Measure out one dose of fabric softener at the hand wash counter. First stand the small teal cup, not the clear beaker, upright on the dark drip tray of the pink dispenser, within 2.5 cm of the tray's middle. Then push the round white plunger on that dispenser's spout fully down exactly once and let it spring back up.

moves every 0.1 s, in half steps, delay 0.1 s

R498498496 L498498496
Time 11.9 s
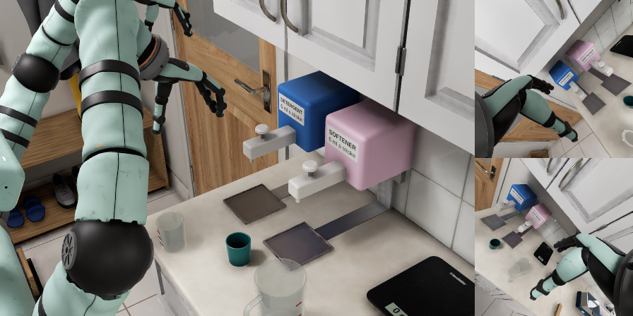C534 R472604433500600500586500551081t513490603i518589604m503590605e456602360 L454609528500600500414500449081t513510603i518411604m503411605e385619517

L504508498498500499500
L514526500497502498500
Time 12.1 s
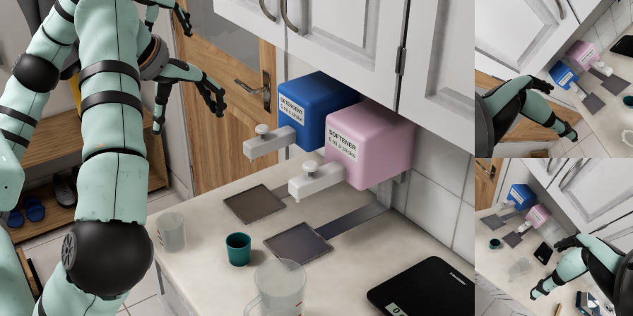C534 R472604433500600500586500551081t513490603i518589604m503590605e456602359 L455610528500600500414500449081t513510603i518411604m503411605e385620517

L529550500494504498500
L542570499491506496500
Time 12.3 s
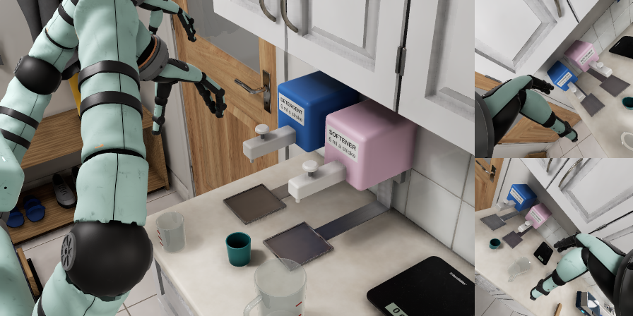C534 R472604433500600500586500551081t513490603i518589604m503590605e456602359 L458615528501600497413499450081t513510603i518411604m503411605e385623520

L549584499487506494500
L550590500486508493500
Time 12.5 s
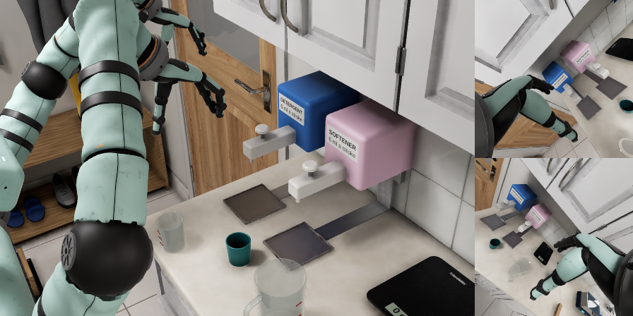C534 R472604433500600500586500551081t513490603i518589604m503590605e456602359 L464625528503600493412499452081t513510603i518411604m503411605e387630523

L549594499483510493500
R497496498 L545594497481510492500
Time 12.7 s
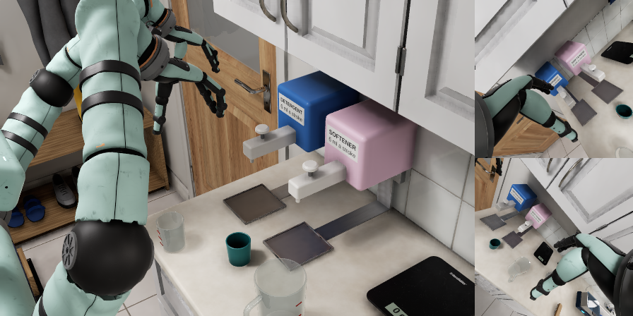C534 R472604433500600500586500551081t513490603i518589604m503590605e456602359 L470636527504599487410498455081t513510603i518411604m503411605e388636527

L543596493479510491500
L540598491479510491500
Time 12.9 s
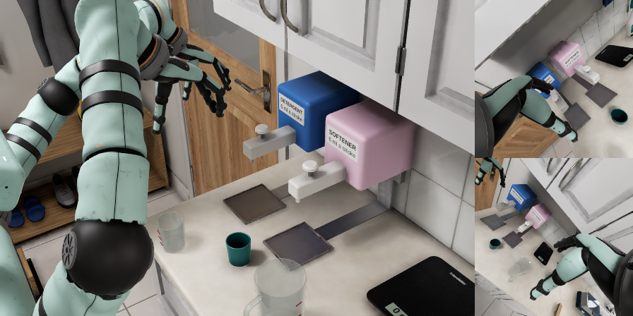C534 R472604434500600500586500551081t513490603i518589604m503590605e456602360 L475646527506598479409497459081t513510603i518411604m503411605e389644530

L535600490481510489500
L533600486481510489500
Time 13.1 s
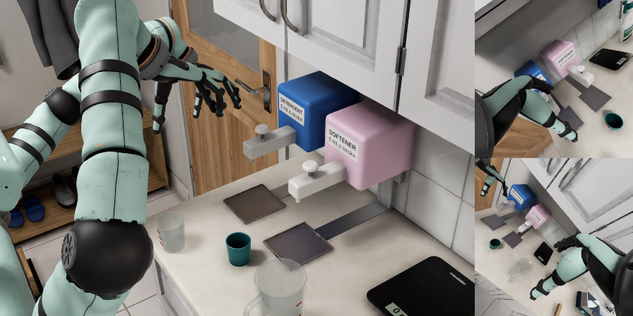C534 R472604434500600500586500551081t513490603i518589604m503590605e456602360 L479658525509595472407497463081t513510603i518411604m503410605e389652532

L528602483479510491500
L523602479481510492500
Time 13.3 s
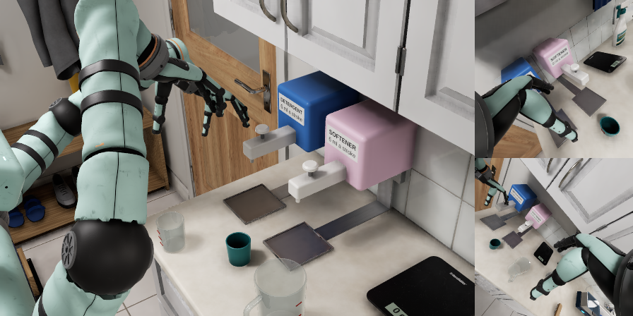C534 R472604434500600500586500551081t513490603i518589604m503590605e456602360 L483669523510593464406498467081t513510603i518411604m503411605e389660534

L517602475481510492500
L510604471481510492500
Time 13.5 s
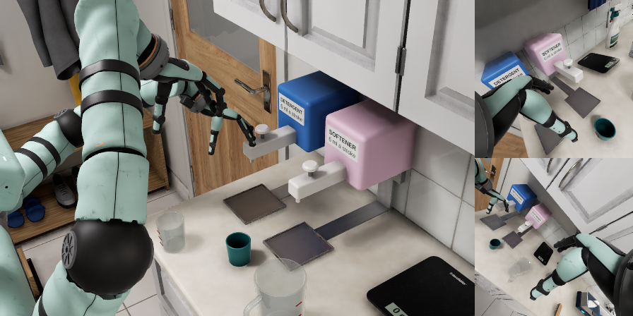C534 R472604434500600500586500551081t513490603i518589604m503590605e456602360 L485681521511590457404498471081t513510603i518411604m503411605e388669535

L504602469483508493500
L496600466483508493500
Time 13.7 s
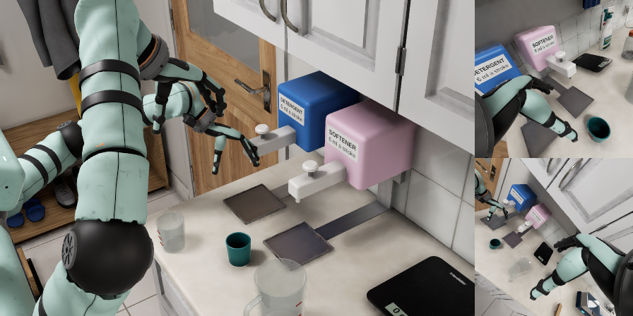C534 R472604434500600500586500551081t513490603i518589604m503590605e456602359 L485693517512586451403498474081t513510603i518411604m503411605e387677535

L490592465486508493500
L486580464489506495500
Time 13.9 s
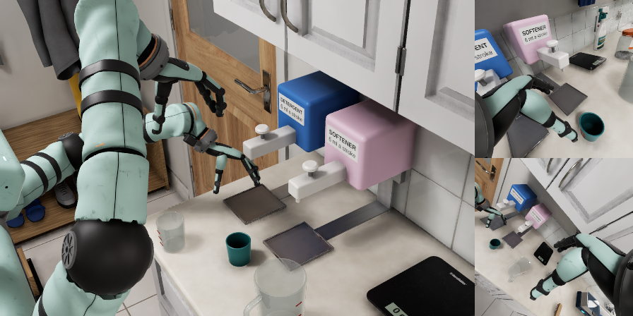C534 R472604434500600500586500551081t513490603i518589604m503590605e456602360 L485703513512583446403499477081t513510603i518411604m503411605e384685535

L485562468491504496500
L487542477
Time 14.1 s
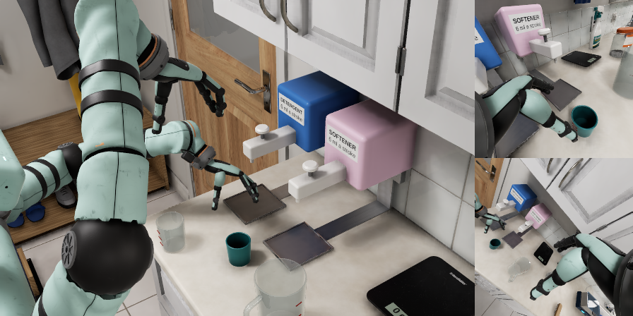C534 R472604434500600500586500551081t513490603i518589604m503590605e456602360 L483711510513581442402500479081t513510603i518411604m503411605e382690534

L491522484498502499500
L496506492
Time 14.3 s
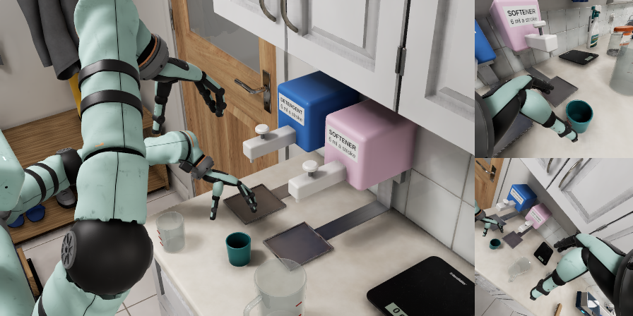C534 R472604434500600500586500551081t513490603i518589604m503590605e456602360 L482714508513580442402500479081t513510603i518411604m503411605e381692534

hold
hold
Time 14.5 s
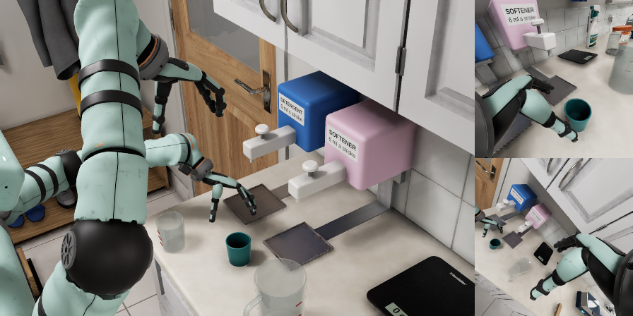C534 R472604434500600500586500551081t513490603i518589604m503590605e456602360 L482714508513580442402500479081t513510603i518411604m503411605e381693534

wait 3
L498494496
hold
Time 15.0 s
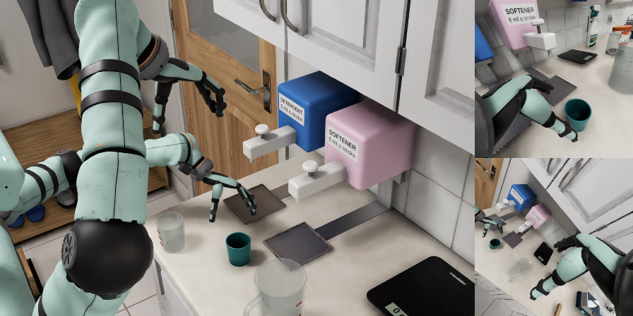C534 R472604434500600500586500551081t513490603i518589604m503590605e456602360 L482714508513580442402500479081t513510603i518411604m503411605e381692534

hold
hold
L501510488t500495501i500505501m500505500
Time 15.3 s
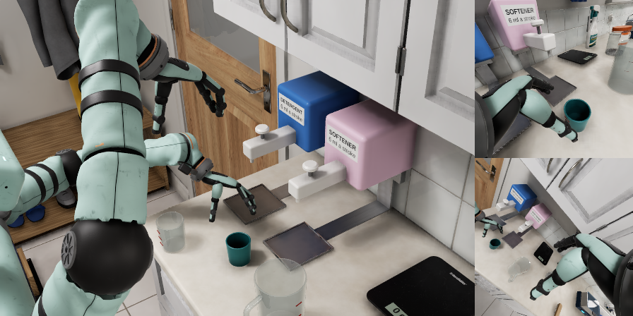C534 R472604434500600500586500551081t513490603i518589604m503590605e456602360 L482714508513580442402500479081t513510603i518411604m503411605e381692534

L504526476
L508540467m500505500
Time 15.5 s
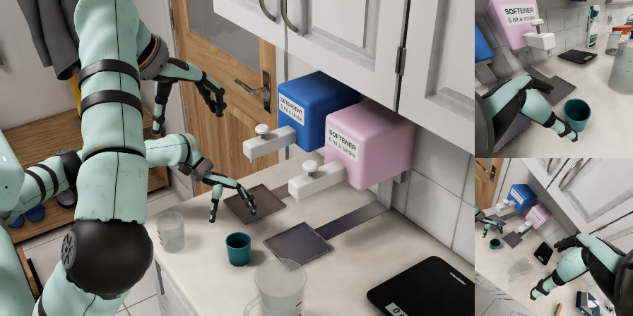C534 R472604434500600500586500551081t513490603i518589604m503590605e456602360 L482716506513580441402500479081t513508604i518414605m503413605e381694534

L508546462497500501500t500495501i500502501m500501500
L505540467t500499500i500501500m500501500
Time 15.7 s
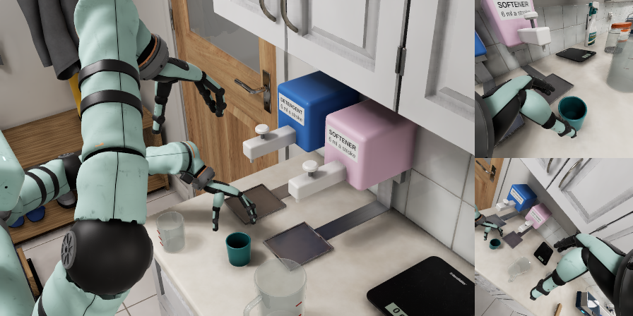C534 R472604434500600500586500551081t513490603i518589604m503590605e456602360 L483721503512580441402500479077t513505604i518416605m504415605e382697532

L505530474
L504524479
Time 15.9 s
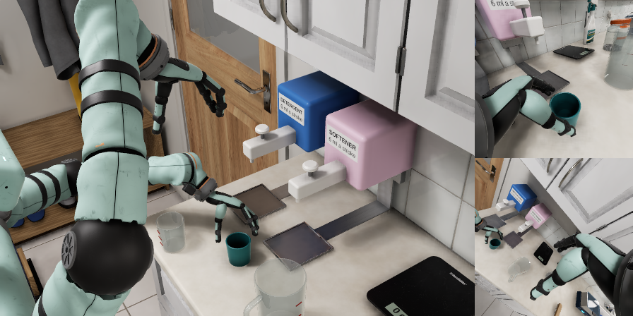C534 R472604434500600500586500551081t513490603i518589604m503590605e456602360 L484725500512579441402500479075t513504605i518417606m504416605e383700531

L501516484
L499506490i500499500
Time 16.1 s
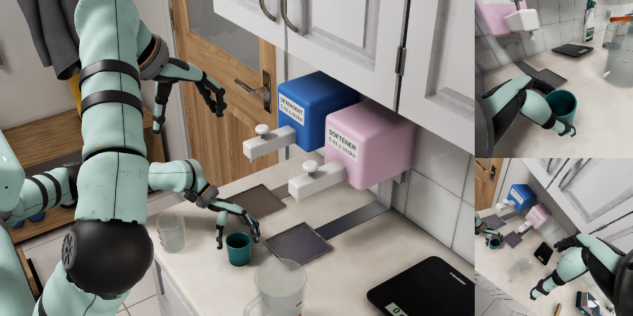C534 R472604434500600500586500551081t513490603i518589604m503590605e456602360 L484728498512579440402500479075t513504604i518417605m504416605e383701530

hold
hold
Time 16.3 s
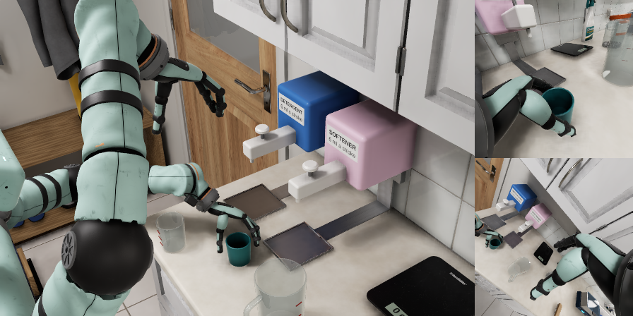C534 R472604433500600500586500551081t513490603i518589604m503590605e456602360 L484729497512579441402500479076t513505604i518417605m504416605e383701530

L498496499
Lt500497500i500503500m500503500
Lt500494500i500505500m500505500
Lm500505500
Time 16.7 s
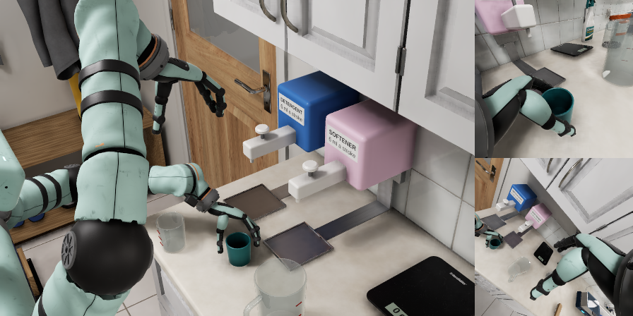C534 R472604434500600500586500551081t513490603i518589604m503590605e456602360 L484729497512579441402500479071t513502605i518419606m504418605e383701530

Lt500495500i500504500m500505500
Lt500495500i500504500m500505500
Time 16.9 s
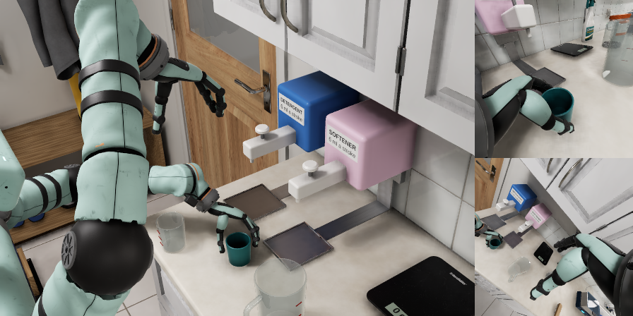C534 R472604433500600500586500551081t513490603i518589604m503590605e456602360 L484729497512579441402500479065t513499604i518422606m504421605e383701530

Lt500495500i500504500m500505500
Lt500495500i500504500m500505500
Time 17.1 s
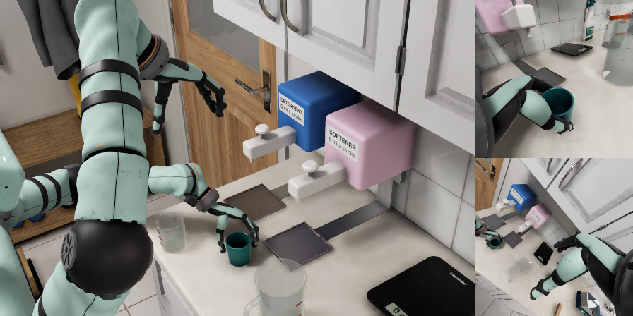C534 R472604433500600500586500551081t513490603i518589604m503590605e456602360 L484729497512579441402500479059t513496604i518424606m504424605e383701530

Lt500495500i500504500m500505500
Lt500495500i500504500m500505500
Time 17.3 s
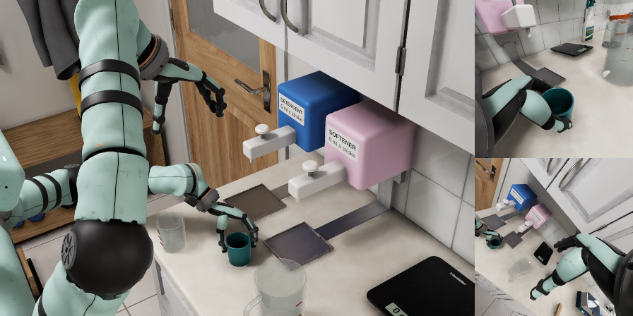C534 R472604434500600500586500551081t513490603i518589604m503590605e456602360 L484729497512579441402500479054t513494604i518427605m504427605e383701530

Lt499500500i500504500m499500500
Lt500497500i500501500m500501500
Lt500490500i500505500m500503500
Lt501483499i500508500m500505500
Lt501482498i500510499m500506499
Li500511499m500507499
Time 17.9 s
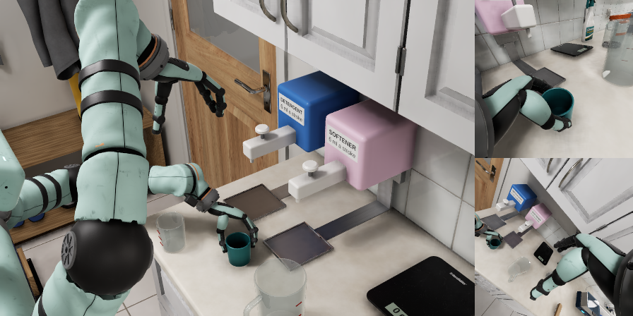C534 R472604433500600500586500551081t513490603i518589604m503590605e456602360 L484729497512579441402500479052t513492605i518428605m503427606e383701530

L498486499
L498472499
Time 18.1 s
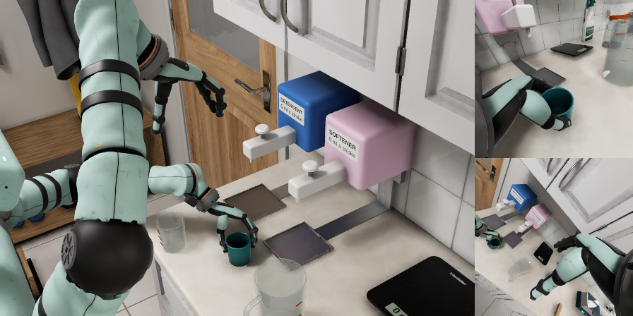C534 R472604434500600500586500551081t513490603i518589604m503590605e456602360 L484729497512579440402500479051t513492605i518428605m503428605e383701530

L499464497
L499466497
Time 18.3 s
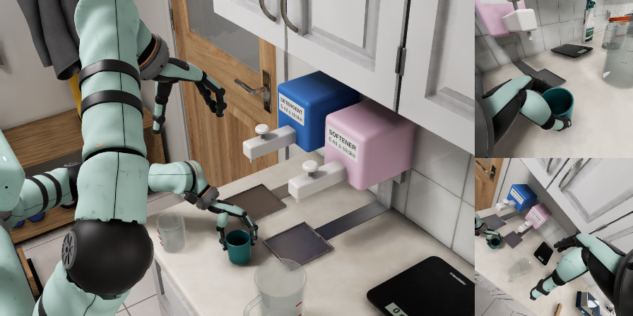C534 R472604434500600500586500551081t513490603i518589604m503590605e456602360 L484725497512579441402500479051t513492604i518428605m503428605e384699531

L498478499
L498490499
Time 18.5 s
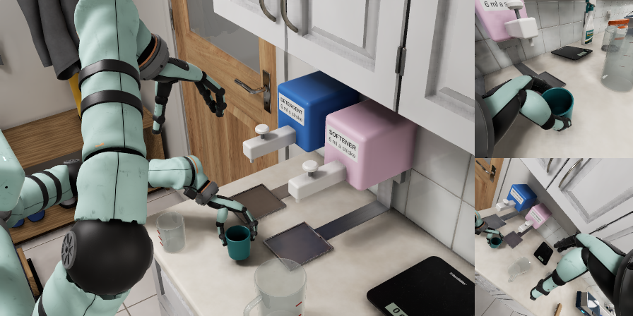C534 R472604433500600500586500551081t513490603i518589604m503590605e456602360 L485722497512580441402500479051t513492604i518428605m503428605e384697531

hold
hold
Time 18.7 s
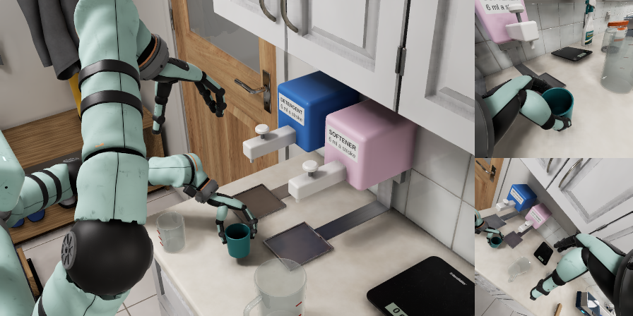C534 R472604434500600500586500551081t513490603i518589604m503590605e456602360 L484722497512579441402500479051t513492604i518428605m503428605e384697531

hold
hold
L516496501501492498500
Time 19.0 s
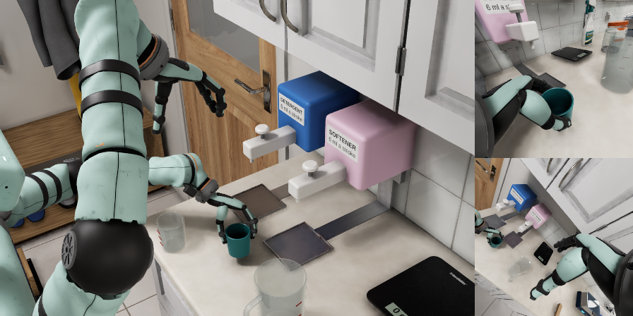C534 R472604434500600500586500551081t513490603i518589604m503590605e456602360 L484722497512579441402500479051t513492604i518428605m503428605e384697531

L536496507501484498500
L550498512502476501500
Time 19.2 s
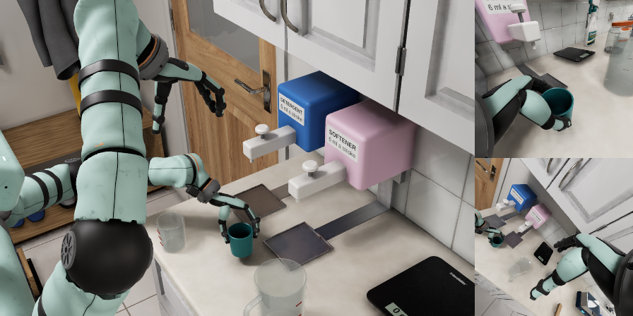C534 R472604434500600500586500551081t513490603i518589604m503590605e456602360 L489722498516579441404500474051t513492604i518428605m503428605e386697530

L557498512502468501500
L559496513501464498500
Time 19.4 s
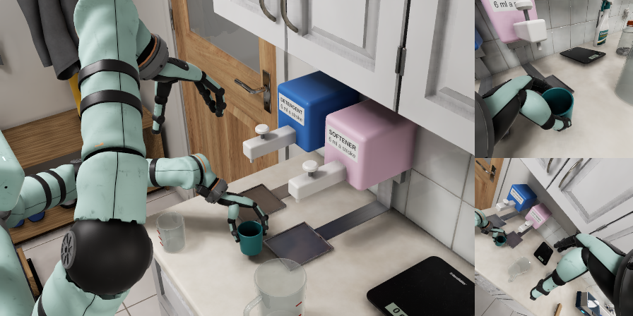C534 R472604434500600500586500551081t513490603i518589604m503590605e456602360 L495722499522580444407499463051t513492604i518428605m503428605e391696528

L559496513501462498500
L560496514501460498500
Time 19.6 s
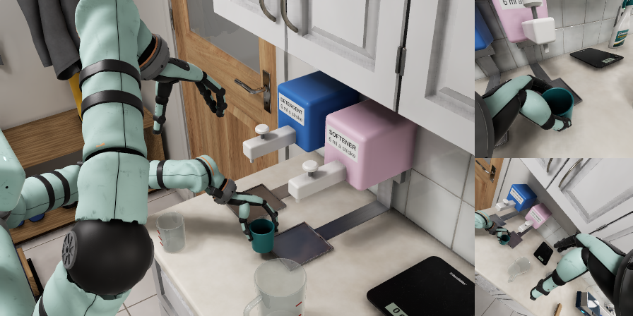C534 R472604433500600500586500551081t513490603i518589604m503590605e456602360 L502722501530580447413499450051t513492604i518428605m503428605e396696526

L560496514503462499500
L562500512503466499500
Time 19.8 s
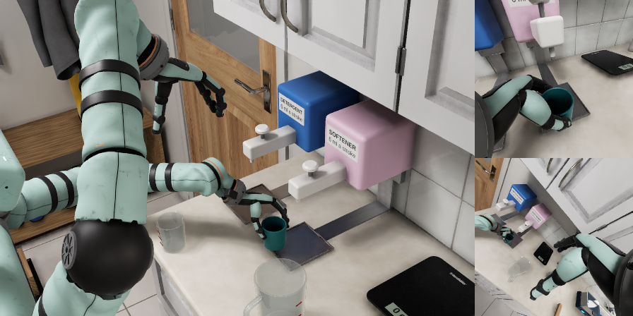C534 R472604433500600500586500551081t513490603i518589604m503590605e456602360 L509722503537580452421499439051t513492604i518428605m503428605e401696522

L559502513501470498500
L542512509501482498500
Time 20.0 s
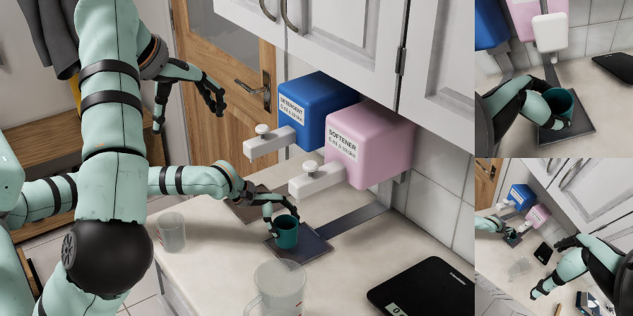C534 R472604433500600500586500551081t513490603i518589604m503590605e456602360 L516723504542580456428499430051t513492604i518428605m503428605e407695517

L524520504
L509520504
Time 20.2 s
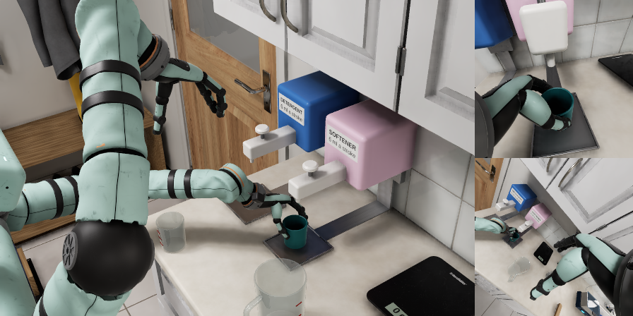C534 R473604433500600500586500551081t513490603i518589604m503590605e456602360 L520725505543580458430500429051t513492604i518428605m503428605e410695514

L502516501
L497508501
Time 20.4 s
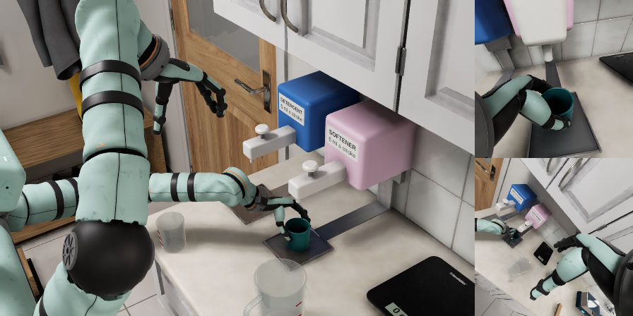C534 R472604433500600500586500551081t513490603i518589604m503590605e456602359 L520728505543580458430500428051t513492604i518428605m503428605e410696514

hold
hold
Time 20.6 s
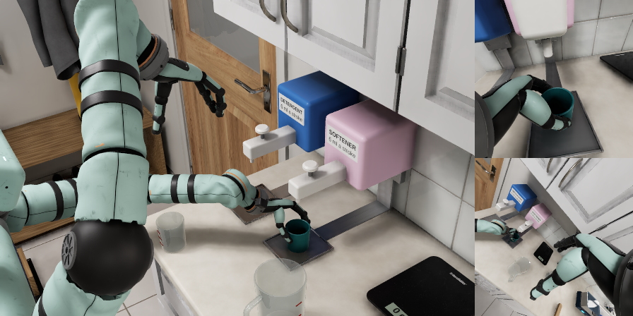C534 R472604433500600500586500551081t513490603i518589604m503590605e456602359 L520728505543580458430500428051t514492604i518428605m503428605e410696514

hold
R498498499 Lt500491500i500505500m500503500
Lt500499500i500500501m500500501
Lt500501500i500499500m500499500
Lt500501500i500499500m500498500
Lt500502500i500498500m500498500
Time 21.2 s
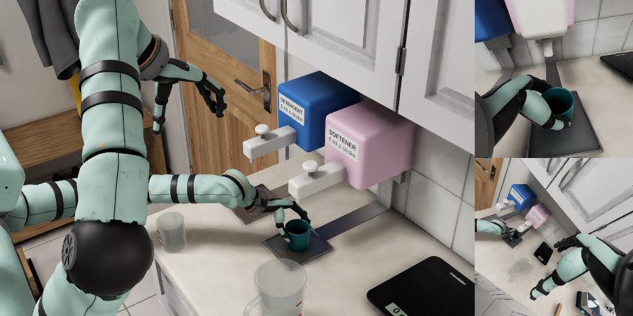C534 R472604433500600500586500551081t513490603i518589604m503590605e456602359 L520728505543580458430500428056t514494605i518426605m503426606e410697514

Lt500503500i500497500m500497500
Lt500509500i500492500m500492500
Lt499509500
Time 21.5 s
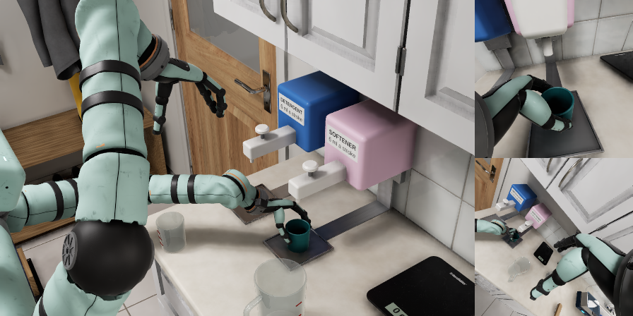C534 R473604433500600500586500551081t513490603i518589604m503590605e456602359 L520728505543580458430500428061t514497605i518423606m503423606e410697514

Lt499506500
hold
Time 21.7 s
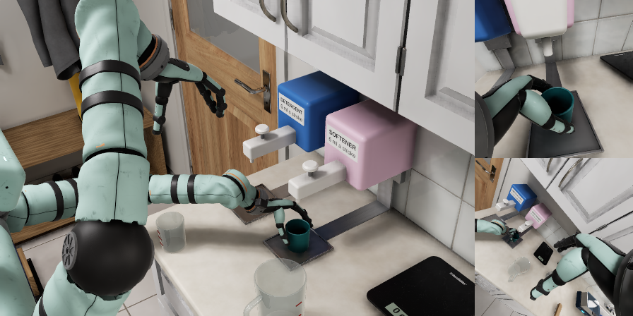C534 R472604433500600500586500551081t513490603i518589604m503590605e456602359 L520728505543580458430500428072t513503605i518419606m503418606e410697514

L494490501
L487478508
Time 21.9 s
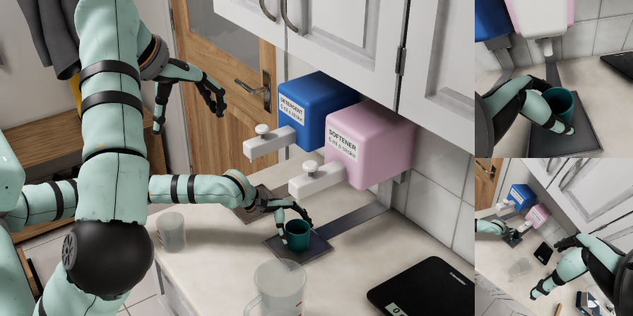C534 R472604433500600500586500551081t513490603i518589604m503590605e456602359 L520728505543580458430500428072t513503605i518418605m503418606e410696514

L479464517
L471450522
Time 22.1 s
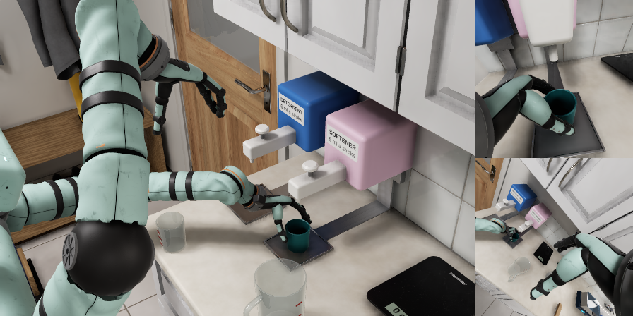C534 R473604433500600500586500551081t513490603i518589604m503590605e456602359 L518724507543580458430500428072t513503605i518418605m503418606e408695516

L471450522
L478458519
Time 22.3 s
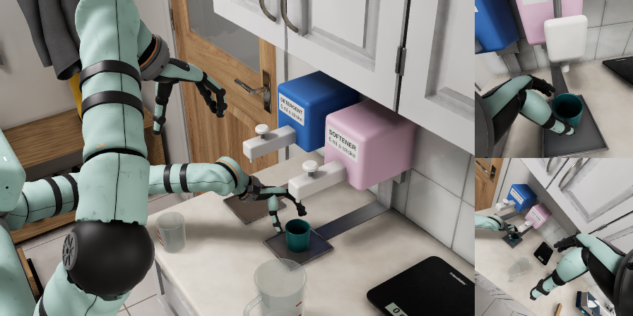C534 R472604433500600500586500551081t513490603i518589604m503590605e456602359 L515719510544580458430500428072t513503605i518418605m503418606e405693520

L486472510
L493488503
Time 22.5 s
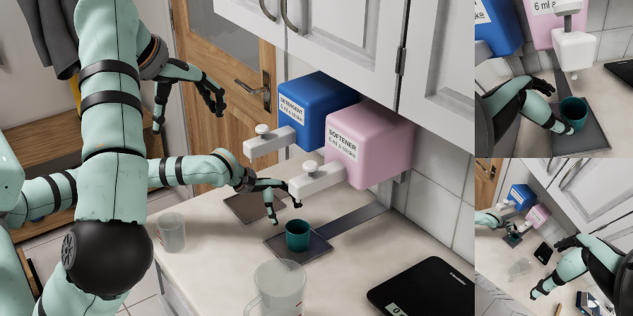C534 R472604433500600500586500551081t513490603i518589604m503590605e456602359 L513716512543580458430500428072t513503605i518418605m503418606e404692521

hold
hold
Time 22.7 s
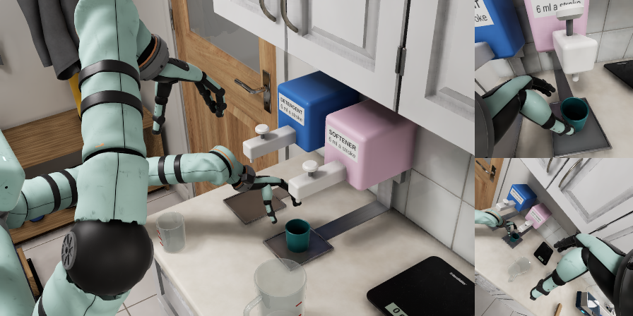C534 R473604433500600500586500551081t513490603i518589604m503590605e456602359 L513716512543580458430500428072t513503605i518418605m503418606e404692521

hold
L482486498t500496500i500504500m500504500
L465472498502500501500
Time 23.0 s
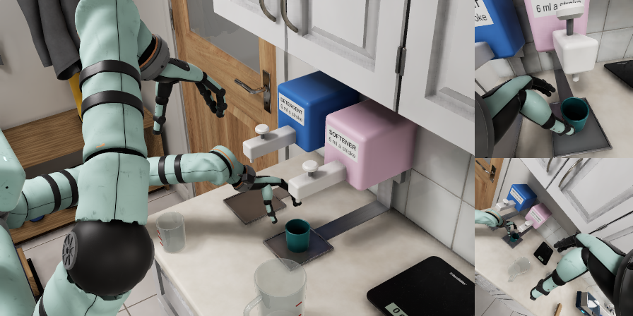C534 R473604433500600500586500551081t513490603i518589604m503590605e456602359 L513715512543580458430500428072t513503605i518418605m503418606e403692522

L451456498507504500500t500496500i500504500m500504500
L439444498512508501500t500496500i500504500m500504500
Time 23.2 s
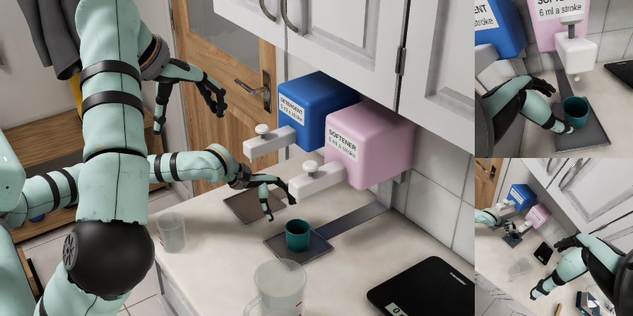C534 R473604433500600500586500551081t513490603i518589604m503590605e456602359 L509712512543580459430501428065t513500605i518422606m503421606e399691526

L439432498519514501500t500496500i500504500m500505500
L450424496526518501500t500496500i500504500
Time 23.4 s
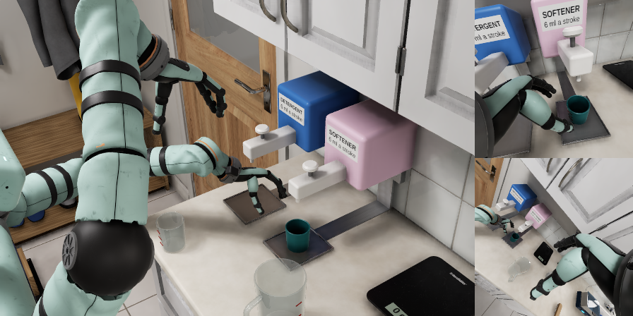C534 R472604433500600500586500551081t513490603i518589604m503590605e456602359 L502706512542583462428505431062t513498605i518424606m503423606e394688530

L470420494528520502500t500496500i500504500m500505500
L490420493528520502500t500496500i500504500m500505500
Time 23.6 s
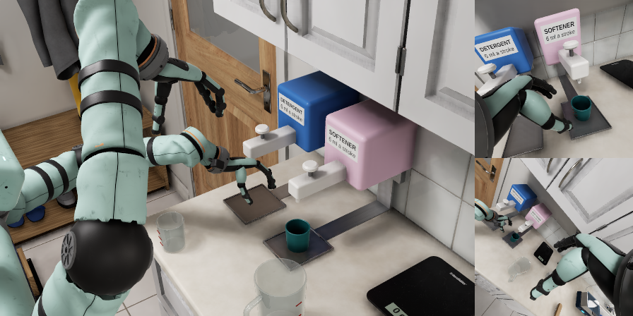C534 R472604433500600500586500551081t513490603i518589604m503590605e456602359 L497698512540586469423513437057t513495605i518426605m503426606e392683532

L507422493528518502500t500496500i500504500m500505500
L516424494529518500500t500496500i500504500m500505500
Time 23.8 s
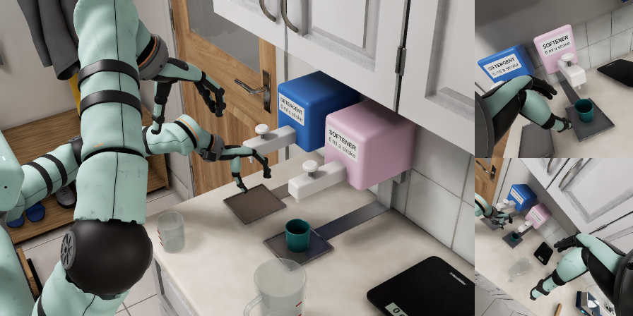C534 R472604433500600500586500551081t513490603i518589604m503590605e456602360 L497689512538589475419519445052t513493605i518429605m503429606e394678531

L522428493529520500500t500496500i500505500m500505500
L529430493529520500500t500496500i500505500m500506500
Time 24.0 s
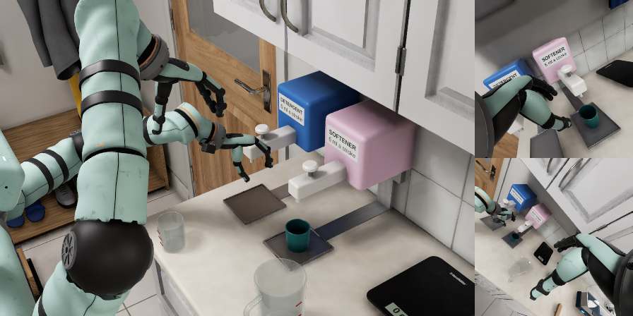C534 R473604433500600500586500551081t513490603i518589604m503590605e456602360 L499682512536592483415525453047t513491605i518431605m503432606e398673530

L540436491529518500500t500496500i500505500m500506500
L553446492529518500500t500496500i500505500m500506500
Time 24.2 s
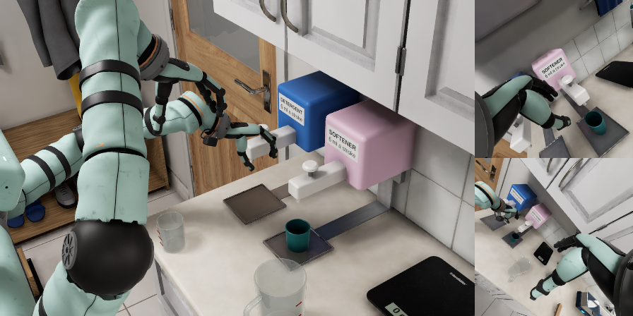C534 R472604433500600500586500551081t513490603i518589604m503590605e456602359 L503674512535593490412529463041t513489605i518434606m503435606e403668526

L570466492529518500500t500496500i500505500m500506500
L583486490527516499500t500496500i500506500m500506500
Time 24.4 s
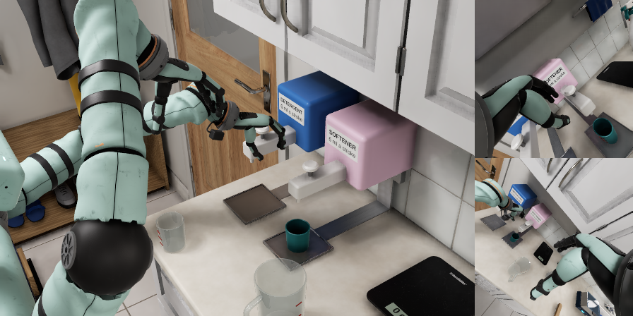C534 R472604433500600500586500551081t513490603i518589604m503590605e456602359 L510669511534594498409532473036t513487605i518437606m503439606e409665521

L579500493518510498500t500495500i500506500m500506500
L565508495511506498500t500495500i500506500m500506500
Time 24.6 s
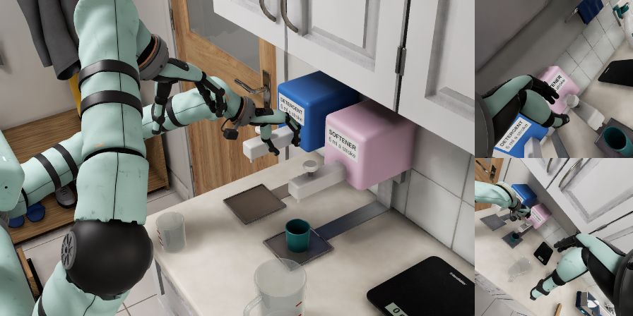C534 R472604433500600500586500551081t513490603i518589604m503590605e456602359 L519669510534594504408534481030t513484605i518441606m503443606e416663513

L542516499t500495500i500506500m500506500
L518522498t500495500i500506500m500506500
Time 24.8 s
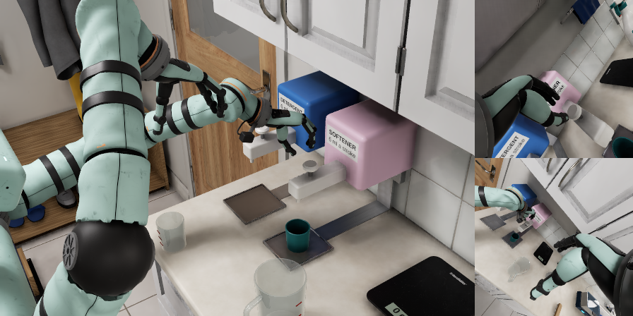C534 R473604433500600500586500551081t513490603i518589604m503590605e456602359 L526670510534594506408535484024t513482605i518444606m503446606e420662508

L503516499t500494500i500506500m500506500
L497504501t500494500i500506500m500506500
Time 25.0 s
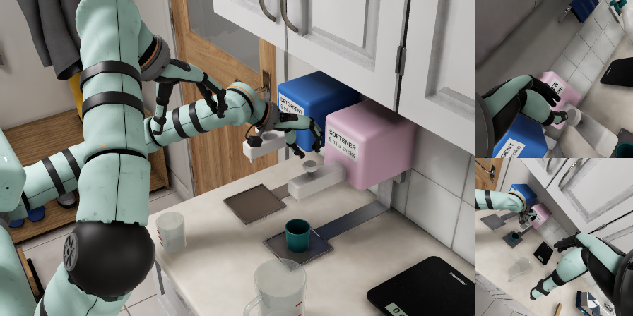C534 R473604433500600500586500551081t513490603i518589604m503590605e456602359 L528673510534594507408535484018t513479605i518448606m503450606e421663507

Lt500494500i500506500m500506500
Lt500494500i500506500m500506500
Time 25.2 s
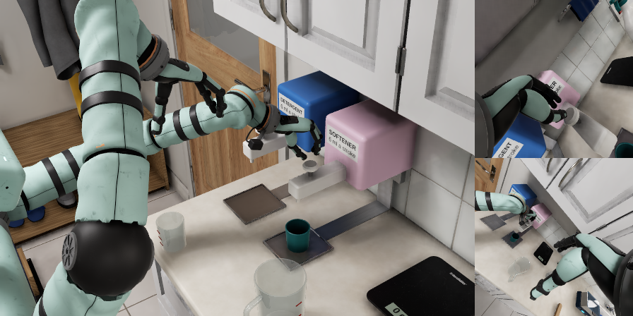C534 R472604433500600500586500551081t513490603i518589604m503590605e456602359 L528673510535594507408535484011t513475605i518451606m503453606e421663507

Lt499494499i500507499m500504499
L497498498t499494499
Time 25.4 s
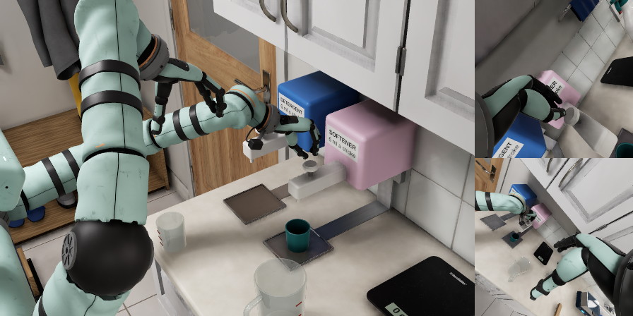C534 R472604433500600500586500551081t513490603i518589604m503590605e456602359 L528673510535593507408535484004t513472605i518454606m503457606e421663507

L497506498t500494500
L497514498t500496500i500501500
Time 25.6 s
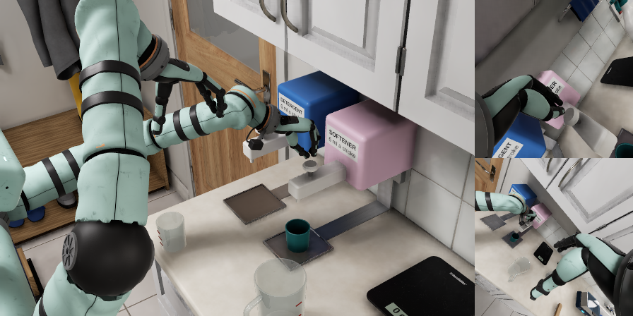C534 R473604433500600500586500551081t513490603i518589604m503590605e456602359 L528673510535593507408536484000t512469604i518458605m504458605e421664508

L498520499t500496500
L498522499t500497499i500502500m500501500
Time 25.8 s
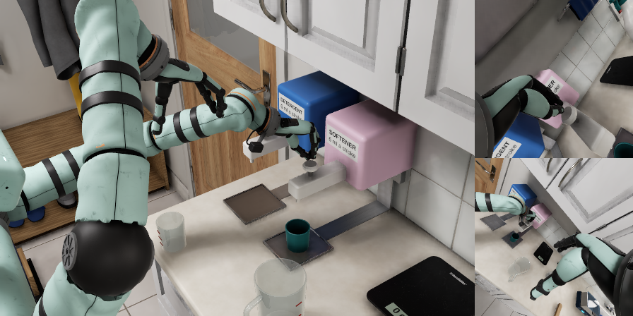C534 R472604433500600500586500551081t513490603i518589604m503590605e456602359 L528676509535593507408536484000t513467605i518457605m504458605e420665508

L497522498t501489496i499508497m500504499
L497520498t503480491i498515494m500507497
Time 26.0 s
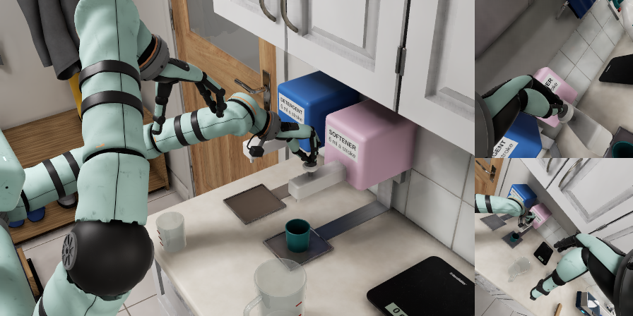C534 R472604433500600500586500551081t513490603i518589604m503590605e456602359 L528678509535593507408536484000t512466604i518457606m503458605e420667508

L498522499t504475487i498518491m501509495
L499524502t504480491i498513494m501506496
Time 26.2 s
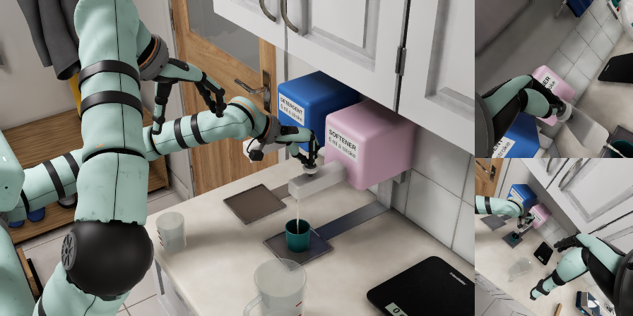C534 R472604433500600500586500551081t513490603i518589604m503590605e456602359 L528680509535593507408536484000t511463603i518460605m503460605e420668509

L501524503t503490496i500507497m501503498
L501524503t504483491i499512494m501506497
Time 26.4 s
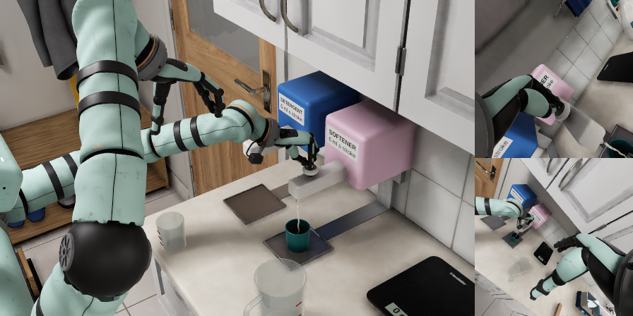C534 R472604433500600500586500551081t513490603i518589604m503590605e456602360 L527682509535593507408536484000t511460602i518461604m503459604e420669509

Lt504484492i498512494
Lt505481490i497513493m501508496
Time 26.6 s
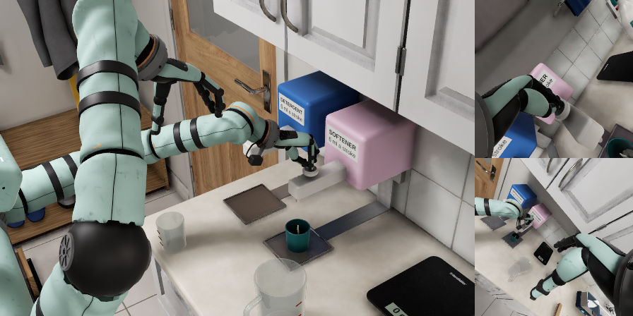C534 R472604433500600500586500551081t513490603i518589604m503590605e456602360 L527682509536593507408537484000t511459602i518462604m503458604e420669509

Lt505481490i498514492
hold
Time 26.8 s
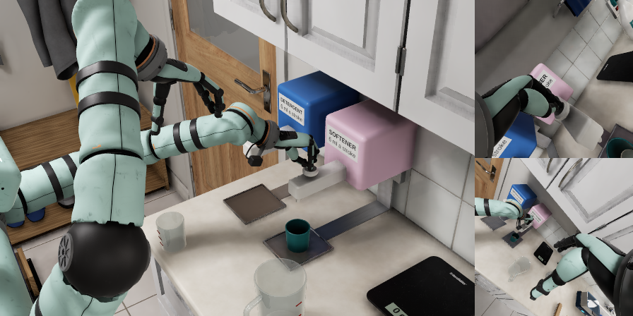C534 R472604433500600500586500551081t513490603i518589604m503590605e456602360 L527682509536593507408537484000t510459602i517462604m502459604e420669509

hold
hold
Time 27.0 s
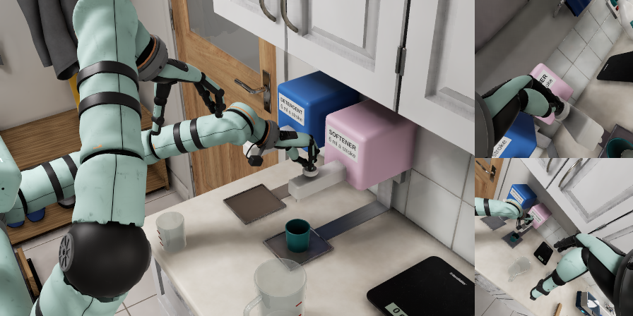C534 R472604433500600500586500551081t513490603i518589604m503590605e457602360 L527682509536593507408537484000t511458602i518462604m502459604e420669509

hold
hold
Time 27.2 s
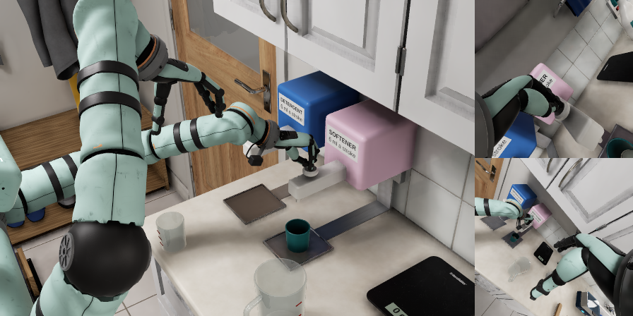C534 R472604433500600500586500551081t513490603i518589604m503590605e456602360 L527682509536593507408537484000t511458602i518462604m502459604e420669509

L501494503
L502470501
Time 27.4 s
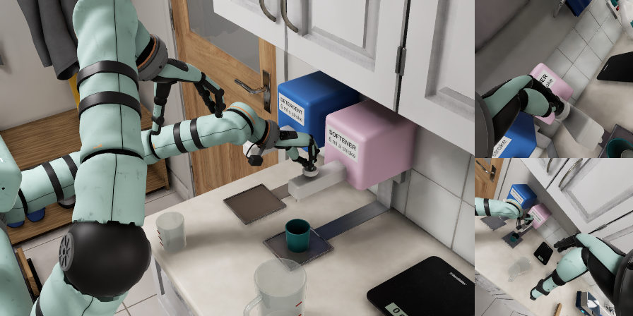C534 R472604433500600500586500551081t513490603i518589604m503590605e456602360 L527682509536593506408536484000t511458602i518462604m502459604e420669509

L500446500t505484492i498511494m502507497
L497436498t503492496i500505498m501504499
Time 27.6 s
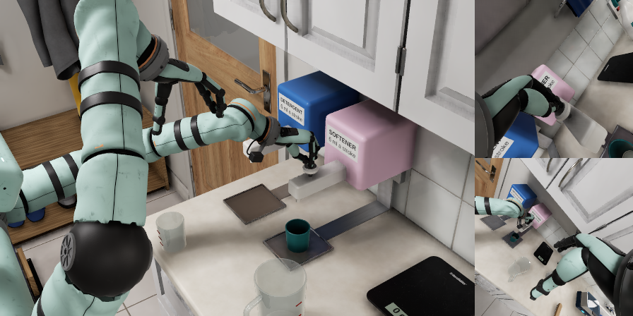C534 R473604433500600500586500551081t513490603i518589604m503590605e456602360 L528678509535594506408535484000t511458602i518463603m502459604e421665507

L494454498t501500500i501500501m501502500
L492480497t500503500i501498501m500501500
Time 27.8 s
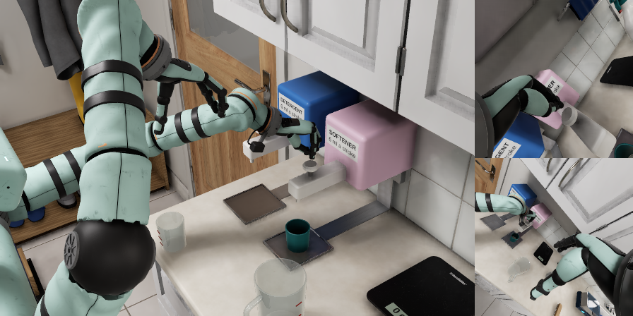C534 R473604434500600500586500551081t513490603i518589604m503590605e456602359 L528672509535593506408535484000t511459602i519462604m503458605e421662506

Lt500504501i499497501
Lt500503500
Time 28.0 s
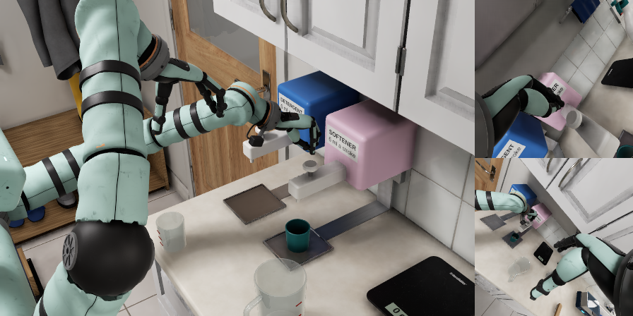C534 R472604433500600500586500551081t513490603i518589604m503590605e456602359 L528671509535593507408536484000t511460602i520460605m503458605e421662507

Lt500502500i500499500
hold
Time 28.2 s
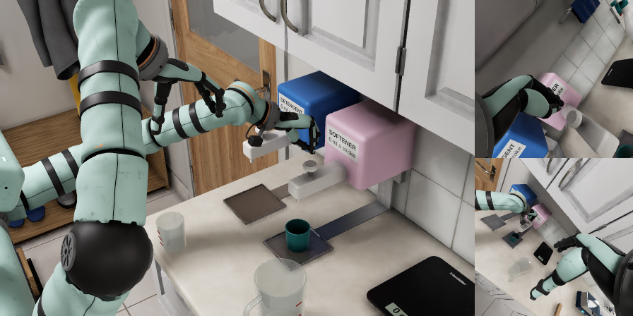C534 R472604433500600500586500551081t513490603i518589604m503590605e456602359 L528671509535593507408536484000t511461602i519459605m503458605e421662506

Lt500501500
L496498499m499500500
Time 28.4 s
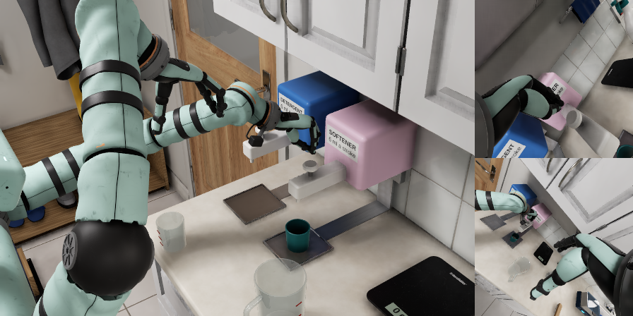C534 R473604433500600500586500551081t513490603i518589604m503590605e456602359 L528671509535593507408535484000t511462602i519460605m503458605e421662506

hold
hold
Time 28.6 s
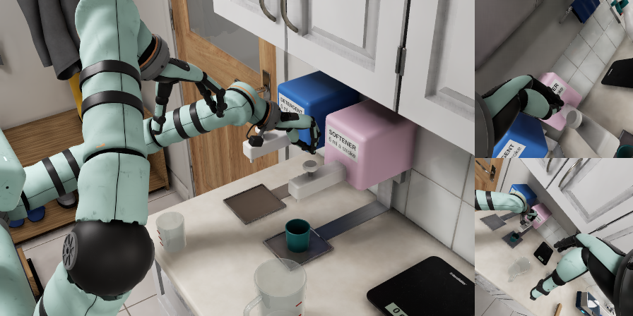C534 R472604433500600500586500551081t513490603i518589604m503590605e456602359 L528671509535593507408536484000t511461602i520460605m503458605e421662507

hold
Lt500502500
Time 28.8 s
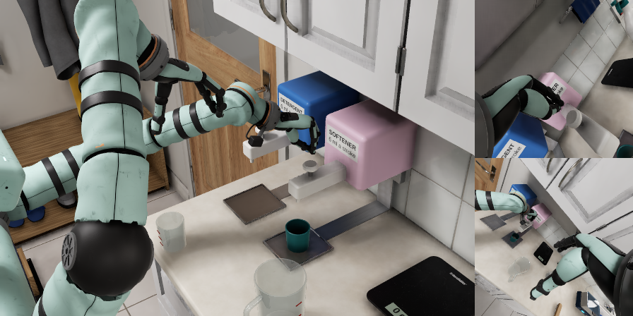C534 R472604433500600500586500551081t513490603i518589604m503590605e456602359 L528671510535593507408536484000t511461602i520460605m502458605e421662507

L488492497t499506502i501496502m500496502e494494508
L468480493t499524504i503480504m499480504
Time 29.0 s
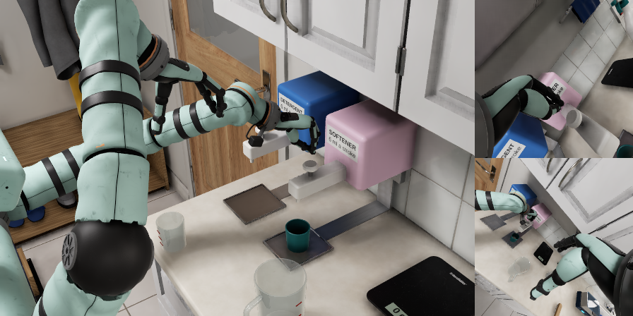C534 R473604433500600500586500551081t513490603i518589604m503590605e456602359 L528671509535593507408536484000t511462601i520460605m502458605e420662508

L446470488t498543502i503461502m498461503
L426468485t501542500i500457498m500457499
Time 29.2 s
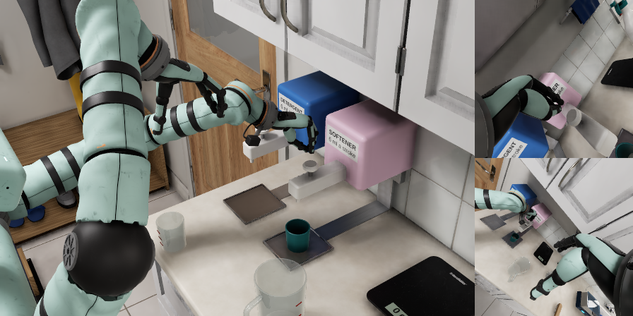C534 R473604433500600500586500551081t513490603i518589604m503590605e456602359 L524669509535593507408536484013t510473605i522449608m501448608e416662513

L416472482t502531497i498468495m502469496
L413478483i497484496
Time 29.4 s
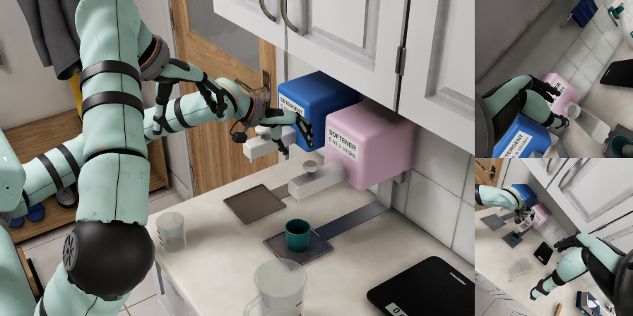C534 R472604433500600500586500551081t513490603i518589604m503590605e456602359 L515665507536593507408536484070t510502605i522420607m501419609e411662519

L422484484i497495498
L432490483
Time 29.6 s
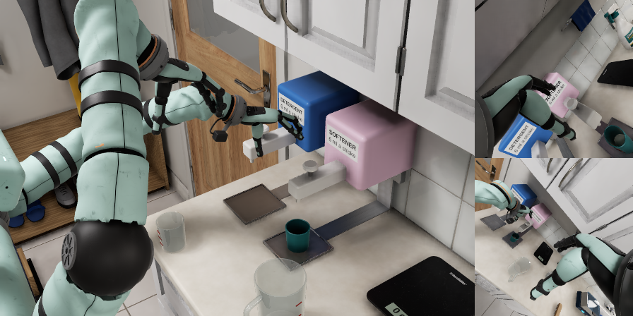C534 R472604433500600500586500551081t513490603i518589604m503590605e456602359 L506664506536593507408537483081t511510603i520412605m503410606e405663524

L447492486t501500500
L461496491
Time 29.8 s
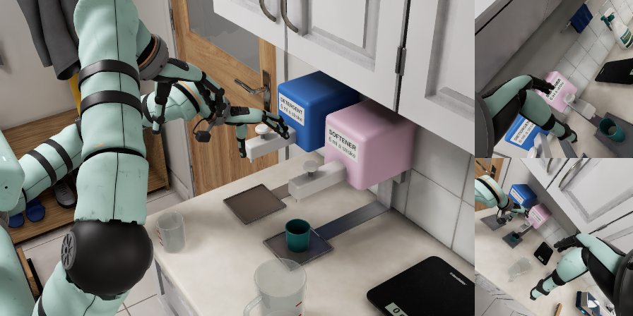C534 R472604433500600500586500551081t513490603i518589604m503590605e456602359 L499663504536593507408537484081t512511603i519411604m503410605e401662527

L476496493i499500500m501501500
L489496495
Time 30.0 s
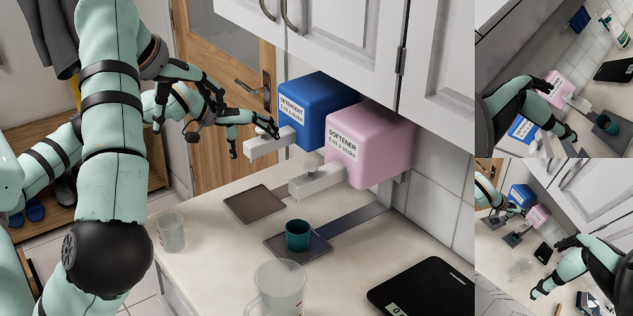C534 R472604433500600500586500551081t513490603i518589604m503590605e456602359 L496663503536593507408536483081t512511603i519411604m503410605e399662528

hold
hold
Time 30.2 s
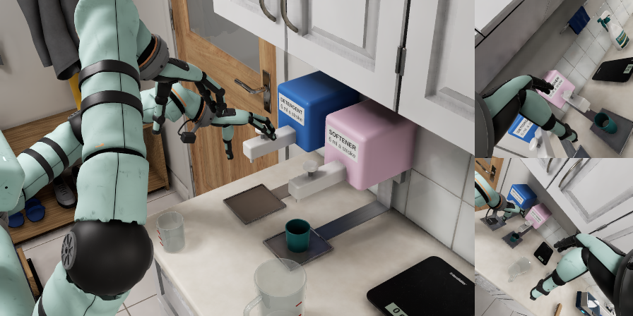C534 R472604433500600500586500551081t513490603i518589604m503590605e456602359 L495663503535593507408536484081t512511603i518411604m504410605e399662528

hold
hold
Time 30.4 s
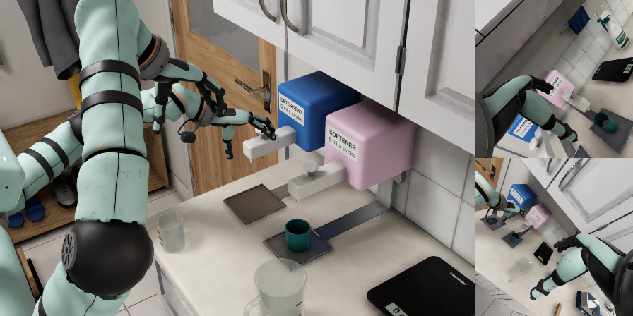C534 R472604433500600500586500551081t513490603i518589604m503590605e456602360 L495663503535593506408536484081t512511603i518411604m504410605e399662528

L497496498
L497494498
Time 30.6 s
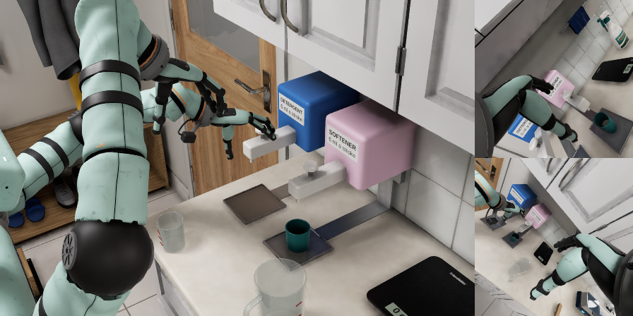C534 R472604433500600500586500551081t513490603i518589604m503590605e456602359 L495663503535593506408536484081t512511603i518411604m504410605e399662528

hold
hold
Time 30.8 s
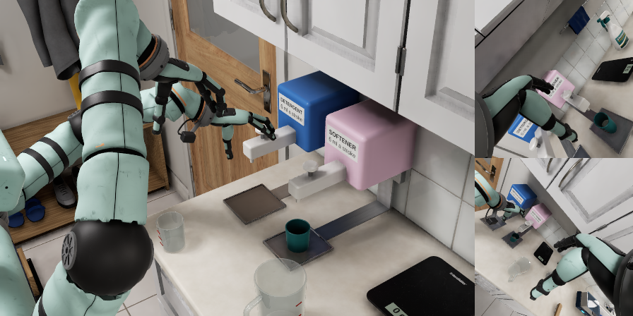C534 R472604433500600500586500551081t513490603i518589604m503590605e456602359 L495662503535593506408536484081t512511603i518411604m504410605e399662528

hold
hold
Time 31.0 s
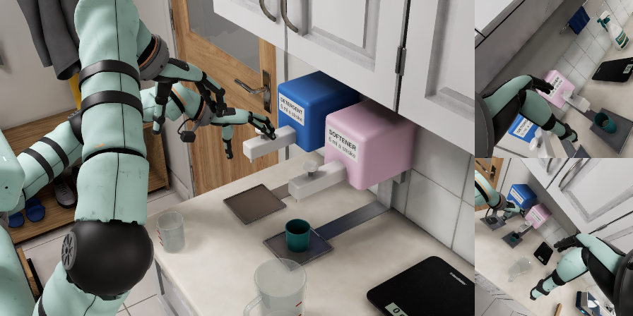C534 R472604433500600500586500551081t513490603i518589604m503590605e456602359 L495662503535593507408536484081t512511603i518411604m504410605e399662528

hold
hold
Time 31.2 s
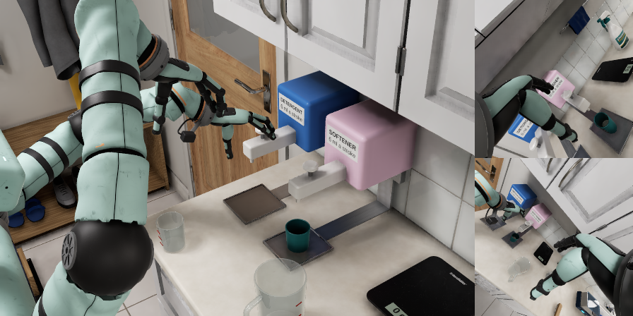C534 R472604433500600500586500551081t513490603i518589604m503590605e456602359 L495662503535593507408536484081t512511603i518411604m504410605e399662528

hold
hold
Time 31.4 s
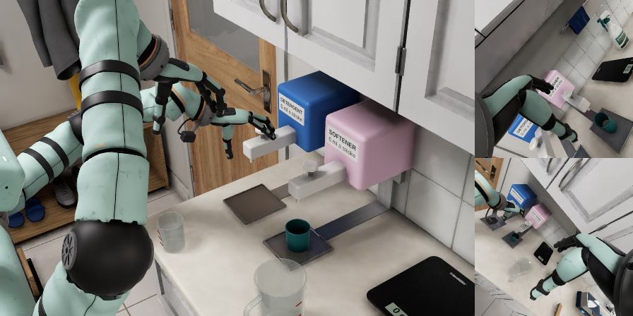C534 R472604433500600500586500551081t513490603i518589604m503590605e456602359 L495662503535593507408536484081t512511603i518411604m504410605e399662528

hold
hold
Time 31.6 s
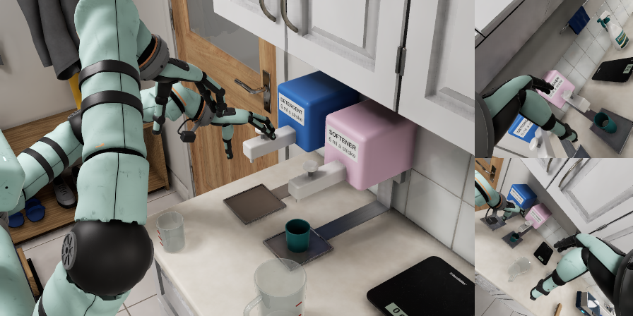C534 R472604433500600500586500551081t513490603i518589604m503590605e456602359 L495662503535593507408536484081t512511603i518411604m504410605e399662528

hold
hold
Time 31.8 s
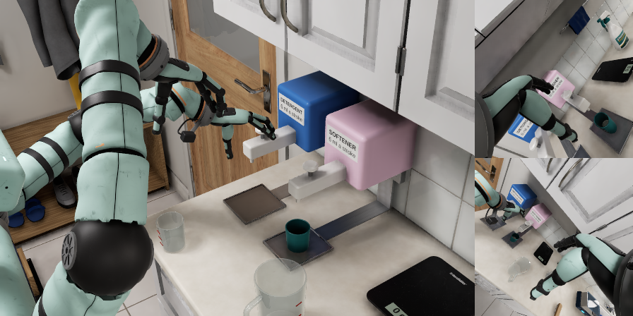C534 R472604433500600500586500551081t513490603i518589604m503590605e456602359 L495662503535593507408536484081t512511603i518411604m504410605e399662528

hold
hold
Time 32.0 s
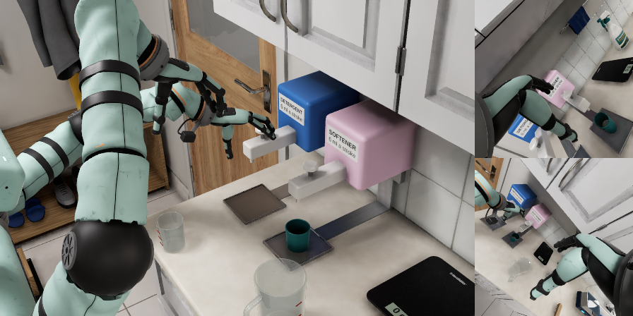C534 R472604433500600500586500551081t513490603i518589604m503590605e456602359 L495662503535593507408536484081t512511603i518411604m504410605e399662528

hold
hold
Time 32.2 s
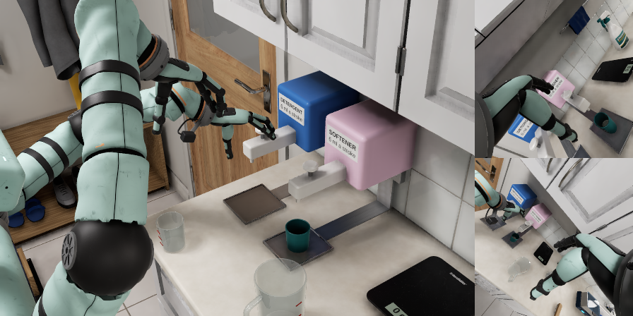C534 R472604433500600500586500551081t513490603i518589604m503590605e456602359 L495662503535593507408536484081t512511603i518411604m504410605e399662528

hold
hold
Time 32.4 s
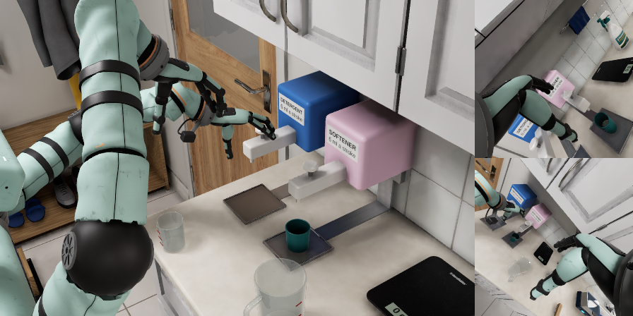C534 R472604433500600500586500551081t513490603i518589604m503590605e456602359 L495662503535593507408536484081t512511603i518411604m504410605e399662528

hold
hold
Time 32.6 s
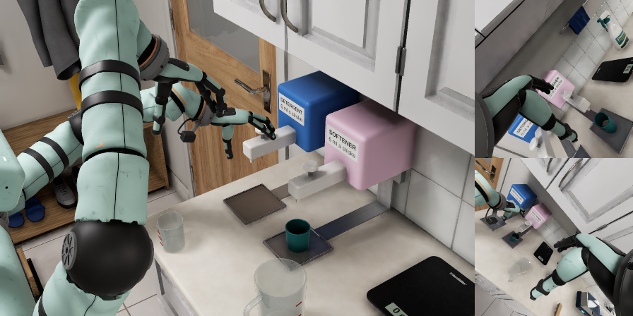C534 R472604433500600500586500551081t513490603i518589604m503590605e456602359 L495662503535593507408536484081t512511603i518411604m504410605e399662528

hold
hold
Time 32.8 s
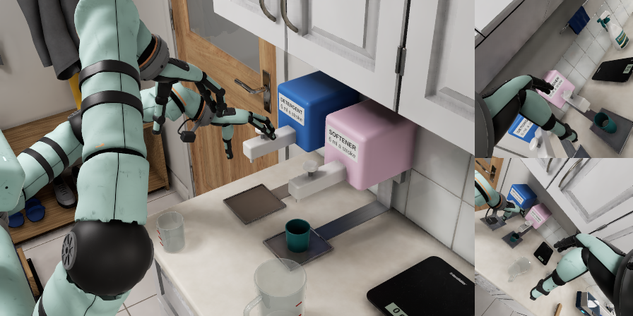C534 R472604433500600500586500551081t513490603i518589604m503590605e456602359 L495662503535593507408536484081t512511603i518411604m504410605e399662528

hold
hold
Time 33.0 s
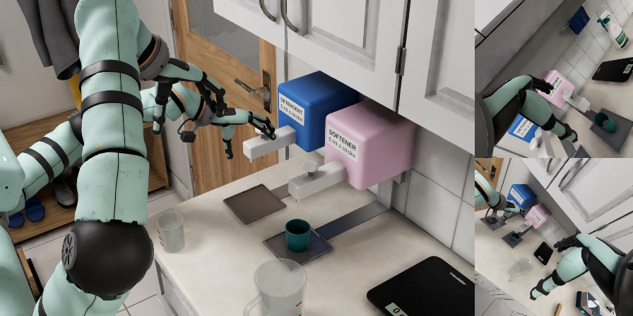C534 R472604433500600500586500551081t513490603i518589604m503590605e456602359 L495662503535593507408536484081t512511603i518411604m504410605e399662528

hold
hold
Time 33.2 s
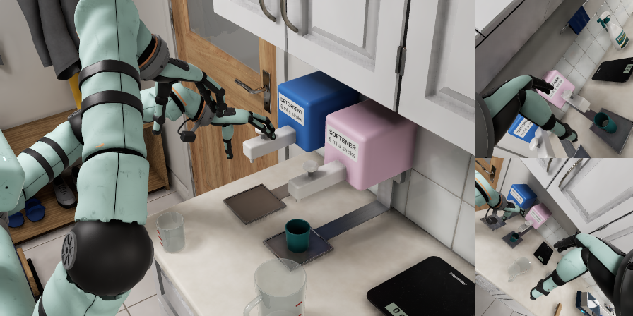C534 R472604433500600500586500551081t513490603i518589604m503590605e456602359 L495662503535593507408536484081t512511603i518411604m504410605e399662528

hold
hold
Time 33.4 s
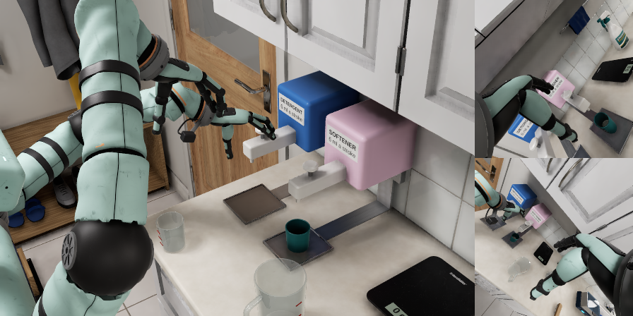C534 R472604433500600500586500551081t513490603i518589604m503590605e456602359 L495662503535593507408536484081t512511603i518411604m504410605e399662528

hold
hold
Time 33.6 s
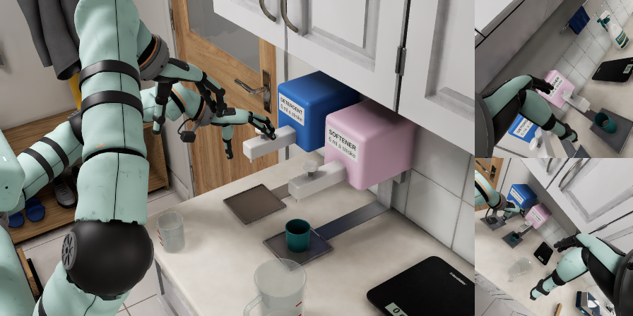C534 R472604433500600500586500551081t513490603i518589604m503590605e456602359 L495662503535593507408536484081t512511603i518411604m504410605e399662528

hold
hold
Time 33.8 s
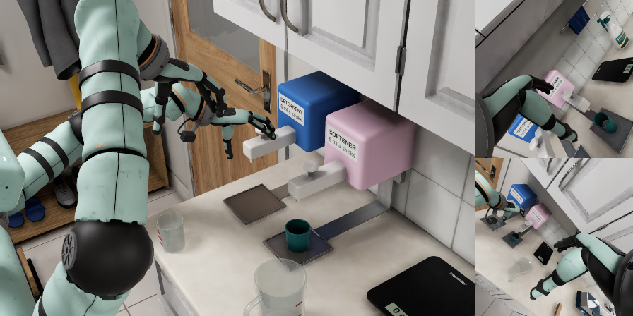C534 R472604433500600500586500551081t513490603i518589604m503590605e456602359 L495662503535593507408536484081t512511603i518411604m504410605e399662528

hold
hold
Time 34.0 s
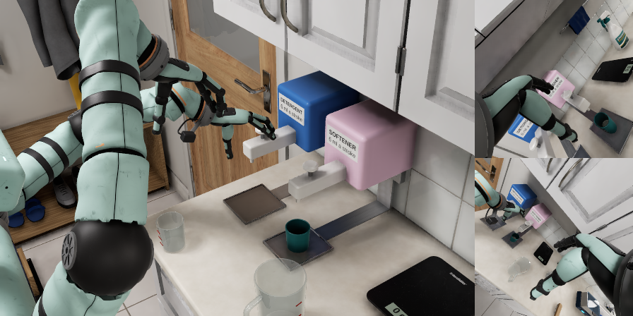C534 R472604433500600500586500551081t513490603i518589604m503590605e456602359 L495662503535593507408536484081t512511603i518411604m504410605e399662528

hold
hold
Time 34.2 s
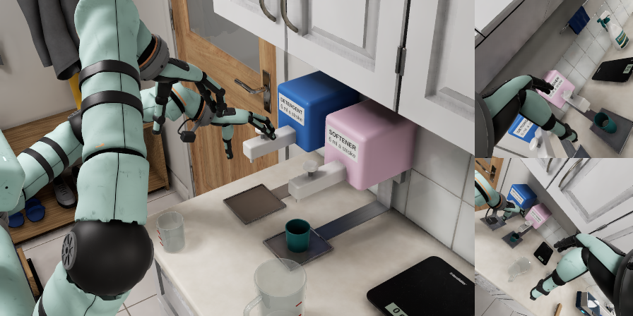C534 R472604433500600500586500551081t513490603i518589604m503590605e456602359 L495662503535593507408536484081t512511603i518411604m504410605e399662528

hold
hold
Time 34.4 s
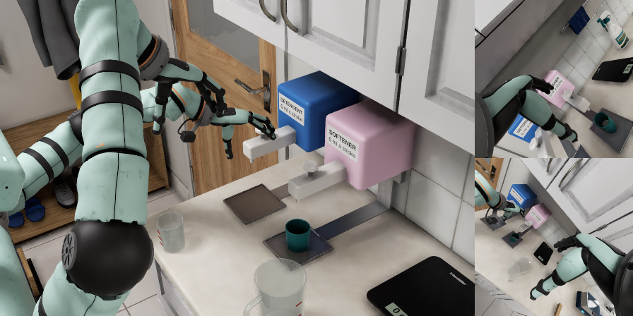C534 R472604433500600500586500551081t513490603i518589604m503590605e456602359 L495662503535593507408536484081t512511603i518411604m504410605e399662528

hold
hold
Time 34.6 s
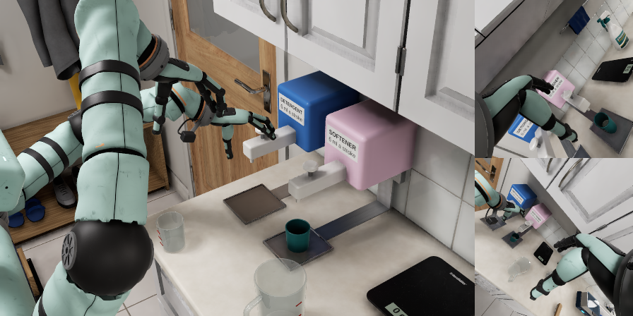C534 R472604433500600500586500551081t513490603i518589604m503590605e456602359 L495662503535593507408536484081t512511603i518411604m504410605e399662528

hold
hold
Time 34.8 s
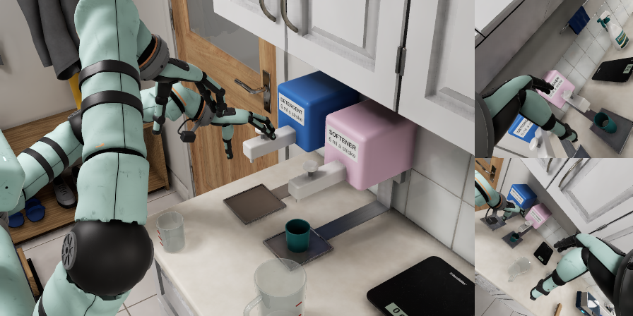C534 R472604433500600500586500551081t513490603i518589604m503590605e456602359 L495662503535593507408536484081t512511603i518411604m504410605e399662528

done
